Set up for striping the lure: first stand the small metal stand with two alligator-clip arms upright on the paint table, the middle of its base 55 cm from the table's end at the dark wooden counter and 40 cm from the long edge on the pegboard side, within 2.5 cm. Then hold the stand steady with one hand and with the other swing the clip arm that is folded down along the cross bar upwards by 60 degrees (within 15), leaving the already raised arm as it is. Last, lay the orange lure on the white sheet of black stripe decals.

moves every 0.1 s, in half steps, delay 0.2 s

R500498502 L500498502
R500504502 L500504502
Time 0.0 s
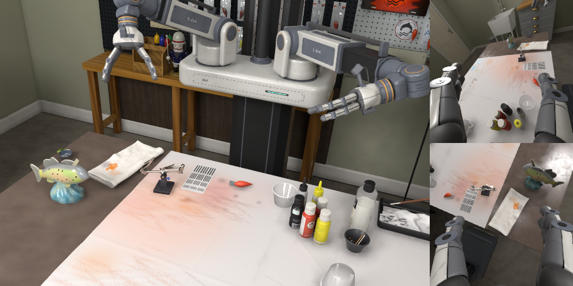C530 R437618552508584447400505493126t500425646i512574647m488574647e449575602 L568611487406532490504539592126t500575645i512426647m488426647e618593517

R500518502e500520500 L500518502e500520500
R500534502e500536500 L500534500e500536500
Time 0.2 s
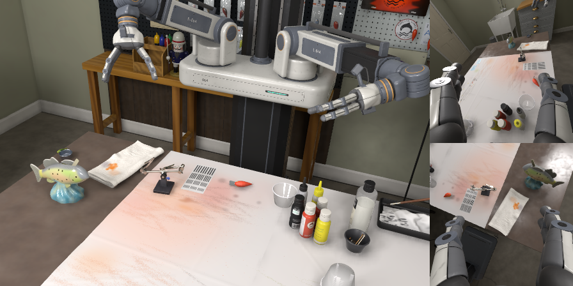C530 R437619552508584447400505493126t500425646i512574647m488574647e449575602 L568611488406532490504539592126t500575645i512426647m488426647e618593517

R500544500e500546500 L500542500e500546500
R500538500e500542500 L500538502e500540500
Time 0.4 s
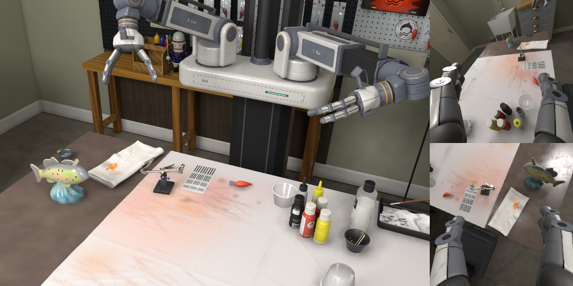C530 R437624552508584447400506493126t500425646i512574647m488574647e449579602 L568616487406532490504539592126t500575645i512426647m488426647e618597517

R500526502 L500526502
hold
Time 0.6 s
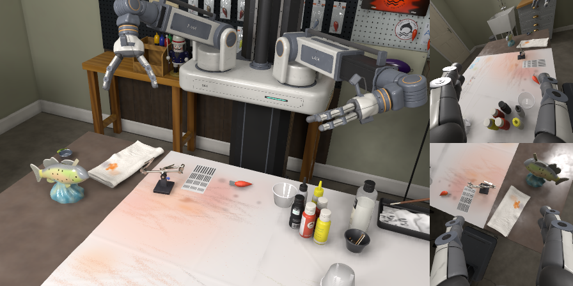C530 R437627552508584447400506493126t500425646i512574647m488574647e449584602 L568620487406532490504539592126t500575645i512426647m488426647e617602517

hold
hold
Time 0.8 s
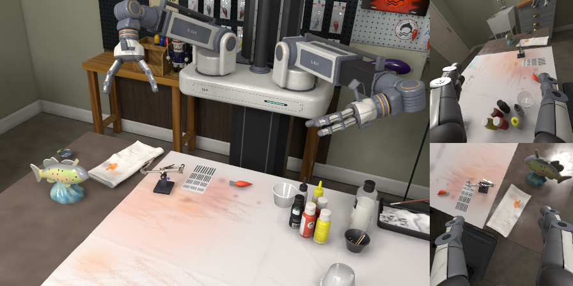C530 R437628552508584447400505493126t500425646i512574647m488574647e449585602 L568621487406532490504539592126t500575645i512426647m488426647e617603517

hold
R501512490494492497500t500502500i500498500m500498500
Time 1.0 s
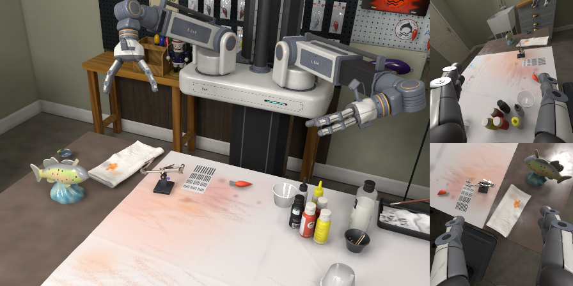C530 R437628552508584447400505493126t500425646i512574647m488574647e449585602 L568621487406532490504539592126t500575645i512426647m488426647e617603517

R501528476489482493500t500511500i500489500m500489500
R500540466483474490500t500512500i500488500m500488500 L500498502
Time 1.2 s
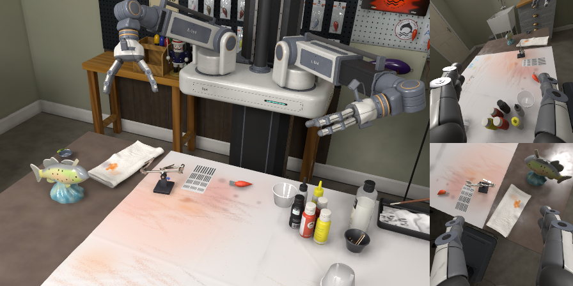C530 R438629552510583446401506491126t500426646i512573647m488573647e448586601 L568621487406532490504539592126t500575645i512426647m488426647e617603517

R500544462481470490500t500510499i500489499m500489499
R501546460479468490500t500507499i500490499m500490499
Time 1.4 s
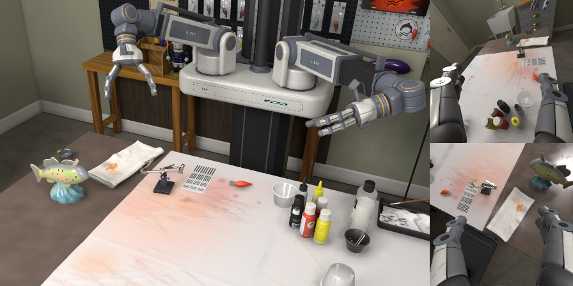C530 R438633548518580442402509482113t500434646i512564647m488564647e445590600 L568621487406532490504539592126t500575645i512426647m488426647e617603517

R501546460479468488500t500506500i500489500m500489500
R501546460479470488500t500506500i500488500m500488500
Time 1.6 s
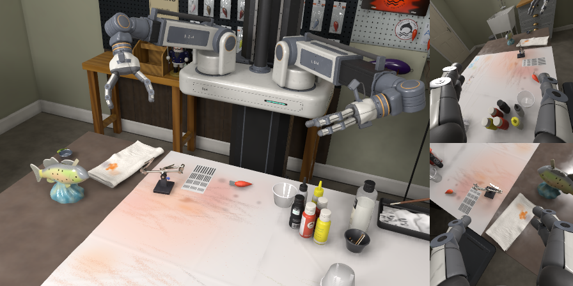C530 R438638544527575439405511471102t500439645i512558647m488558647e440596597 L568621487406532490504539592126t500575645i512426647m488426647e618603517

R501546460479470488500t500506500i500488500m500488500
R501548460479470488500t500508500i500488500m500488500
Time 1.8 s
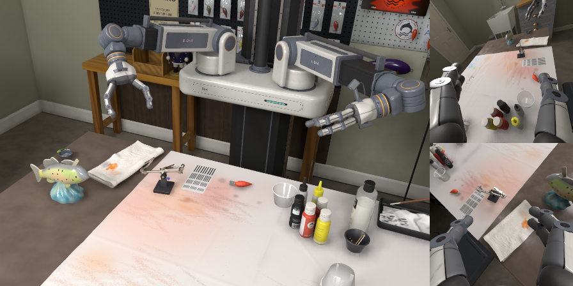C530 R438643540537569438409513460091t500443646i512551647m488551647e434603594 L568621487406532490504539592126t500575645i512426647m488426647e618603517

R501548460479468488500t500508500i500488500m500488500
R501546458481468490500t500509500i500489500m500489500
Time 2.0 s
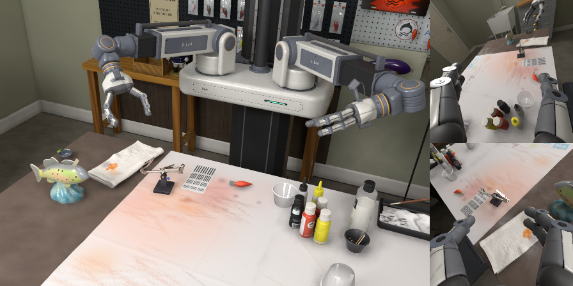C530 R439649534549561437416513447077t500448646i512542647m488542647e429609590 L568621487406532490504539592126t500575645i512426647m488426647e618603517

R501546458481468490500t500509500i500495500m500495500
R503546458479470488500t500509500i500496500m500496500
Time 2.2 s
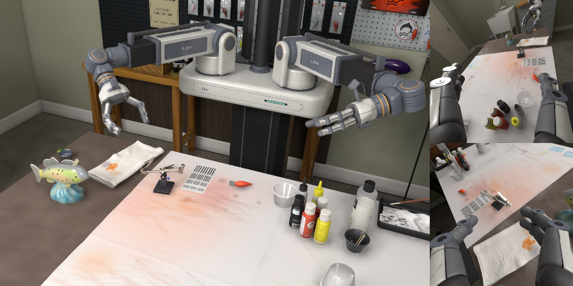C530 R439652531556556439421512439068t500452646i512537647m488537647e424616585 L568621487406533490504539592126t500575645i512426647m488426647e617603517

R501548458479470488500t500509500
R501546458479470488500t500502500i500497500m500497500
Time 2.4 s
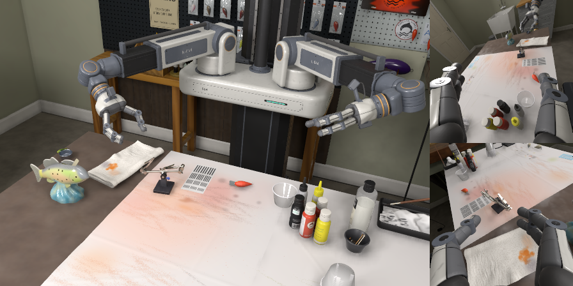C530 R440659525567547442431511429058t500459646i512534647m488534647e419624579 L568621487406533490504539592126t500575645i512426647m488426647e617603517

R501546458481468490500t500509499i500491499m500491499
R503546458481468490500t500501500i500499500m500499500
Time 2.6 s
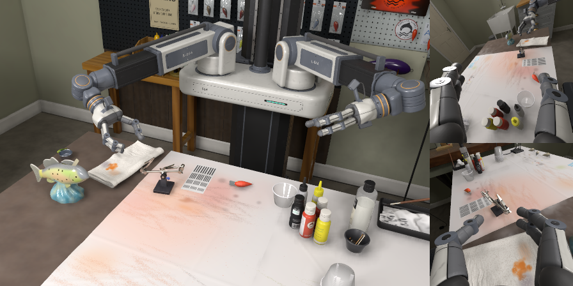C530 R440662522573542446437509423055t500462646i512533647m488533647e414631572 L568621487406533490504539592126t500575645i512426647m488426647e617603517

R503544458481470490500t500509499i500495499m500495499
R502536466483476490500t500501500i500504500m500504500
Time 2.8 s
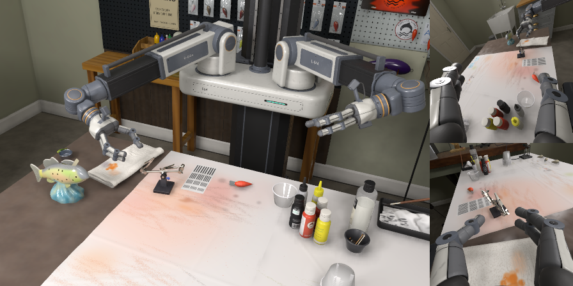C530 R440667518580536452447505415047t500465645i512529646m488529646e409639564 L568621487406533490504539592126t500575645i512426647m488426647e617603517

R501526476489482493500
R501512488
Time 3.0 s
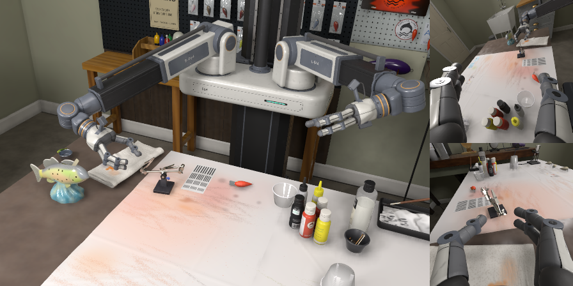C530 R441671514585530457455501411044t500468645i512529646m488529646e406646557 L568621487406533490504539592126t500575645i512426647m488426647e617603517

R500502496498498500500
hold
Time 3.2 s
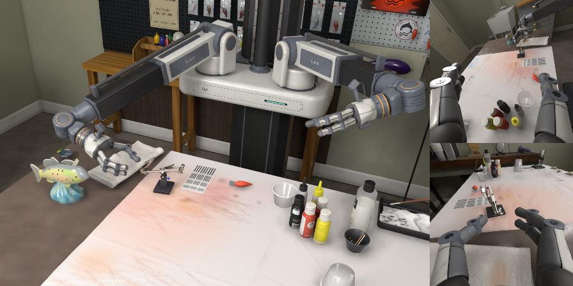C530 R441673513588528460459500409049t500467645i512532646m488532646e404649553 L568621487406533490504539592126t500575645i512426647m488426647e617603517

R500498502500500500500
hold
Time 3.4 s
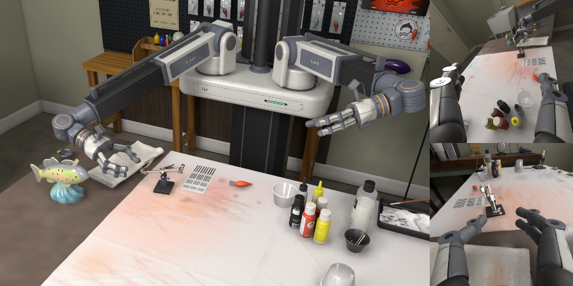C530 R441673512587528460459500409049t500466645i512533646m488533646e404649554 L568621487406532490504539592126t500575645i512426647m488426647e618603517

R510502499500498500500
R531510493500494500500
R548518487500488500500
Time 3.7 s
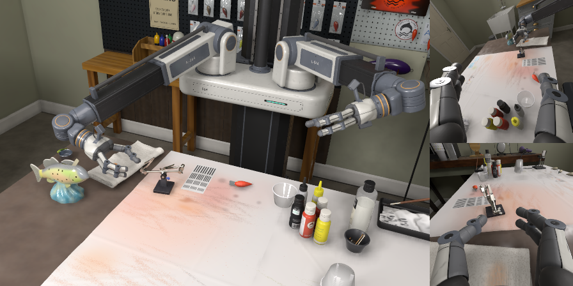C530 R441673512588528460459500409049t500466645i512533646m488533646e405649553 L568621487406532490504539592126t500575645i512426647m488426647e618603517

R556520484500486500500
R558520486500486500500
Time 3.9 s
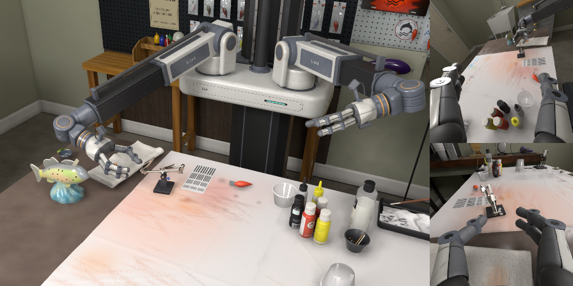C530 R445675512589527463461500408049t500466645i512533646m488533646e408651550 L568621487406532490504539592126t500575645i512426647m488426647e618603517

R560518489500486500500
R555514490500486500500
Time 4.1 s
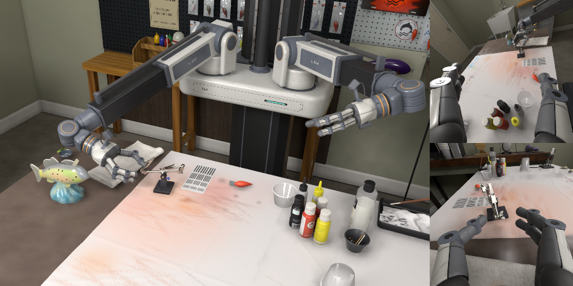C530 R452678510591527468467500406049t500466645i512533646m488533646e412653547 L568621487406532490504539592126t500575645i512426647m488426647e617603517

R547510491498490500500
R539508492498494500500
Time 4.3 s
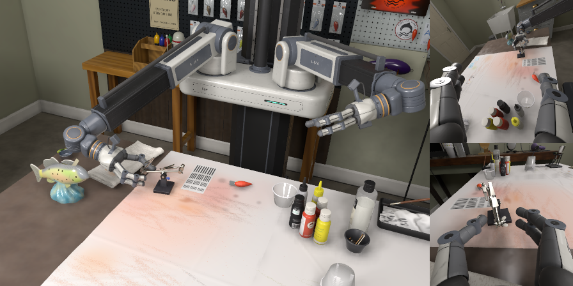C530 R456679509592527472471500404049t500466645i512533646m488533646e416654543 L568621487406532490504539592126t500575645i512426647m488426647e617603517

R531506495
R523504497
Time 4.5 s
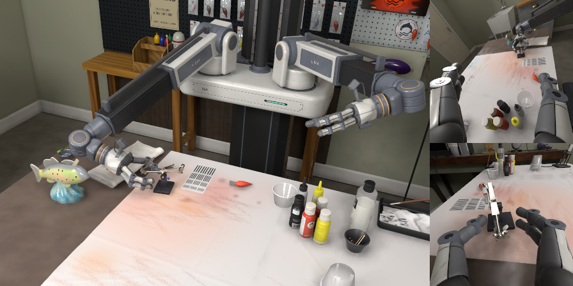C530 R462681508593527475474500403049t500466645i512533646m488533646e419655542 L568621487406532490504539592126t500575645i512426647m488426647e617603517

hold
hold
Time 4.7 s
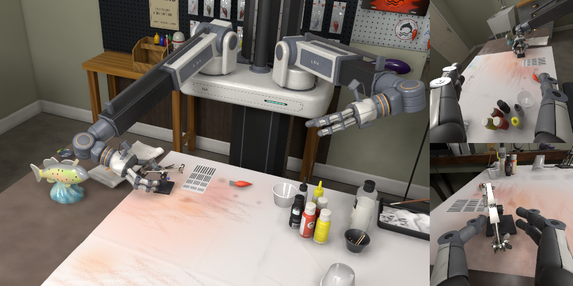C530 R464681507593527475474500403049t500466645i512533646m488533646e422656541 L568621487406532490504539592126t500575645i512426647m488426647e618603517

hold
hold
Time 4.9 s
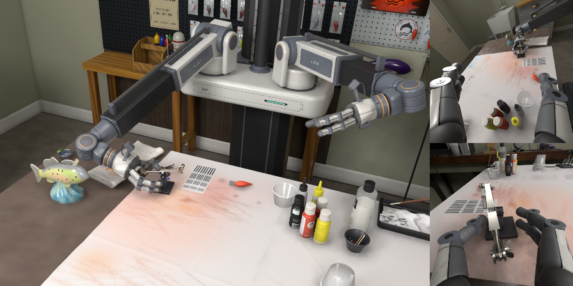C530 R465682507593527475474500403049t500466645i512533646m488533646e422656541 L568621487406532490504539592126t500575645i512426647m488426647e618603517

hold
R500496504
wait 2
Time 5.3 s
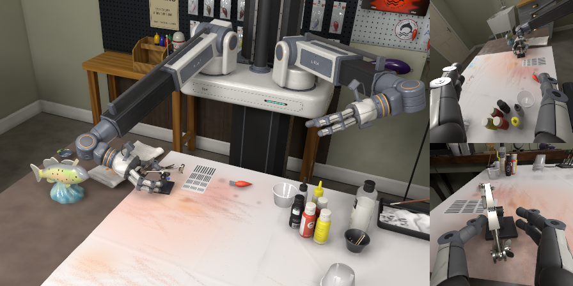C530 R465681507593527475474500403049t500466645i512533646m488533646e422656541 L568621487406532490504539592126t500575645i512426647m488426647e618603517

R500496502
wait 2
Rt500504500i500496500m500496500
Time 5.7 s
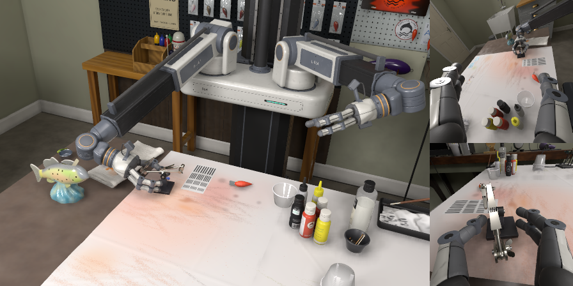C530 R464681508593527475474500403049t500466645i512533646m488533646e422656541 L568621487406532490504539592126t500575645i512426647m488426647e617603517

R500498504
Rt500505500i500496500m500496500
Rt500504500i500496500m500496500
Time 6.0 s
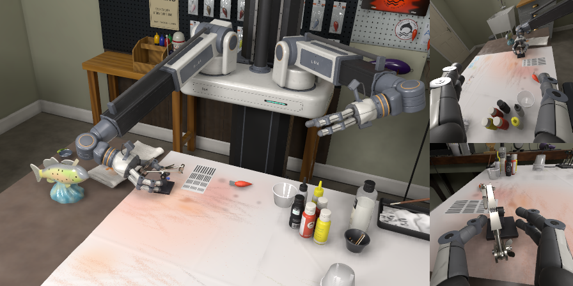C530 R464681508593527475474500403044t500469645i512530646m488530646e422656542 L568621487406532490504539592126t500575645i512426647m488426647e618603517

Rt500504500i500496500m500496500
Rt500504500i500496500m500496500
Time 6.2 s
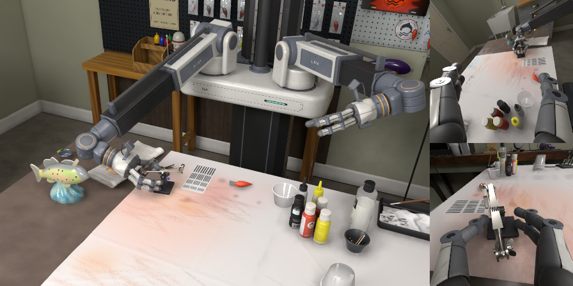C530 R464681508593527475474500403040t500471645i512528646m488528646e422656542 L568621487406532490504539592126t500575645i512426647m488426647e618603517

Rt500504500i500496500m500496500
Rt500504500i500496500m500496500
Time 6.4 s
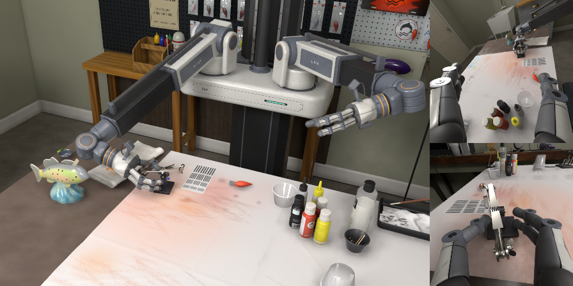C530 R464681508593527475474500403035t500474645i512526646m488526646e422656542 L568621487406532490504539592126t500575645i512426647m488426647e618603517

Rt500504500i500496500m500496500
Rt500504500i500496500m500496500
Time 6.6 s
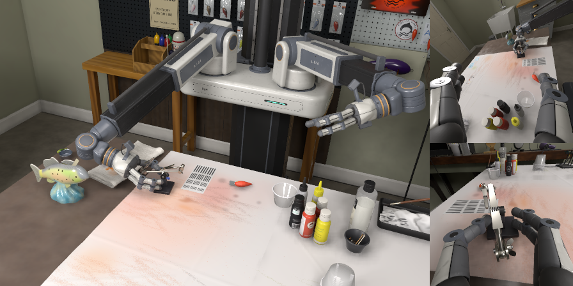C530 R464681508593527475474500403031t500476645i512524646m488524646e422656542 L568621487406532490504539592126t500575645i512426647m488426647e618603517

Rt500504500i500496500m500496500
Rt500504500i500496500m500496500
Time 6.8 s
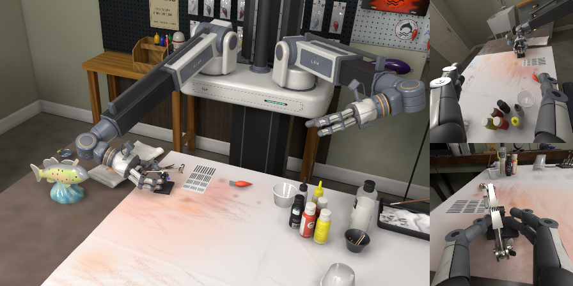C530 R464681508593527475474500403026t500479645i512521646m488521646e422656542 L568621487406532490504539592126t500575645i512426647m488426647e618603517

Rt500504500i500496500m500496500
Rt500504500i500496500m500496500
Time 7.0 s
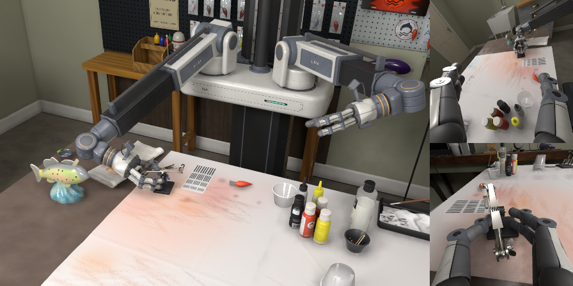C530 R464681508593527475474500403021t500481645i512519646m488519646e422656542 L568621487406532490504539592126t500575645i512426647m488426647e618603517

Rt500504500i500496500m500496500
Rt500504500i500496500m500496500
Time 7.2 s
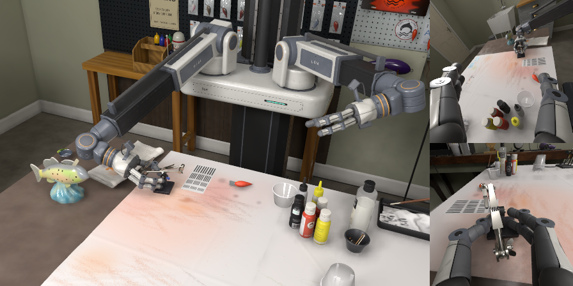C530 R464681508593527475474500403015t500484645i512516646m488516646e422656542 L568621487406532490504539592126t500575645i512426647m488426647e618603517

Rt500504500i500496500m500496500
Rt500504500i500496500m500496500
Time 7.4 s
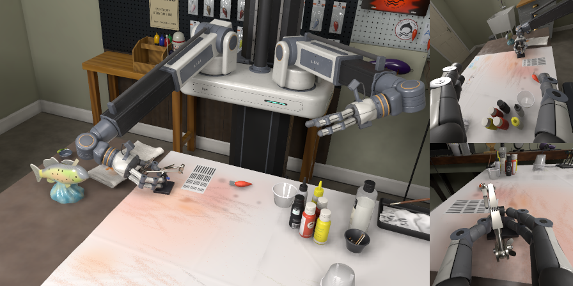C530 R464681508593527475474500403011t500486645i512514646m488514646e422656542 L568621487406532490504539592126t500575645i512426647m488426647e618603517

Rt500504500i500496500m500496500
R500496502t500501500i500499500m500501500
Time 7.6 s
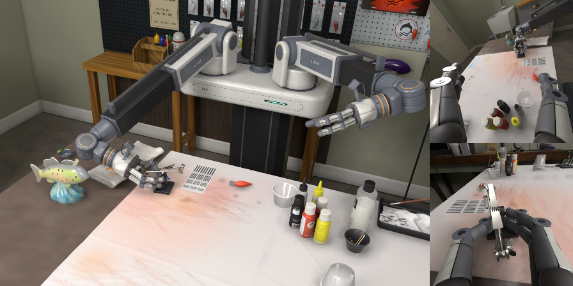C530 R464681508593527475474500403008t500488646i512513647m488513646e422656542 L568621487406532490504539592126t500575645i512426647m488426647e618603517

R500486502t500508496i500494497m500495497
R500476502t500516492i500489495m500488495
R500468502t500520489i500485493m500484493
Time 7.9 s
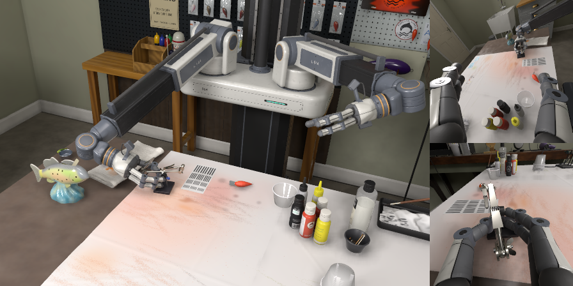C530 R464681508593527475474500403008t500488646i512513647m488513647e422655542 L568621487406532490504539592126t500575645i512426647m488426647e618603517

R500470502
R500478502500500500500i500485493
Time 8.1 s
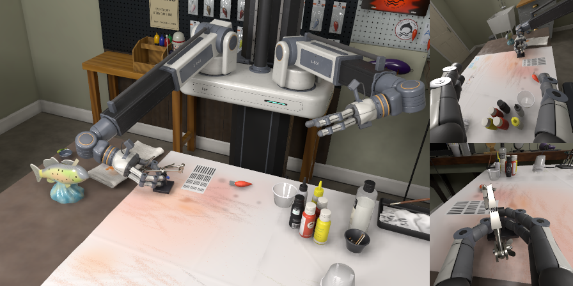C530 R464678508593527475474500403005t500490645i512512646m488511646e422653542 L568621487406532490504539592126t500575645i512426647m488426647e618603517

hold
hold
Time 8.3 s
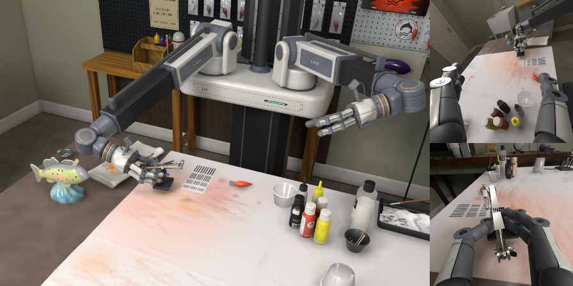C530 R464676508593527475474500403005t500490644i512512646m488511646e422651542 L568621487406532490504539592126t500575645i512426647m488426647e618603517

hold
R515498476500510500500 L487508494491496495500t500492500i500509500m500509500
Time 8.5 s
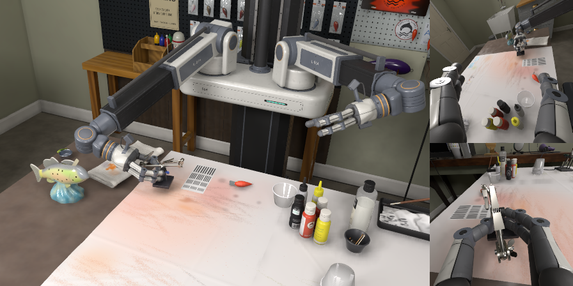C530 R464676508593527475474500403005t500490644i512512646m488511646e422651542 L568621487406532490504539592126t500575645i512426647m488426647e618603517

R530496447500520500500 L473520487483494492500t500488500i500512500m500512500
R542496430500526500500 L460530481475490487500t500489500i500511500m500511500
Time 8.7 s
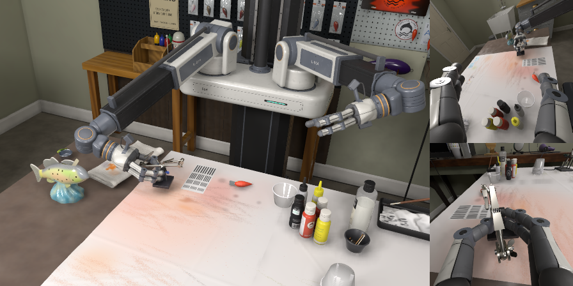C530 R464676508593527475474500403005t500490644i512512646m488511646e423651542 L568621487406533490504540592126t500575646i512426647m488426647e617603518

R545496425500528500500 L454534477472488485500t500491500i500511500m500511500
R547496423498530500500 L448538476470488482500t500493500i500511500m500511500
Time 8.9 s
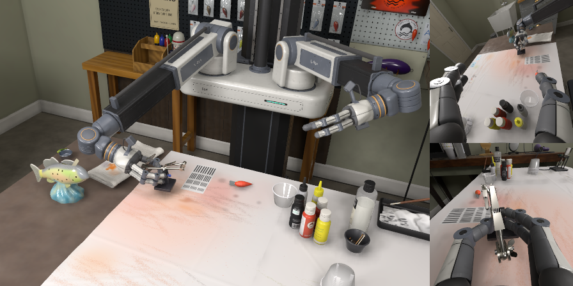C530 R468676501591528468466500406005t500490644i512512646m488511646e428651540 L565624485408535485503546589112t500566646i512436647m488436647e612605519

R547496421498530500500 L448538476470488484500t500494500i500511500m500511500
R547496421498530500500 L450538476470488484500t500494500i500511500m500511500
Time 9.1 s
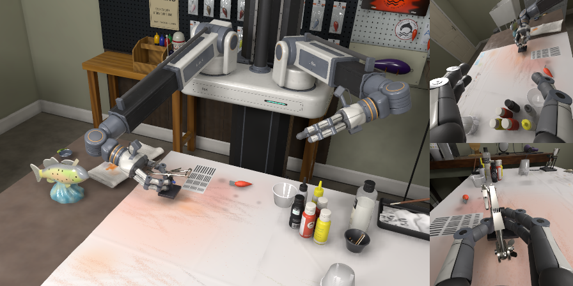C530 R472676493587528459457500410005t500490644i512512646m488511646e434651537 L560628482411538477502555584102t500561646i512442647m488442647e606606521

R547494421500532500500 L450538476470486484500t500494500i500511500m500511500
R547494421500532500500 L451538474470486482500t500493500i500511500m500511500
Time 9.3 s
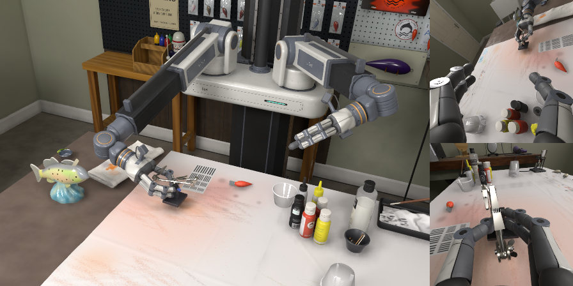C530 R477676484582527450448500414005t500490644i512512646m488511646e440651535 L555632479414541470502563578091t500557646i512449647m488449647e601609523

R547494421498532500500 L450538476468486482500t500492500i500504500m500504500
R547494421498530500500 L450538476468488484500t500491500i500505500m500505500
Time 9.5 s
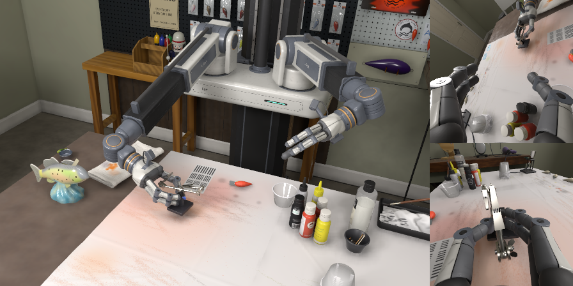C530 R482676476576528442439500421005t500490644i512512646m488511646e447651532 L549637476418542461503571571081t500553646i512455647m488455647e594612525

R547496421500530500500 L450536476470488484500t500491500
R547494421500532500500 L456534479474488485500t500501500i500502500m500502500
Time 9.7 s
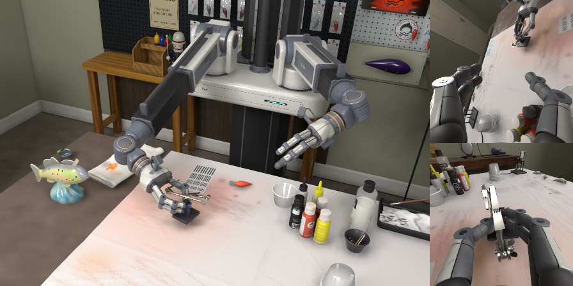C530 R486676468570527434431500427005t500490644i512512646m488511646e455651529 L545641473422542453505578563073t500548646i512459647m488459647e588615528

R547494423498530500500 L464526484477490487500t500492499i500509499m500509499
R542498434498526500500 L479514492t500499500i500501500m500501500
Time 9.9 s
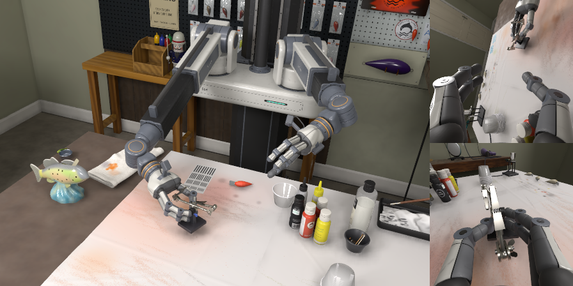C530 R492676457561528426422500437005t500490644i512512646m488511646e462651525 L539646470428541444507585553065t500543646i512461647m488461647e582619529

R532502447498520500500 Lt500490499i500507499m500507499
R520510470500514500500 L500498502t500499500i500497500m500497500
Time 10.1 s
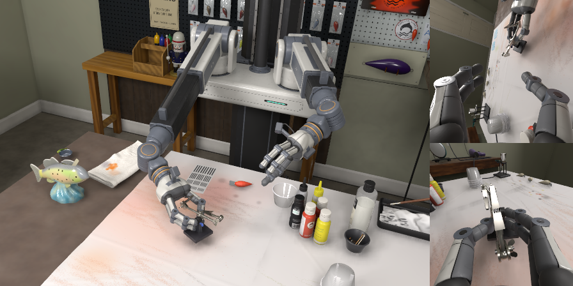C530 R495676451555527421418500443005t500490644i512512646m488511646e470651521 L536648468430540441509587549060t500542646i512465647m488465647e579621530

R510514487
R500518498
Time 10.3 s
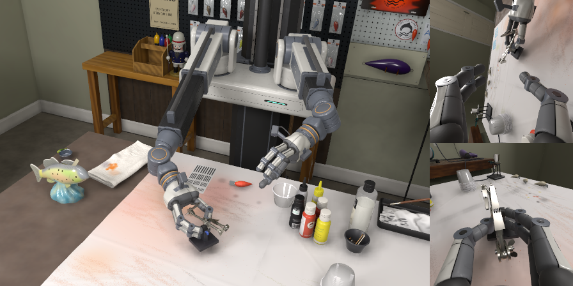C530 R498677446550527418415500448005t500490644i512512646m488511646e474652519 L536648468430540440509587548055t500538646i512466646m488466646e579621530

R500516502 Lt500501500
R500508502
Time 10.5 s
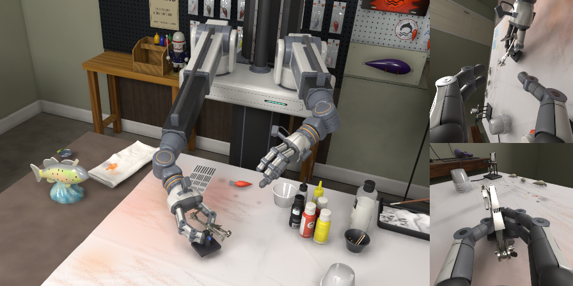C530 R498679445549528417414500450005t500490644i512512646m488511646e474654519 L536648468430540440509587548058t500539646i512463646m488463646e579621530

R500500502
R500496502
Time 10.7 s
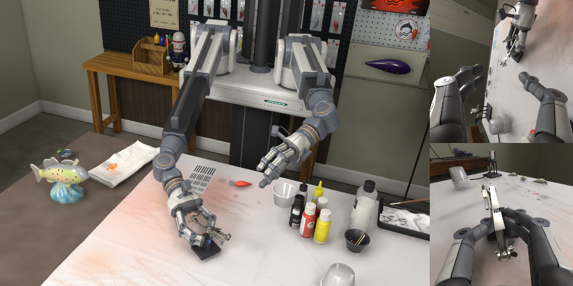C530 R498681445549528417414500449005t500490644i512512646m488511646e474656519 L536648468430540440509587548059t500539646i512463646m488463646e579621530

hold
hold
hold
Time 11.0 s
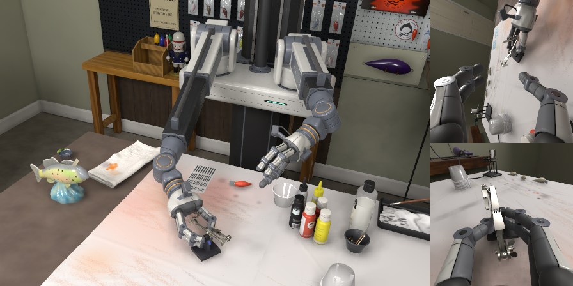C530 R498681445549528417414500449005t500490644i512512646m488511646e474656519 L536648468430540441509587548060t500539646i512462646m488462646e579621530

hold
L500494504
hold
L500494504498500500500
hold
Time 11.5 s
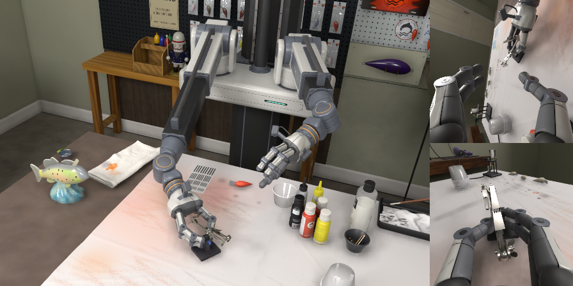C530 R498681445549528417414500449005t500490644i512512646m488511646e474656519 L536648468430540441509587548060t500539646i512462646m488462646e579621530

hold
R500496502t500514494i500488495m500489496 L487508494493496495500
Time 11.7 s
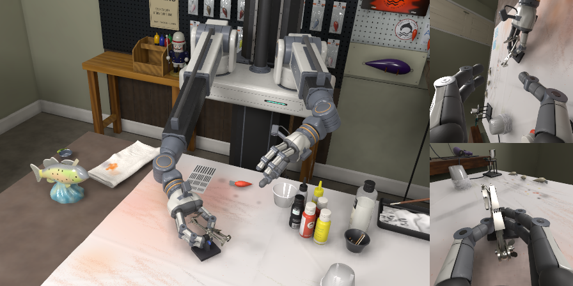C530 R498681445549528417414500449005t500490644i512512646m488511646e474656519 L536648468430540440509587548060t500539646i512462646m488462646e579621530

Rt500505498i500496499m500496499 L471520487483492490500
Rt500499500i500501500m500501500 L458530481475490487500
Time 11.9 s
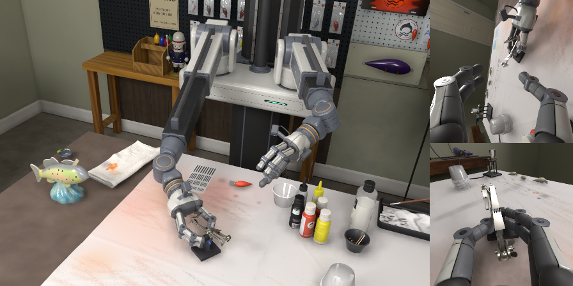C530 R498681445549528417414500449005t500490644i512512646m488511646e474656519 L535648468431539439509588547060t500539646i512462646m488462646e578622530

Rt500498500i500502500m500502500 L454534479473490487500
Rt500497500i500503500m500503500 L453538474471490487500
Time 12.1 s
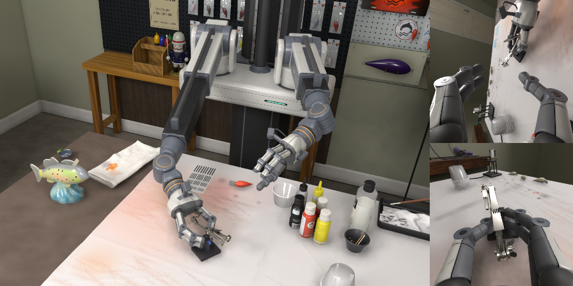C530 R498681445549528417414500449006t500489645i512512646m488512646e474656519 L532651466434538435511590542060t500539646i512462646m488462646e573625531

Rt500496500i500504500m500504500 L453538473473490487500
Rt500494500i500505500m500505500 L457538467483492490500
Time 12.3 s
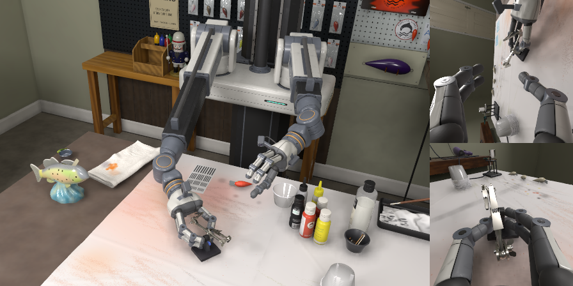C530 R498681445549528417414500449009t500487645i512514646m488513646e474656519 L528655464438535430514593534060t500539646i512462646m488462646e567630531

L462536461
L468532460
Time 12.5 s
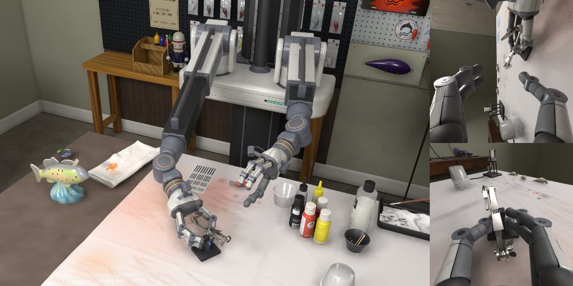C530 R498681445549528417414500449016t500484645i512517646m488516646e474656519 L522660459443531424518595525060t500539646i512462646m488462646e562635530

Rt500498500 L474524467
L486512482
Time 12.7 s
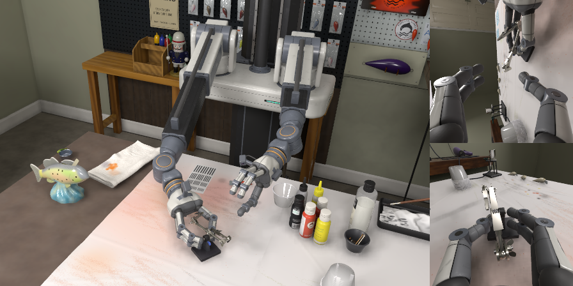C530 R498681445549528417414500449020t500481645i512518646m488518646e474656519 L520663456443531424519595525060t500539646i512462646m488462646e559638525

hold
hold
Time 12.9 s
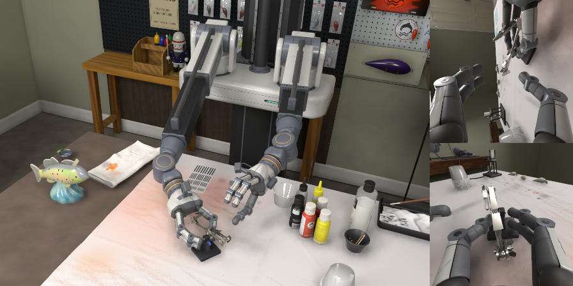C530 R498681445549528417414500449021t500481645i512519646m488519646e474656519 L517665452443531424519595525060t500539646i512462646m488462646e557640523

hold
hold
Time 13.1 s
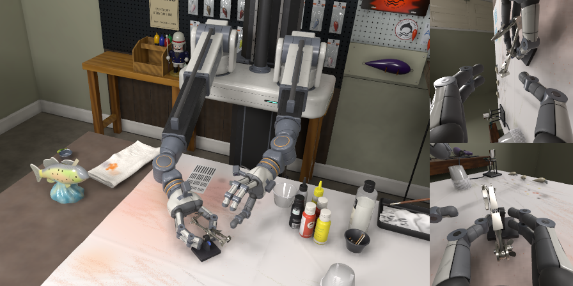C530 R498681445549528417414500449022t500480645i512519646m488519646e474656519 L517666452443531424519595525060t500539646i512462646m488462646e557640523

Rt500504500i500496500m500496500 L487500490
L476504479
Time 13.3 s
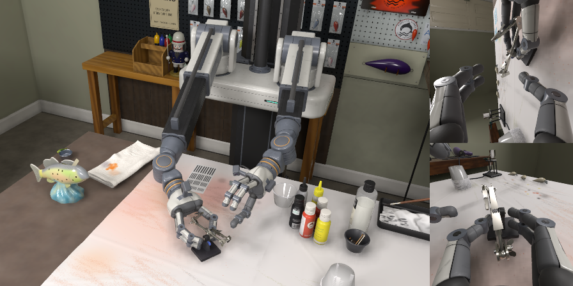C530 R498681445549528417414500449022t500480645i512519646m488519646e474656519 L517666452443531424519595525060t500539646i512462646m488462646e557640523

Rt500504500i500496500 L469506474
Rt500504500i500496500m500496500 L470504477
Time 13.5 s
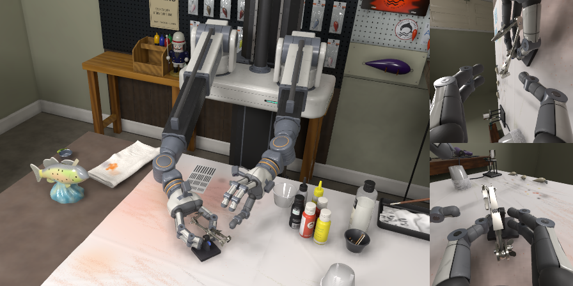C530 R498681445549528417414500449017t500483645i512516646m488516646e474656519 L515666450443531424519595525060t500539646i512462646m488462646e555641520

Rt500504500i500496500m500496500 L476500481
Rt500504500i500496500m500496500 L482498484
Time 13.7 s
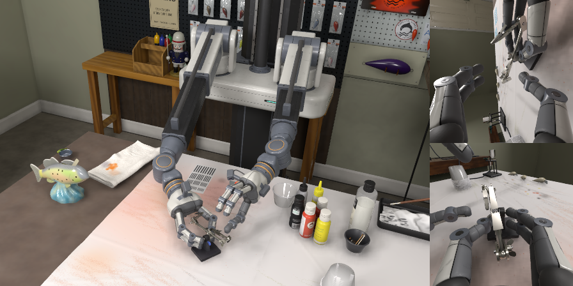C530 R498681445549528417414500449011t500485645i512514646m488514646e474656519 L511667447443531424519595525060t500539646i512462646m488462646e552641518

Rt500504500i500495500m500496500 L483496486
Rt500501500i500499500m500499500 L483496488
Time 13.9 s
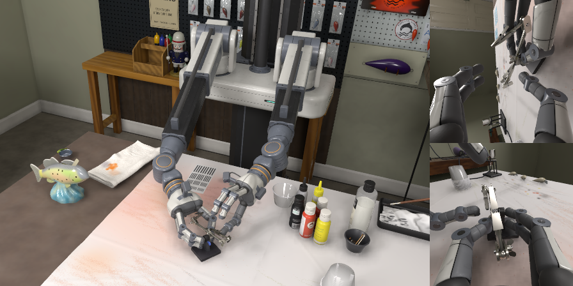C530 R498681445549528417414500449009t500487645i512513647m488513646e474656519 L510667445443531424519595525060t500539646i512462646m488462646e551642516

Rt500509496i500493497m500494497 L489496493
Rt500517491i500487494m500487494
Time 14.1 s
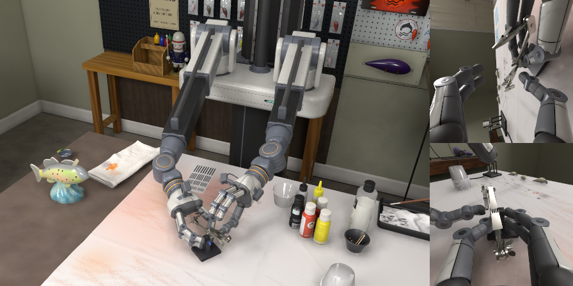C530 R498681445549528417414500449008t500487646i512512647m488512647e474656519 L508667444443531424519595525060t500539646i512462646m488462646e549642514

Rt500523487i500482491m500483491
Rm500484492
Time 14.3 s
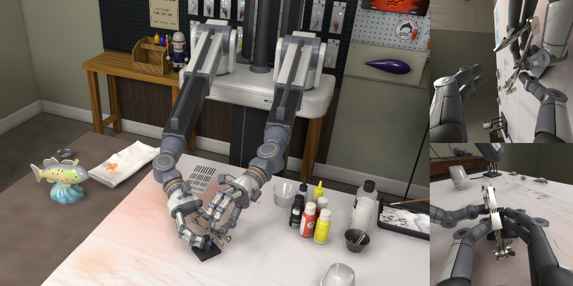C530 R498681445549528417414500449005t500489645i512511646m488511646e474656519 L507667443443531424519595525060t500539646i512462646m488462646e549642514

Rm500483493
hold
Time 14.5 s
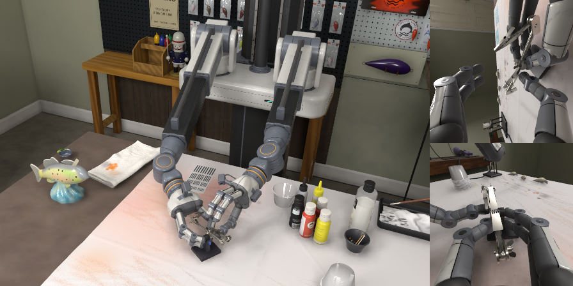C530 R498681445549528417414500449004t500489644i512511646m488511646e474656519 L507667443443531424519595525060t500539646i512462646m488462646e549642514

Rt500521489
L500492502
L500486504
L498480504
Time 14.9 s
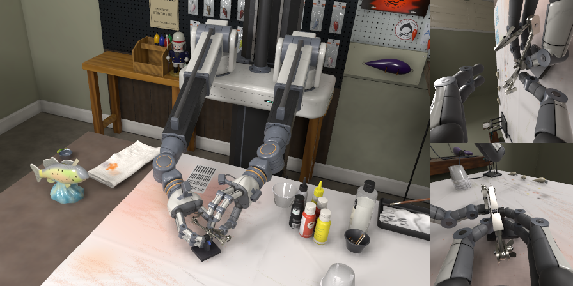C530 R498681445549528417414500449004t500489644i512511646m488511646e474656519 L507667443443531424519595525060t500539646i512462646m488462646e549642514

L498476502
L498476500t500499500
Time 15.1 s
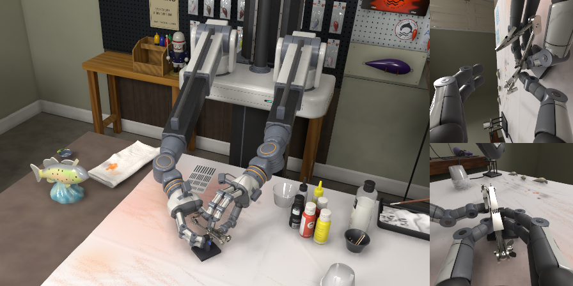C530 R498681445549528417414500449004t500489644i512511646m488510646e474656519 L507665444443531424519595525060t500540646i512462646m488462646e549640514

L498476498
L498478496t500498500
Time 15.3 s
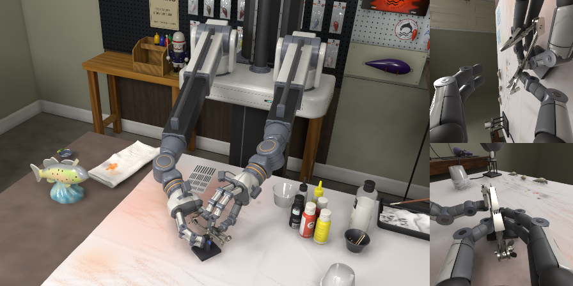C530 R498681445549528417414500449004t500489644i512511646m488510646e474655519 L507663444443531424519595525061t500540646i512462646m488462646e549638514

L501478492
L503480492
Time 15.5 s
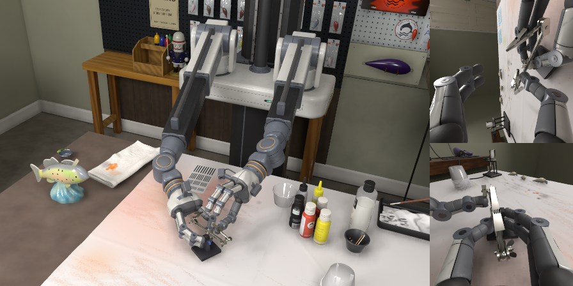C530 R498681445549528417414500449004t500489644i512511646m488510646e474656519 L507661443443531424519595525061t500540646i512462646m488462646e548637513

L507480491
L507482495t500498499
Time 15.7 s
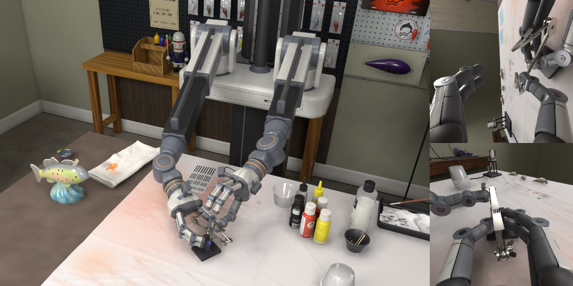C530 R498681445549528417414500449004t500489644i512511646m488510646e474656519 L507660442443531424519595525060t500540646i512462646m488462646e549635512

hold
hold
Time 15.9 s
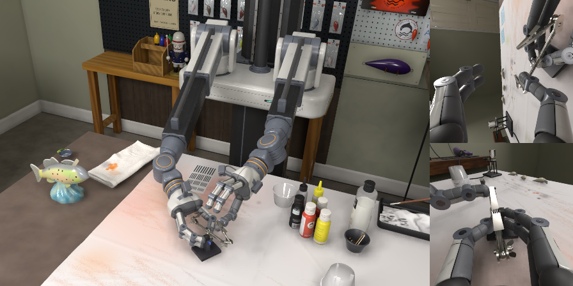C530 R498681445549528417414500449004t500489644i512511646m488510646e474656519 L508658441443531424519595525060t500539646i512462646m488462646e549634512

hold
Rt500516492i500487494m500487494 L509498511i500504500m500504500
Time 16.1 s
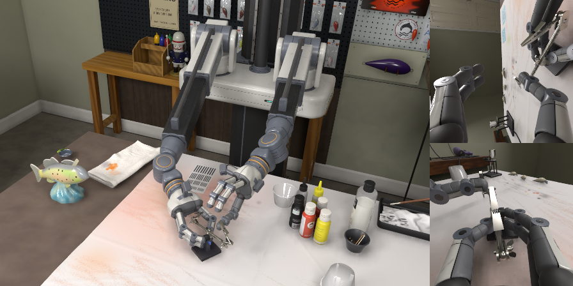C530 R498681445549528417414500449004t500489644i512511646m488510646e474656519 L508658441443531424519595525059t500539645i512462646m488462646e549634512

Rt500506498i500495499m500496499 L516500522t500500501i500505500m500505500
Rt500499500i500501500m500501500 L523500529i500505500m500505500
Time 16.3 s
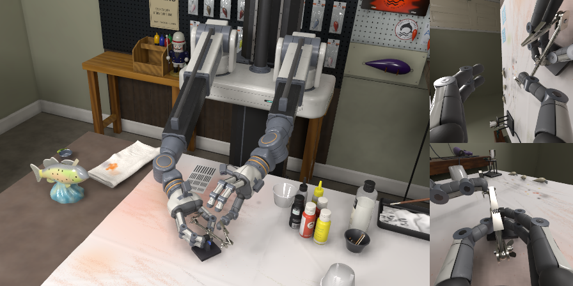C530 R498681445549528417414500449004t500489644i512511646m488510646e474656519 L508658441443531424519595525059t500539645i512462646m488462646e550634512

Rt500498500i500502500m500502500 L525500531t500498500i500501500m500501500
Rt500497500i500503500m500503500 L536498538502498500500t500488498i500507499m500507499
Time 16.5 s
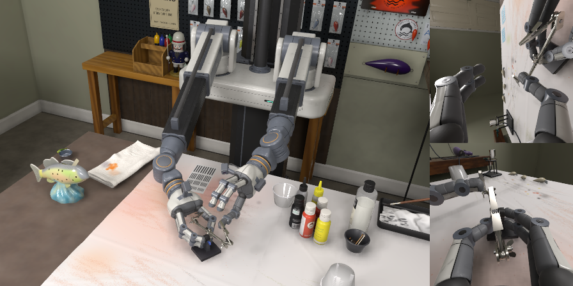C530 R498681445549528417414500449006t500488645i512511646m488511646e474656519 L510658444443531424518595525055t500538645i512466647m488466647e551634515

Rt500497500i500504500m500504500 L543500549506496499500t500495500i500502500m500502500
Rt500487500i500512500m500512500 L535502560516490498500t500498500i500502500m500502500
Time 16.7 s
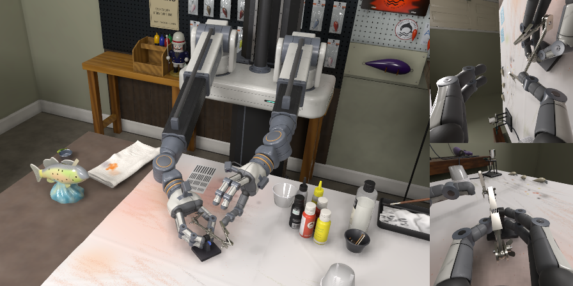C530 R498681445549528417414500449009t500486645i512513646m488513646e474656519 L512658447443531424518595525053t500537645i512467647m488467647e554634519

Rt500481500i500518500m500519500 L522506569525486497500t500501501i500499501
Ri500516500 L512506572531482495500m500499500
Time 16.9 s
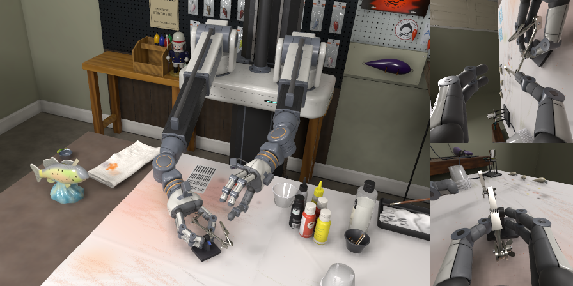C530 R498681445549528417414500449014t500484645i512515646m488515646e474656519 L517659452445534424518594528045t500532645i512470646m488470646e557632524

Rt500491500 L512508572533478496500
L512506570535478496500
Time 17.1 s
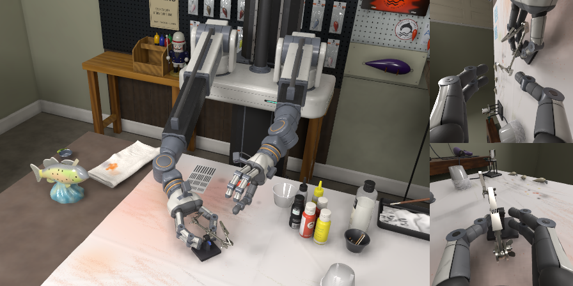C530 R498681445549528417414500449037t500472645i512526647m488526646e474656519 L519660459449541424517591538046t500533645i512469647m488470646e556629531

R499496506 L512506570535478496500
R490492519 L512508570535478494500
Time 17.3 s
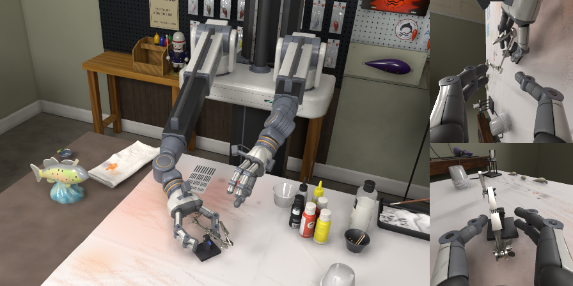C530 R498681445549528417414500449048t500467645i512532647m488532646e474656519 L520661466456550426515586549046t500532646i512469647m488469646e554625537

R480486536 L512508570535478494500
R475482545 L512506570535478496500
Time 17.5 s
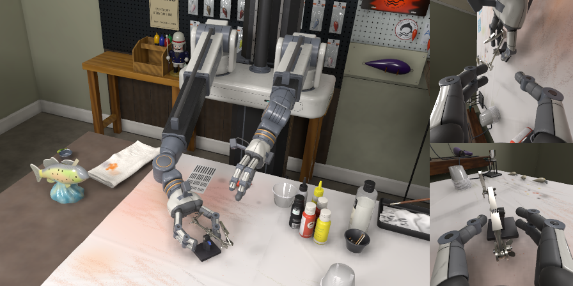C530 R498681446549528417414500449049t500467645i512533647m488533646e474655520 L521662473461560430513579560046t500532646i512469647m488469646e552622541

R476482548 L512506570535478496500
R475482545 L512508570535478496500
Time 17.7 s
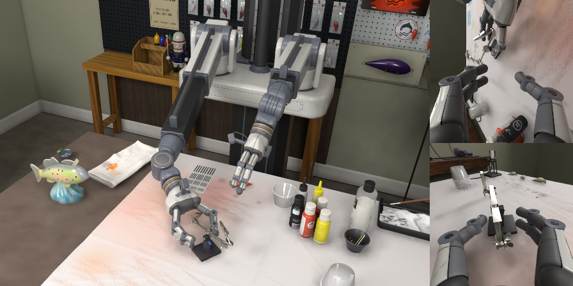C530 R496680450549528417414500450049t500466645i512533647m488533646e471654524 L522663480468569435509571570046t500532646i512469647m488469646e550619545

R475482545 L512510570535478496500
R475474545 L510508570535478496500
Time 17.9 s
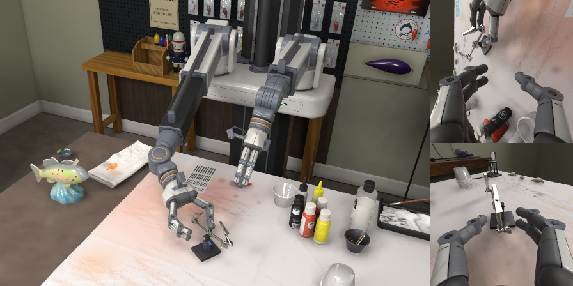C530 R493678454549528417414500450049t500466645i512533647m488533646e469653529 L524664488473576441504562579046t500532646i512469647m488469646e549616548

R475464545 L510508570535480494500
R473448545 L510508568535480494500
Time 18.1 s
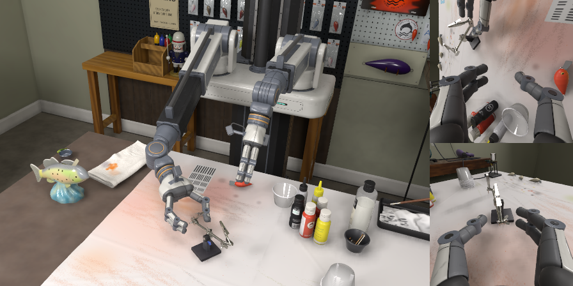C530 R491677459549528417414500450049t500466645i512533647m488533646e467651533 L525666495479583449498552585046t500532646i512469647m488469646e548614550

R467442545500502500500 L510508568535480496500
R446454550500508500500 L512508568533480496500
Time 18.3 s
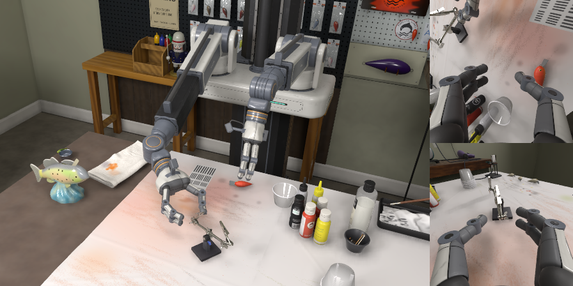C530 R488673463549528417414500449049t500466645i512533647m488533646e465647538 L526667502484589458493541591046t500532646i512469647m488469646e546612551

R429474554500512500500 L511508566533480496500
R430490548500512500500 L508508555527484497500
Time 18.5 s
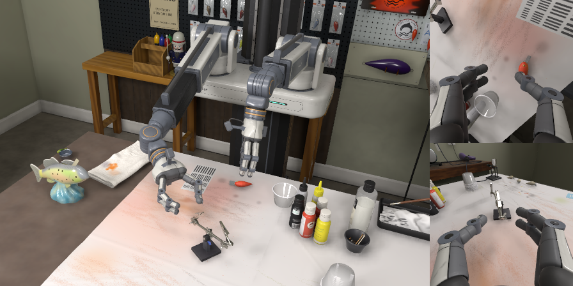C530 R484667468548528417413500450049t500466645i512533647m488533646e462642543 L527668509487594468487530594046t500532646i512469647m488469646e545611552

R444498536500508500500 L505504541520488498500
R469500521 L505502523512494497500
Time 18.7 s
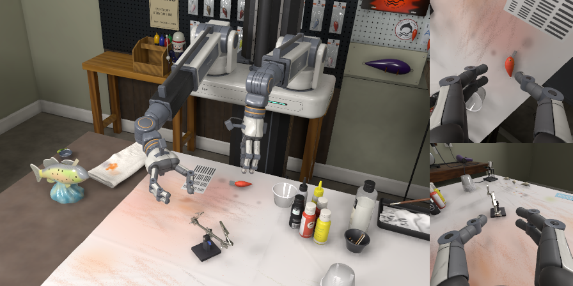C530 R476665473544528414411500455049t500466645i512533647m488533646e458641549 L528669516491597478480520596046t500532646i512469647m488469646e545611552

R489498509
hold
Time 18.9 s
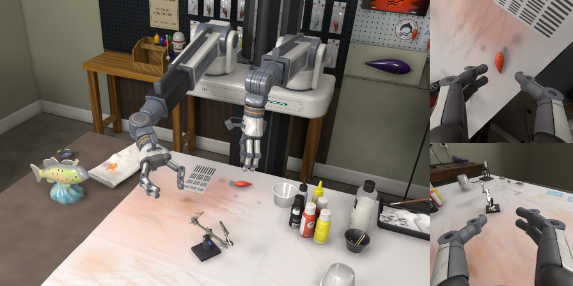C530 R470665477542528413410500457049t500466645i512533647m488533646e455641551 L529670520492598484477514596046t500532646i512469647m488469646e545611552

hold
hold
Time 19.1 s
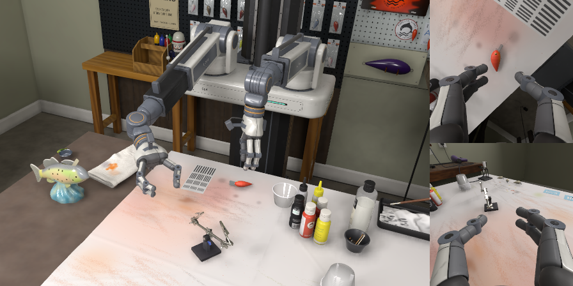C530 R470665477542528413410500457049t500466645i512533647m488533646e455641551 L529670520493599484477514596046t500532646i512469647m488469646e545611552

hold
L502498500
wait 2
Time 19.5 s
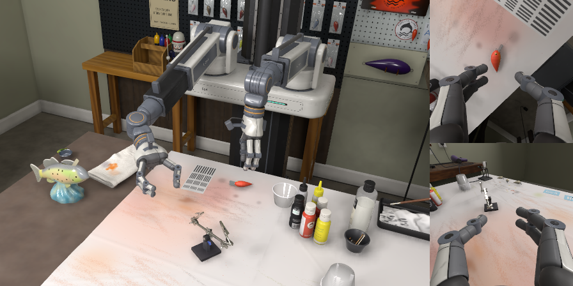C530 R470665477542528413410500457049t500466645i512533647m488533646e455641551 L529670520493599484477513596046t500532646i512469647m488469646e545611552

hold
L491516487506498497500t500498499i500502499m500501500
L485532472515496494500t500494499i500505499m500504500
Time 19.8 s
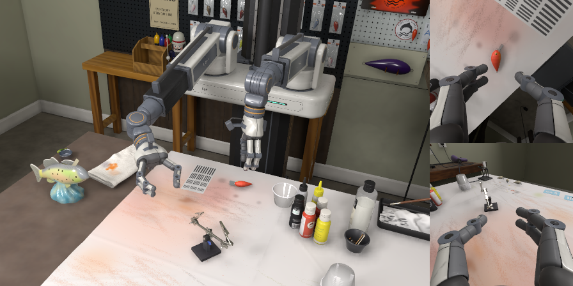C530 R470665477542528413410500457049t500466645i512533647m488533646e455641551 L529670520493599484477513596046t500532646i512469647m488469646e545611552

L482542466517494492500t500498500i500502500m500501500
L487540472517496494500t500495499i500505499m500504499
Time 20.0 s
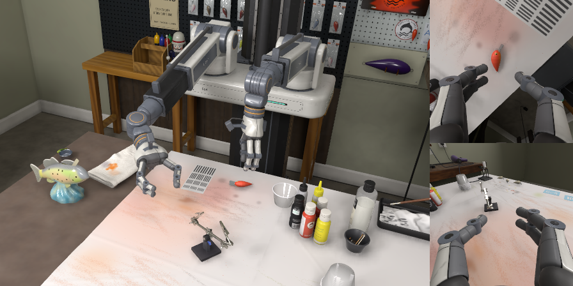C530 R471665477542528413410500457049t500466645i512533647m488533646e455641551 L528673518494599487476511597044t500531645i512470647m488469646e542613546

L492534485513498495500t500502500i500499500m500500501
L496528496508498497500
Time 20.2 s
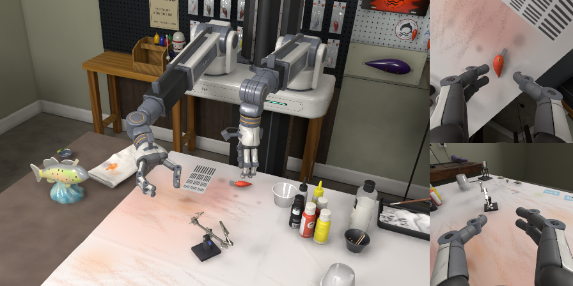C530 R470665477542528413410500457049t500466645i512533647m488533646e455641551 L526678514497600495474504597039t500528645i512472646m488471646e539616540

L500526502504498496500m500499501
L500524502t500501501
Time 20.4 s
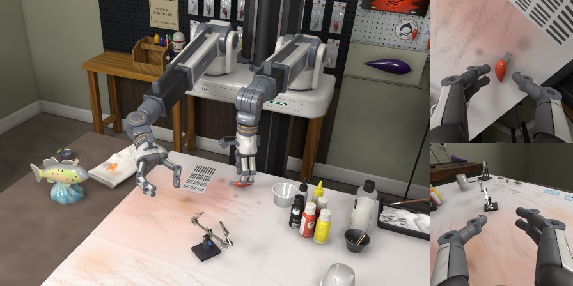C530 R470665477542528413410500457049t500466645i512533647m488533646e455641551 L526681513498600498474502597039t500528645i512473646m488472647e538619537

L500514500502500498500
hold
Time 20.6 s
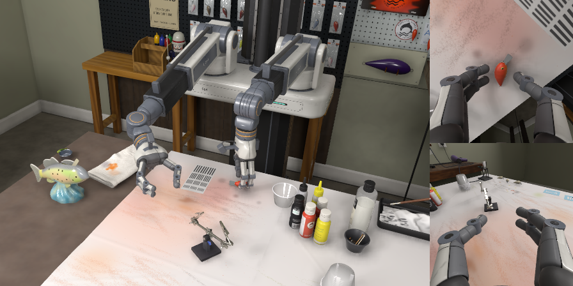C530 R470665477542528413410500457049t500466645i512533647m488533646e455641551 L526684513500600499473500596042t500530645i512471646m488471647e537621536

hold
Lt500496500i500504500m500505500
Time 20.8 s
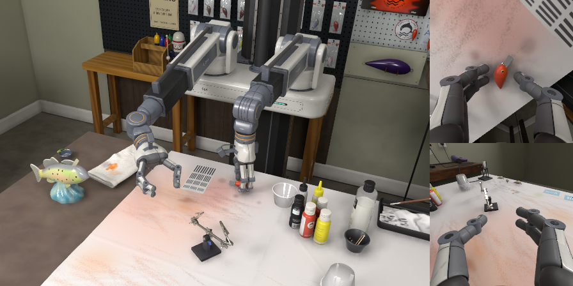C530 R470665477542528413410500457049t500466645i512533647m488533646e455641551 L526685513500600500474500596042t500530646i512471646m488471647e537621536

Lt500495500
Lt500495500i500504500m500506500
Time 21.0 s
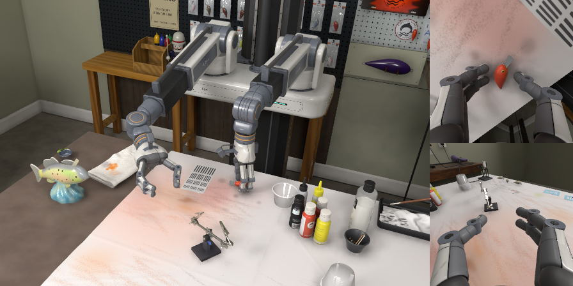C530 R470665477542528413410500457049t500466645i512533647m488533646e455641551 L526685513500600500474500596041t500529646i512472646m488471647e537621536

Lt500495500i500504500m500506500
Lt500495500i500504500m500505500
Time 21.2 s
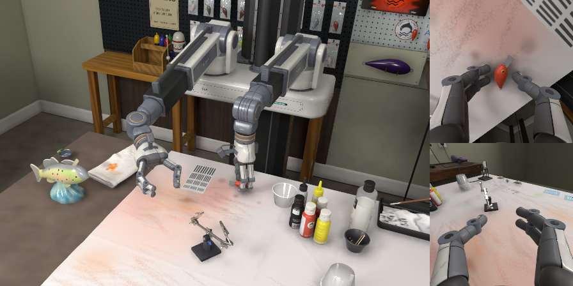C530 R470665477542528413410500457049t500466645i512533647m488533646e455641551 L526685513500600500474500596033t500525646i512475646m488475647e537621536

Lt500495500i500504500m500506500
Lt500495500i500504500m500505500
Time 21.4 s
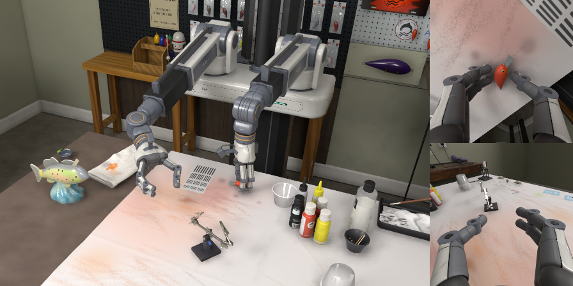C530 R470665477542528413410500457049t500466645i512533647m488533646e455641551 L526685513500600500474500596029t500523646i512477646m488477647e537621536

Lt500495500i500504500m500505500
Lt500495500i500504501m500505500
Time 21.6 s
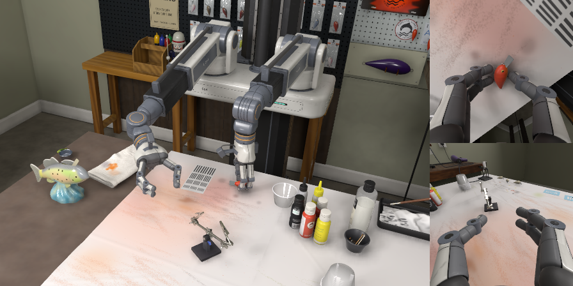C530 R470665477542528413410500457049t500466645i512533647m488533646e455641551 L526685513500600500474500596024t500520646i512479646m488480647e537621536

Lt500495500i500504501m500505500
Lt500497500i500505500m500502500
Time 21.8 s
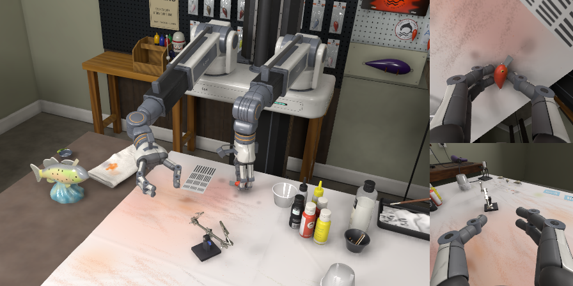C530 R470665477542528413410500457049t500466645i512533647m488533646e455641551 L526685513500600500474500596018t500518646i512482647m488482647e537621536

Lt500500499i500506500m500500499
Lt500496499i500503499m500503499
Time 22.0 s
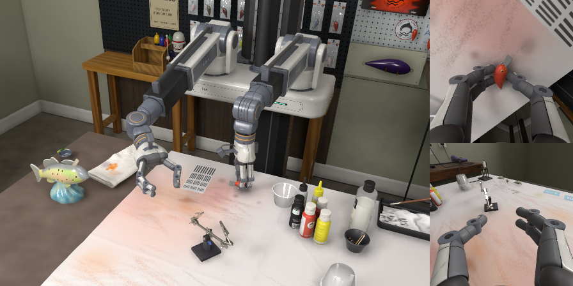C530 R470665477542528413410500457049t500466645i512533647m488533646e455641551 L526685513500600500474500596017t500517646i512483647m488483647e537621536

Lt500492497i500504498m500506498
Lt500489496i500506497m500508498
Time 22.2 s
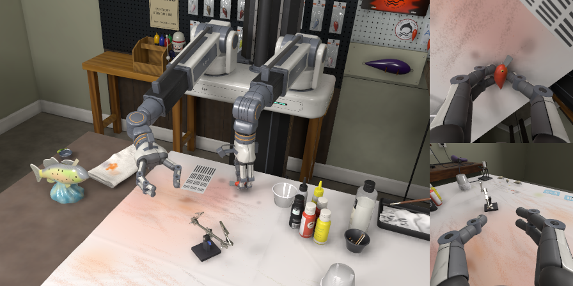C530 R470665477542528413410500457049t500466645i512533647m488533646e455641551 L526685513500600500474500596017t500518646i512484647m488483647e537621536

hold
hold
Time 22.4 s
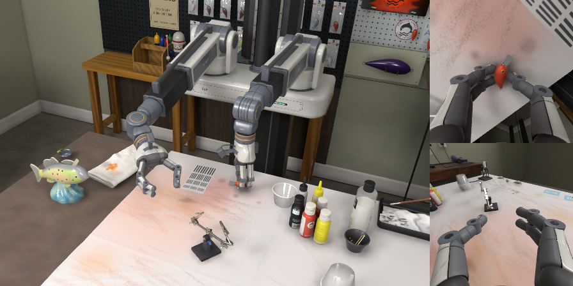C530 R470665477542528413410500457049t500466645i512533647m488533646e455641551 L526685513500600500474500596015t500516645i512484646m488484647e537621536

Li500506498
L502496502
L502484502
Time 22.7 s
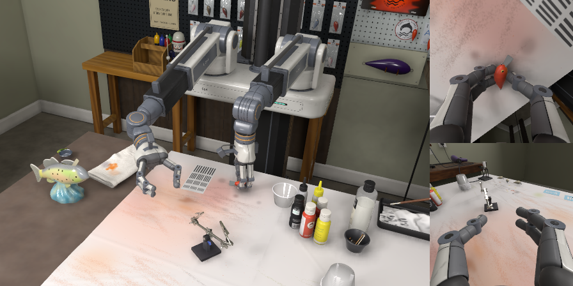C530 R470665477542528413410500457049t500466645i512533647m488533646e455641551 L526685513500600500474500596015t500516645i512484646m488484647e537621536

L500472502
L500464500
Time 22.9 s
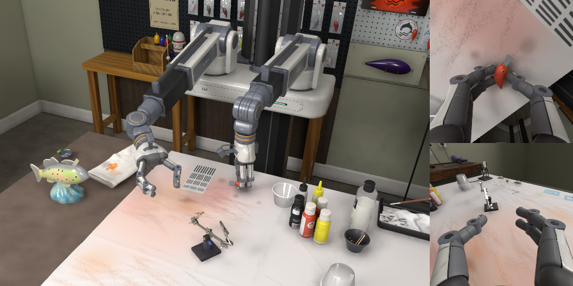C530 R470665477542528413410500457049t500466645i512533647m488533646e455641551 L526684513500600500474500596013t500515645i512484646m488485646e537621536

L500466500
L502478500
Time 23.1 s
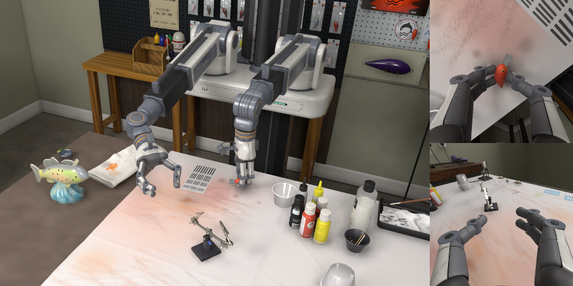C530 R470665477542528413410500457049t500466645i512533647m488533646e455641551 L526681513500600500474500596013t500515645i512484646m488485646e537618536

hold
hold
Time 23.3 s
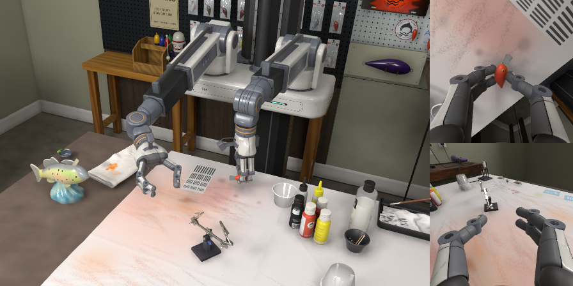C530 R470665477542528413410500457049t500466645i512533647m488533646e455641551 L526678513500600500474500596013t500515645i512484646m488485646e537616536

L500498502
hold
L489498505500494500500
L471496511500482500500
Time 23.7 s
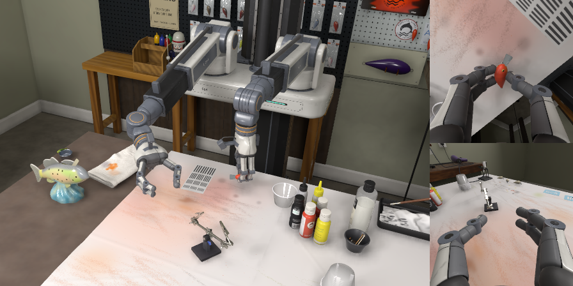C530 R470665477542528413410500457049t500466645i512533647m488533646e455641551 L526678513500600500474500596013t500515645i512484646m488485646e537616536

L454496517500474500500
L446496518498468500500
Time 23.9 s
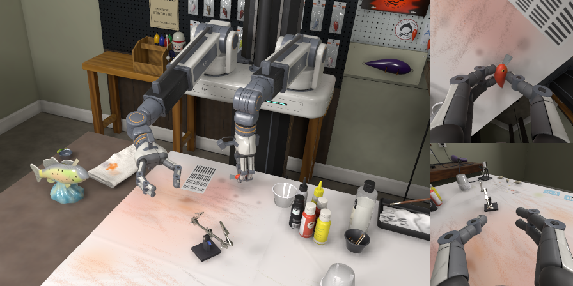C530 R471665477542528413410500457049t500466645i512533647m488533646e455641551 L524678514500600500471500596013t500515645i512484646m488485646e535616536

L443498520498468502500
L443498520500466502500
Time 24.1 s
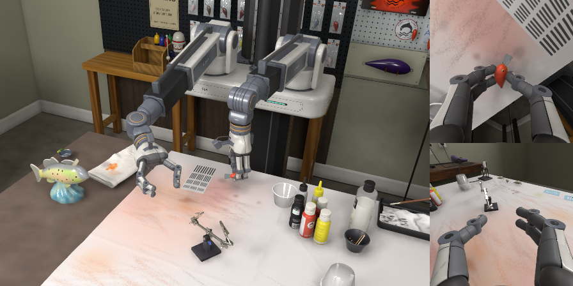C530 R470665477542528413410500457049t500466645i512533647m488533646e455641551 L519678515500600500461500592013t500515645i512484646m488485646e530616537

L443496520500466500500
L443496520500468500500
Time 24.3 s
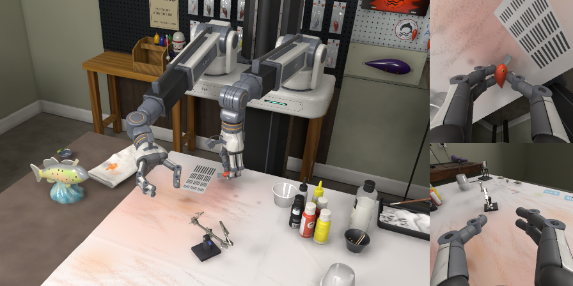C530 R470665477542528413410500457049t500466645i512533647m488533646e455641551 L513678517500600500451500587013t500515645i512484646m488485646e525616539

L443496520500468502500
L443498520500468502500
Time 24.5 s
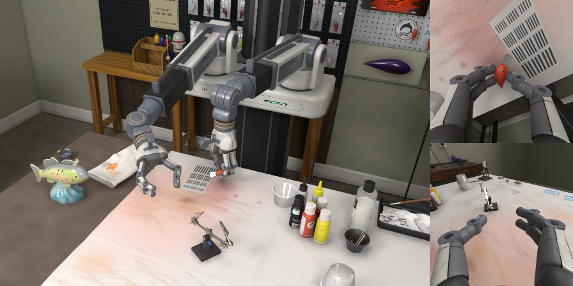C530 R470665477542528413410500457049t500466645i512533647m488533646e455641551 L507678519500600500441500580013t500515645i512484646m488485646e520616540

L448500518500470500500
L456504515500474500500
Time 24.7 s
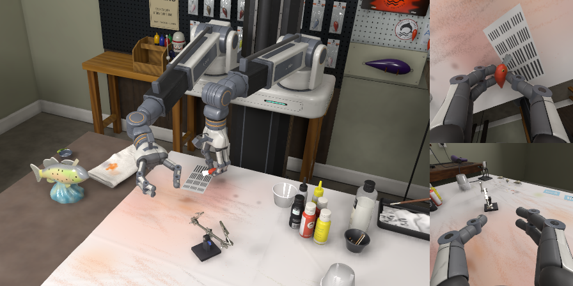C530 R470665477542528413410500457049t500466645i512533647m488533646e455641551 L502678521500600500432500573013t500515645i512484646m488485646e516616541

L469510511500480502500
L483516506
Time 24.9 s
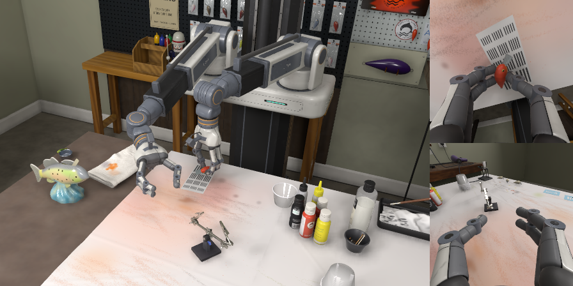C530 R470665477542528413410500457049t500466645i512533647m488533646e455641551 L496678522500600500425500566013t500515645i512484646m488485646e511616542

L496520504
L500522502500500500500
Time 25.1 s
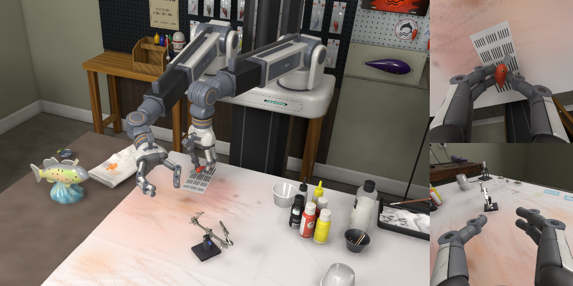C530 R470665477542528413410500457049t500466645i512533647m488533646e455641551 L493680523500600500421500561013t500515645i512484646m488485646e510618542

L502516502
hold
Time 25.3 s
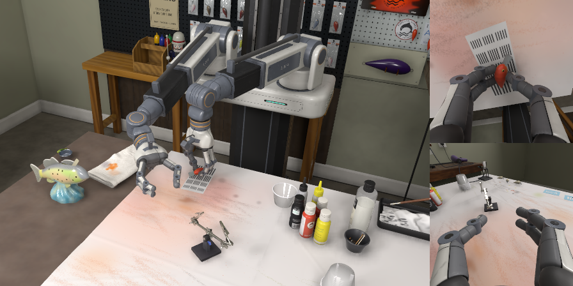C530 R470665477542528413410500457049t500466645i512533647m488533646e455641551 L493682523500600500421500561013t500515645i512484646m488485646e510620542

hold
Lm500507497
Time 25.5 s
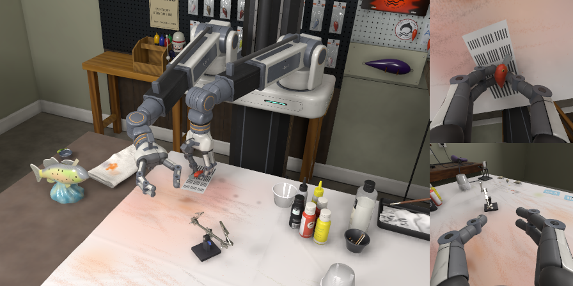C530 R470665477542528413410500457049t500466645i512533647m488533646e455641551 L493684523500600500420500561013t500515645i512484646m488485646e509621543

hold
Lt500494498i500505499m500505498
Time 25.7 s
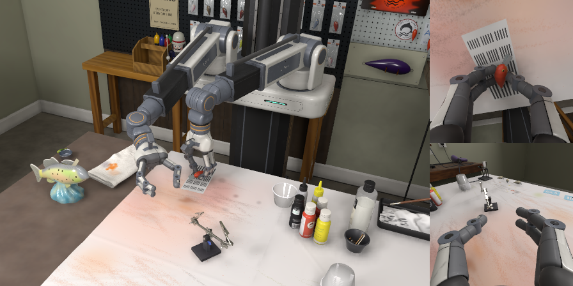C530 R470665477542528413410500457049t500466645i512533647m488533646e455641551 L493684523500600500420500561013t500515645i512484646m488485646e510621543

Lt500498500i500501500m500501500
Lt500501500i500499500m500499500
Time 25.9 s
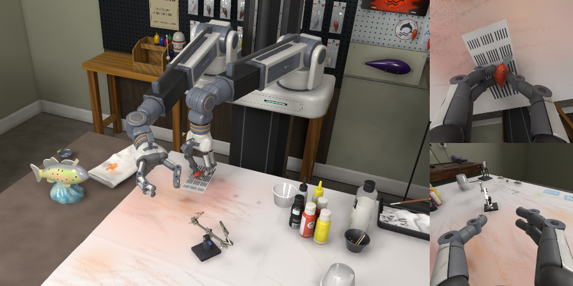C530 R470665477542528413410500457049t500466645i512533647m488533646e455641551 L493684523500600500421500561013t500515645i512484646m488485646e510621543

Lt500502500i500498500m500497501
Lt500503499i500496500m500496500
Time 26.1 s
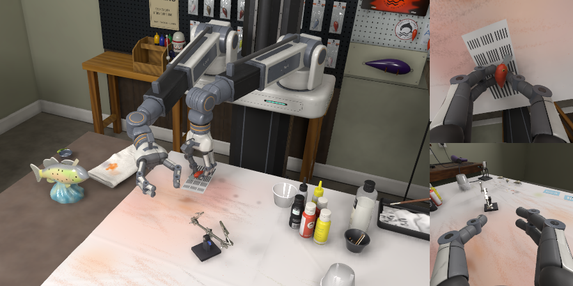C530 R470665477542528413410500457049t500466645i512533647m488533646e455641551 L493684523500600500421500561015t500516646i512484647m488485646e510621543

Lt500504500i500495500m500495500
Lt500512500i500488500m500488500
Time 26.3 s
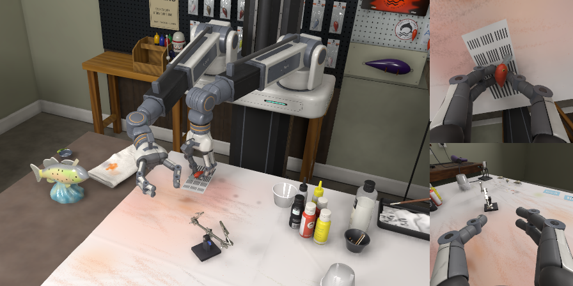C530 R470665477542528413410500457049t500466645i512533647m488533646e455641551 L493684523500600500421500561019t500518645i512481647m488482647e510621543

Lt500511500i500491500m500490500
hold
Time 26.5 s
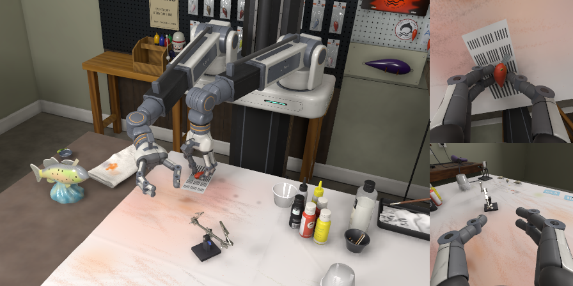C530 R470665477542528413410500457049t500466645i512533647m488533646e455641551 L493684523500600500421500561026t500522646i512478647m488478647e510621543

hold
L500496500i500499500
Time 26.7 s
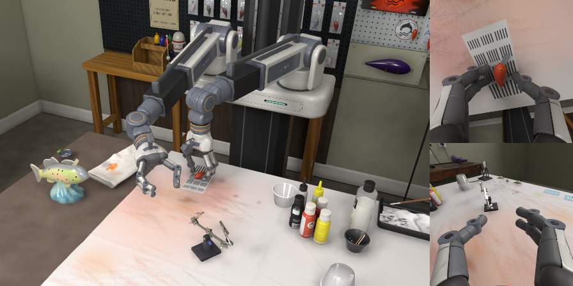C530 R470665477542528413410500457049t500466645i512533647m488533646e455641551 L493684523500600500421500561039t500529645i512472647m488472647e510621543

L500482500t500501500
L502464502
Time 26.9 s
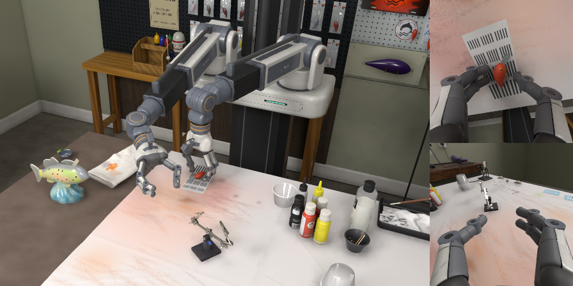C530 R470665477542528413410500457049t500466645i512533647m488533646e455641551 L493684523500600500421500561041t500530645i512472647m488472647e510621542

L505454507493500505500
L509452509489500511500
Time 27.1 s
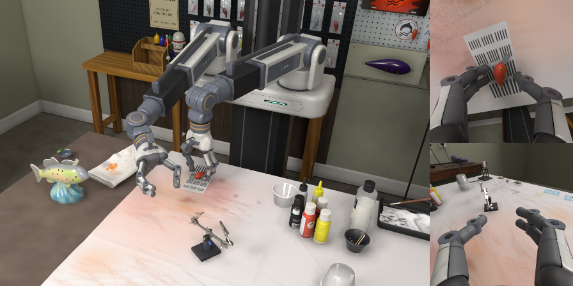C530 R470665477542528413410500457049t500466645i512533647m488533646e455641551 L493679523500600499421500561041t500530645i512471647m488471647e510618542

L513452514482500516500
L514452516478500520500
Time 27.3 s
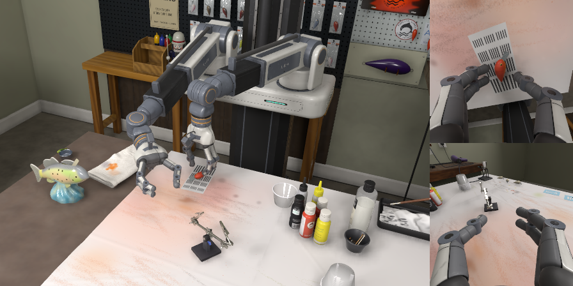C530 R470665477542528413410500457049t500466645i512533647m488533646e455641551 L493676524496600496421500561041t500530645i512471647m488471647e512614546

L514452518475500521500
L514454518475500521500
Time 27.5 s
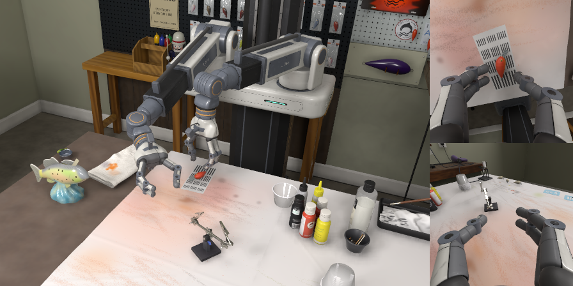C530 R470665477542528413410500457049t500466645i512533647m488533646e455641551 L495671525490599488421499561041t500530645i512471647m488471647e517611551

L512462515480500518500
L509470511484500514500
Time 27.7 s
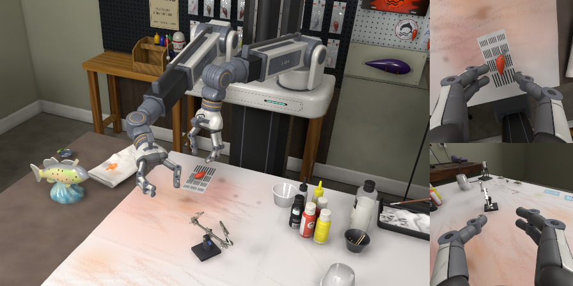C530 R470665477542528413410500457049t500466645i512533647m488533646e455641551 L496667526483596480421498561041t500530645i512471647m488471647e523609558

L505482507491500507500
hold
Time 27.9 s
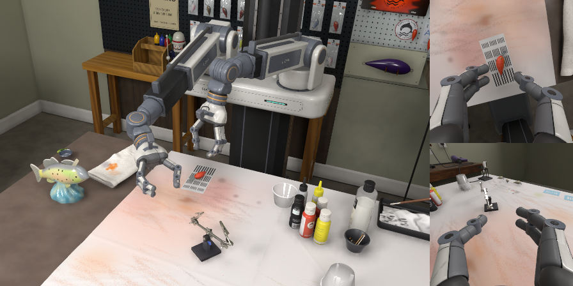C530 R470665477542528413410500457049t500466645i512533647m488533646e455641551 L497664527478594474421498561041t500530645i512471647m488471647e527608562

hold
hold
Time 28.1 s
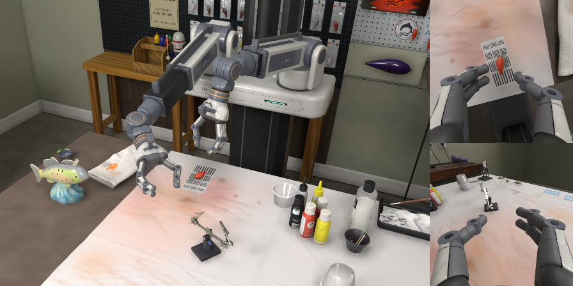C530 R470665477542528413410500457049t500466645i512533647m488533646e455641551 L497663528477593473421498561041t500530645i512471647m488471647e527607563

hold
hold
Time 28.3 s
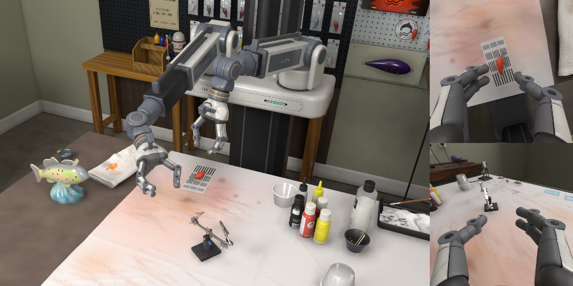C530 R470665477542528413410500457049t500466645i512533647m488533646e455641551 L497663528477593473421498561041t500530645i512471647m488471647e527607563

hold
hold
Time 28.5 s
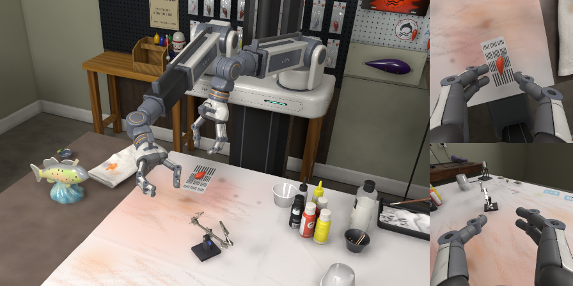C530 R470665477542528413410500457049t500466645i512533647m488533646e455641551 L497663528477593473421498561041t500530645i512471647m488471647e527607563

hold
hold
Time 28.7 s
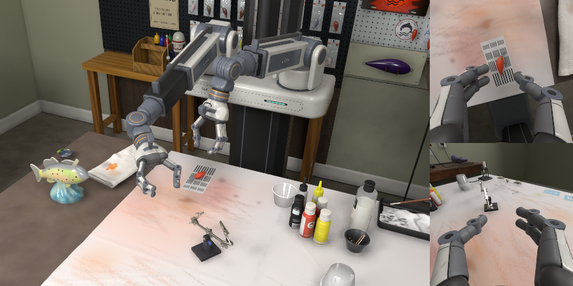C530 R470665477542528413410500457049t500466645i512533647m488533646e455641551 L497663528477593473421498561041t500530645i512471647m488471647e527607563

hold
hold
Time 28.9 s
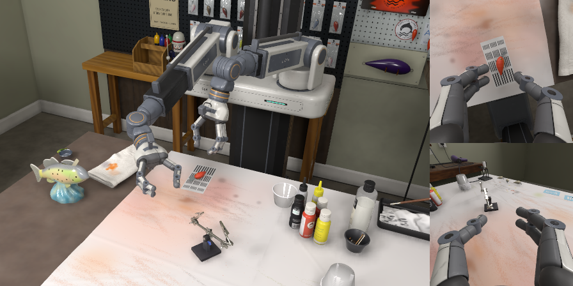C530 R470665477542528413410500457049t500466645i512533647m488533646e455641551 L497663528477593473421498561041t500530645i512471647m488471647e527607563

done
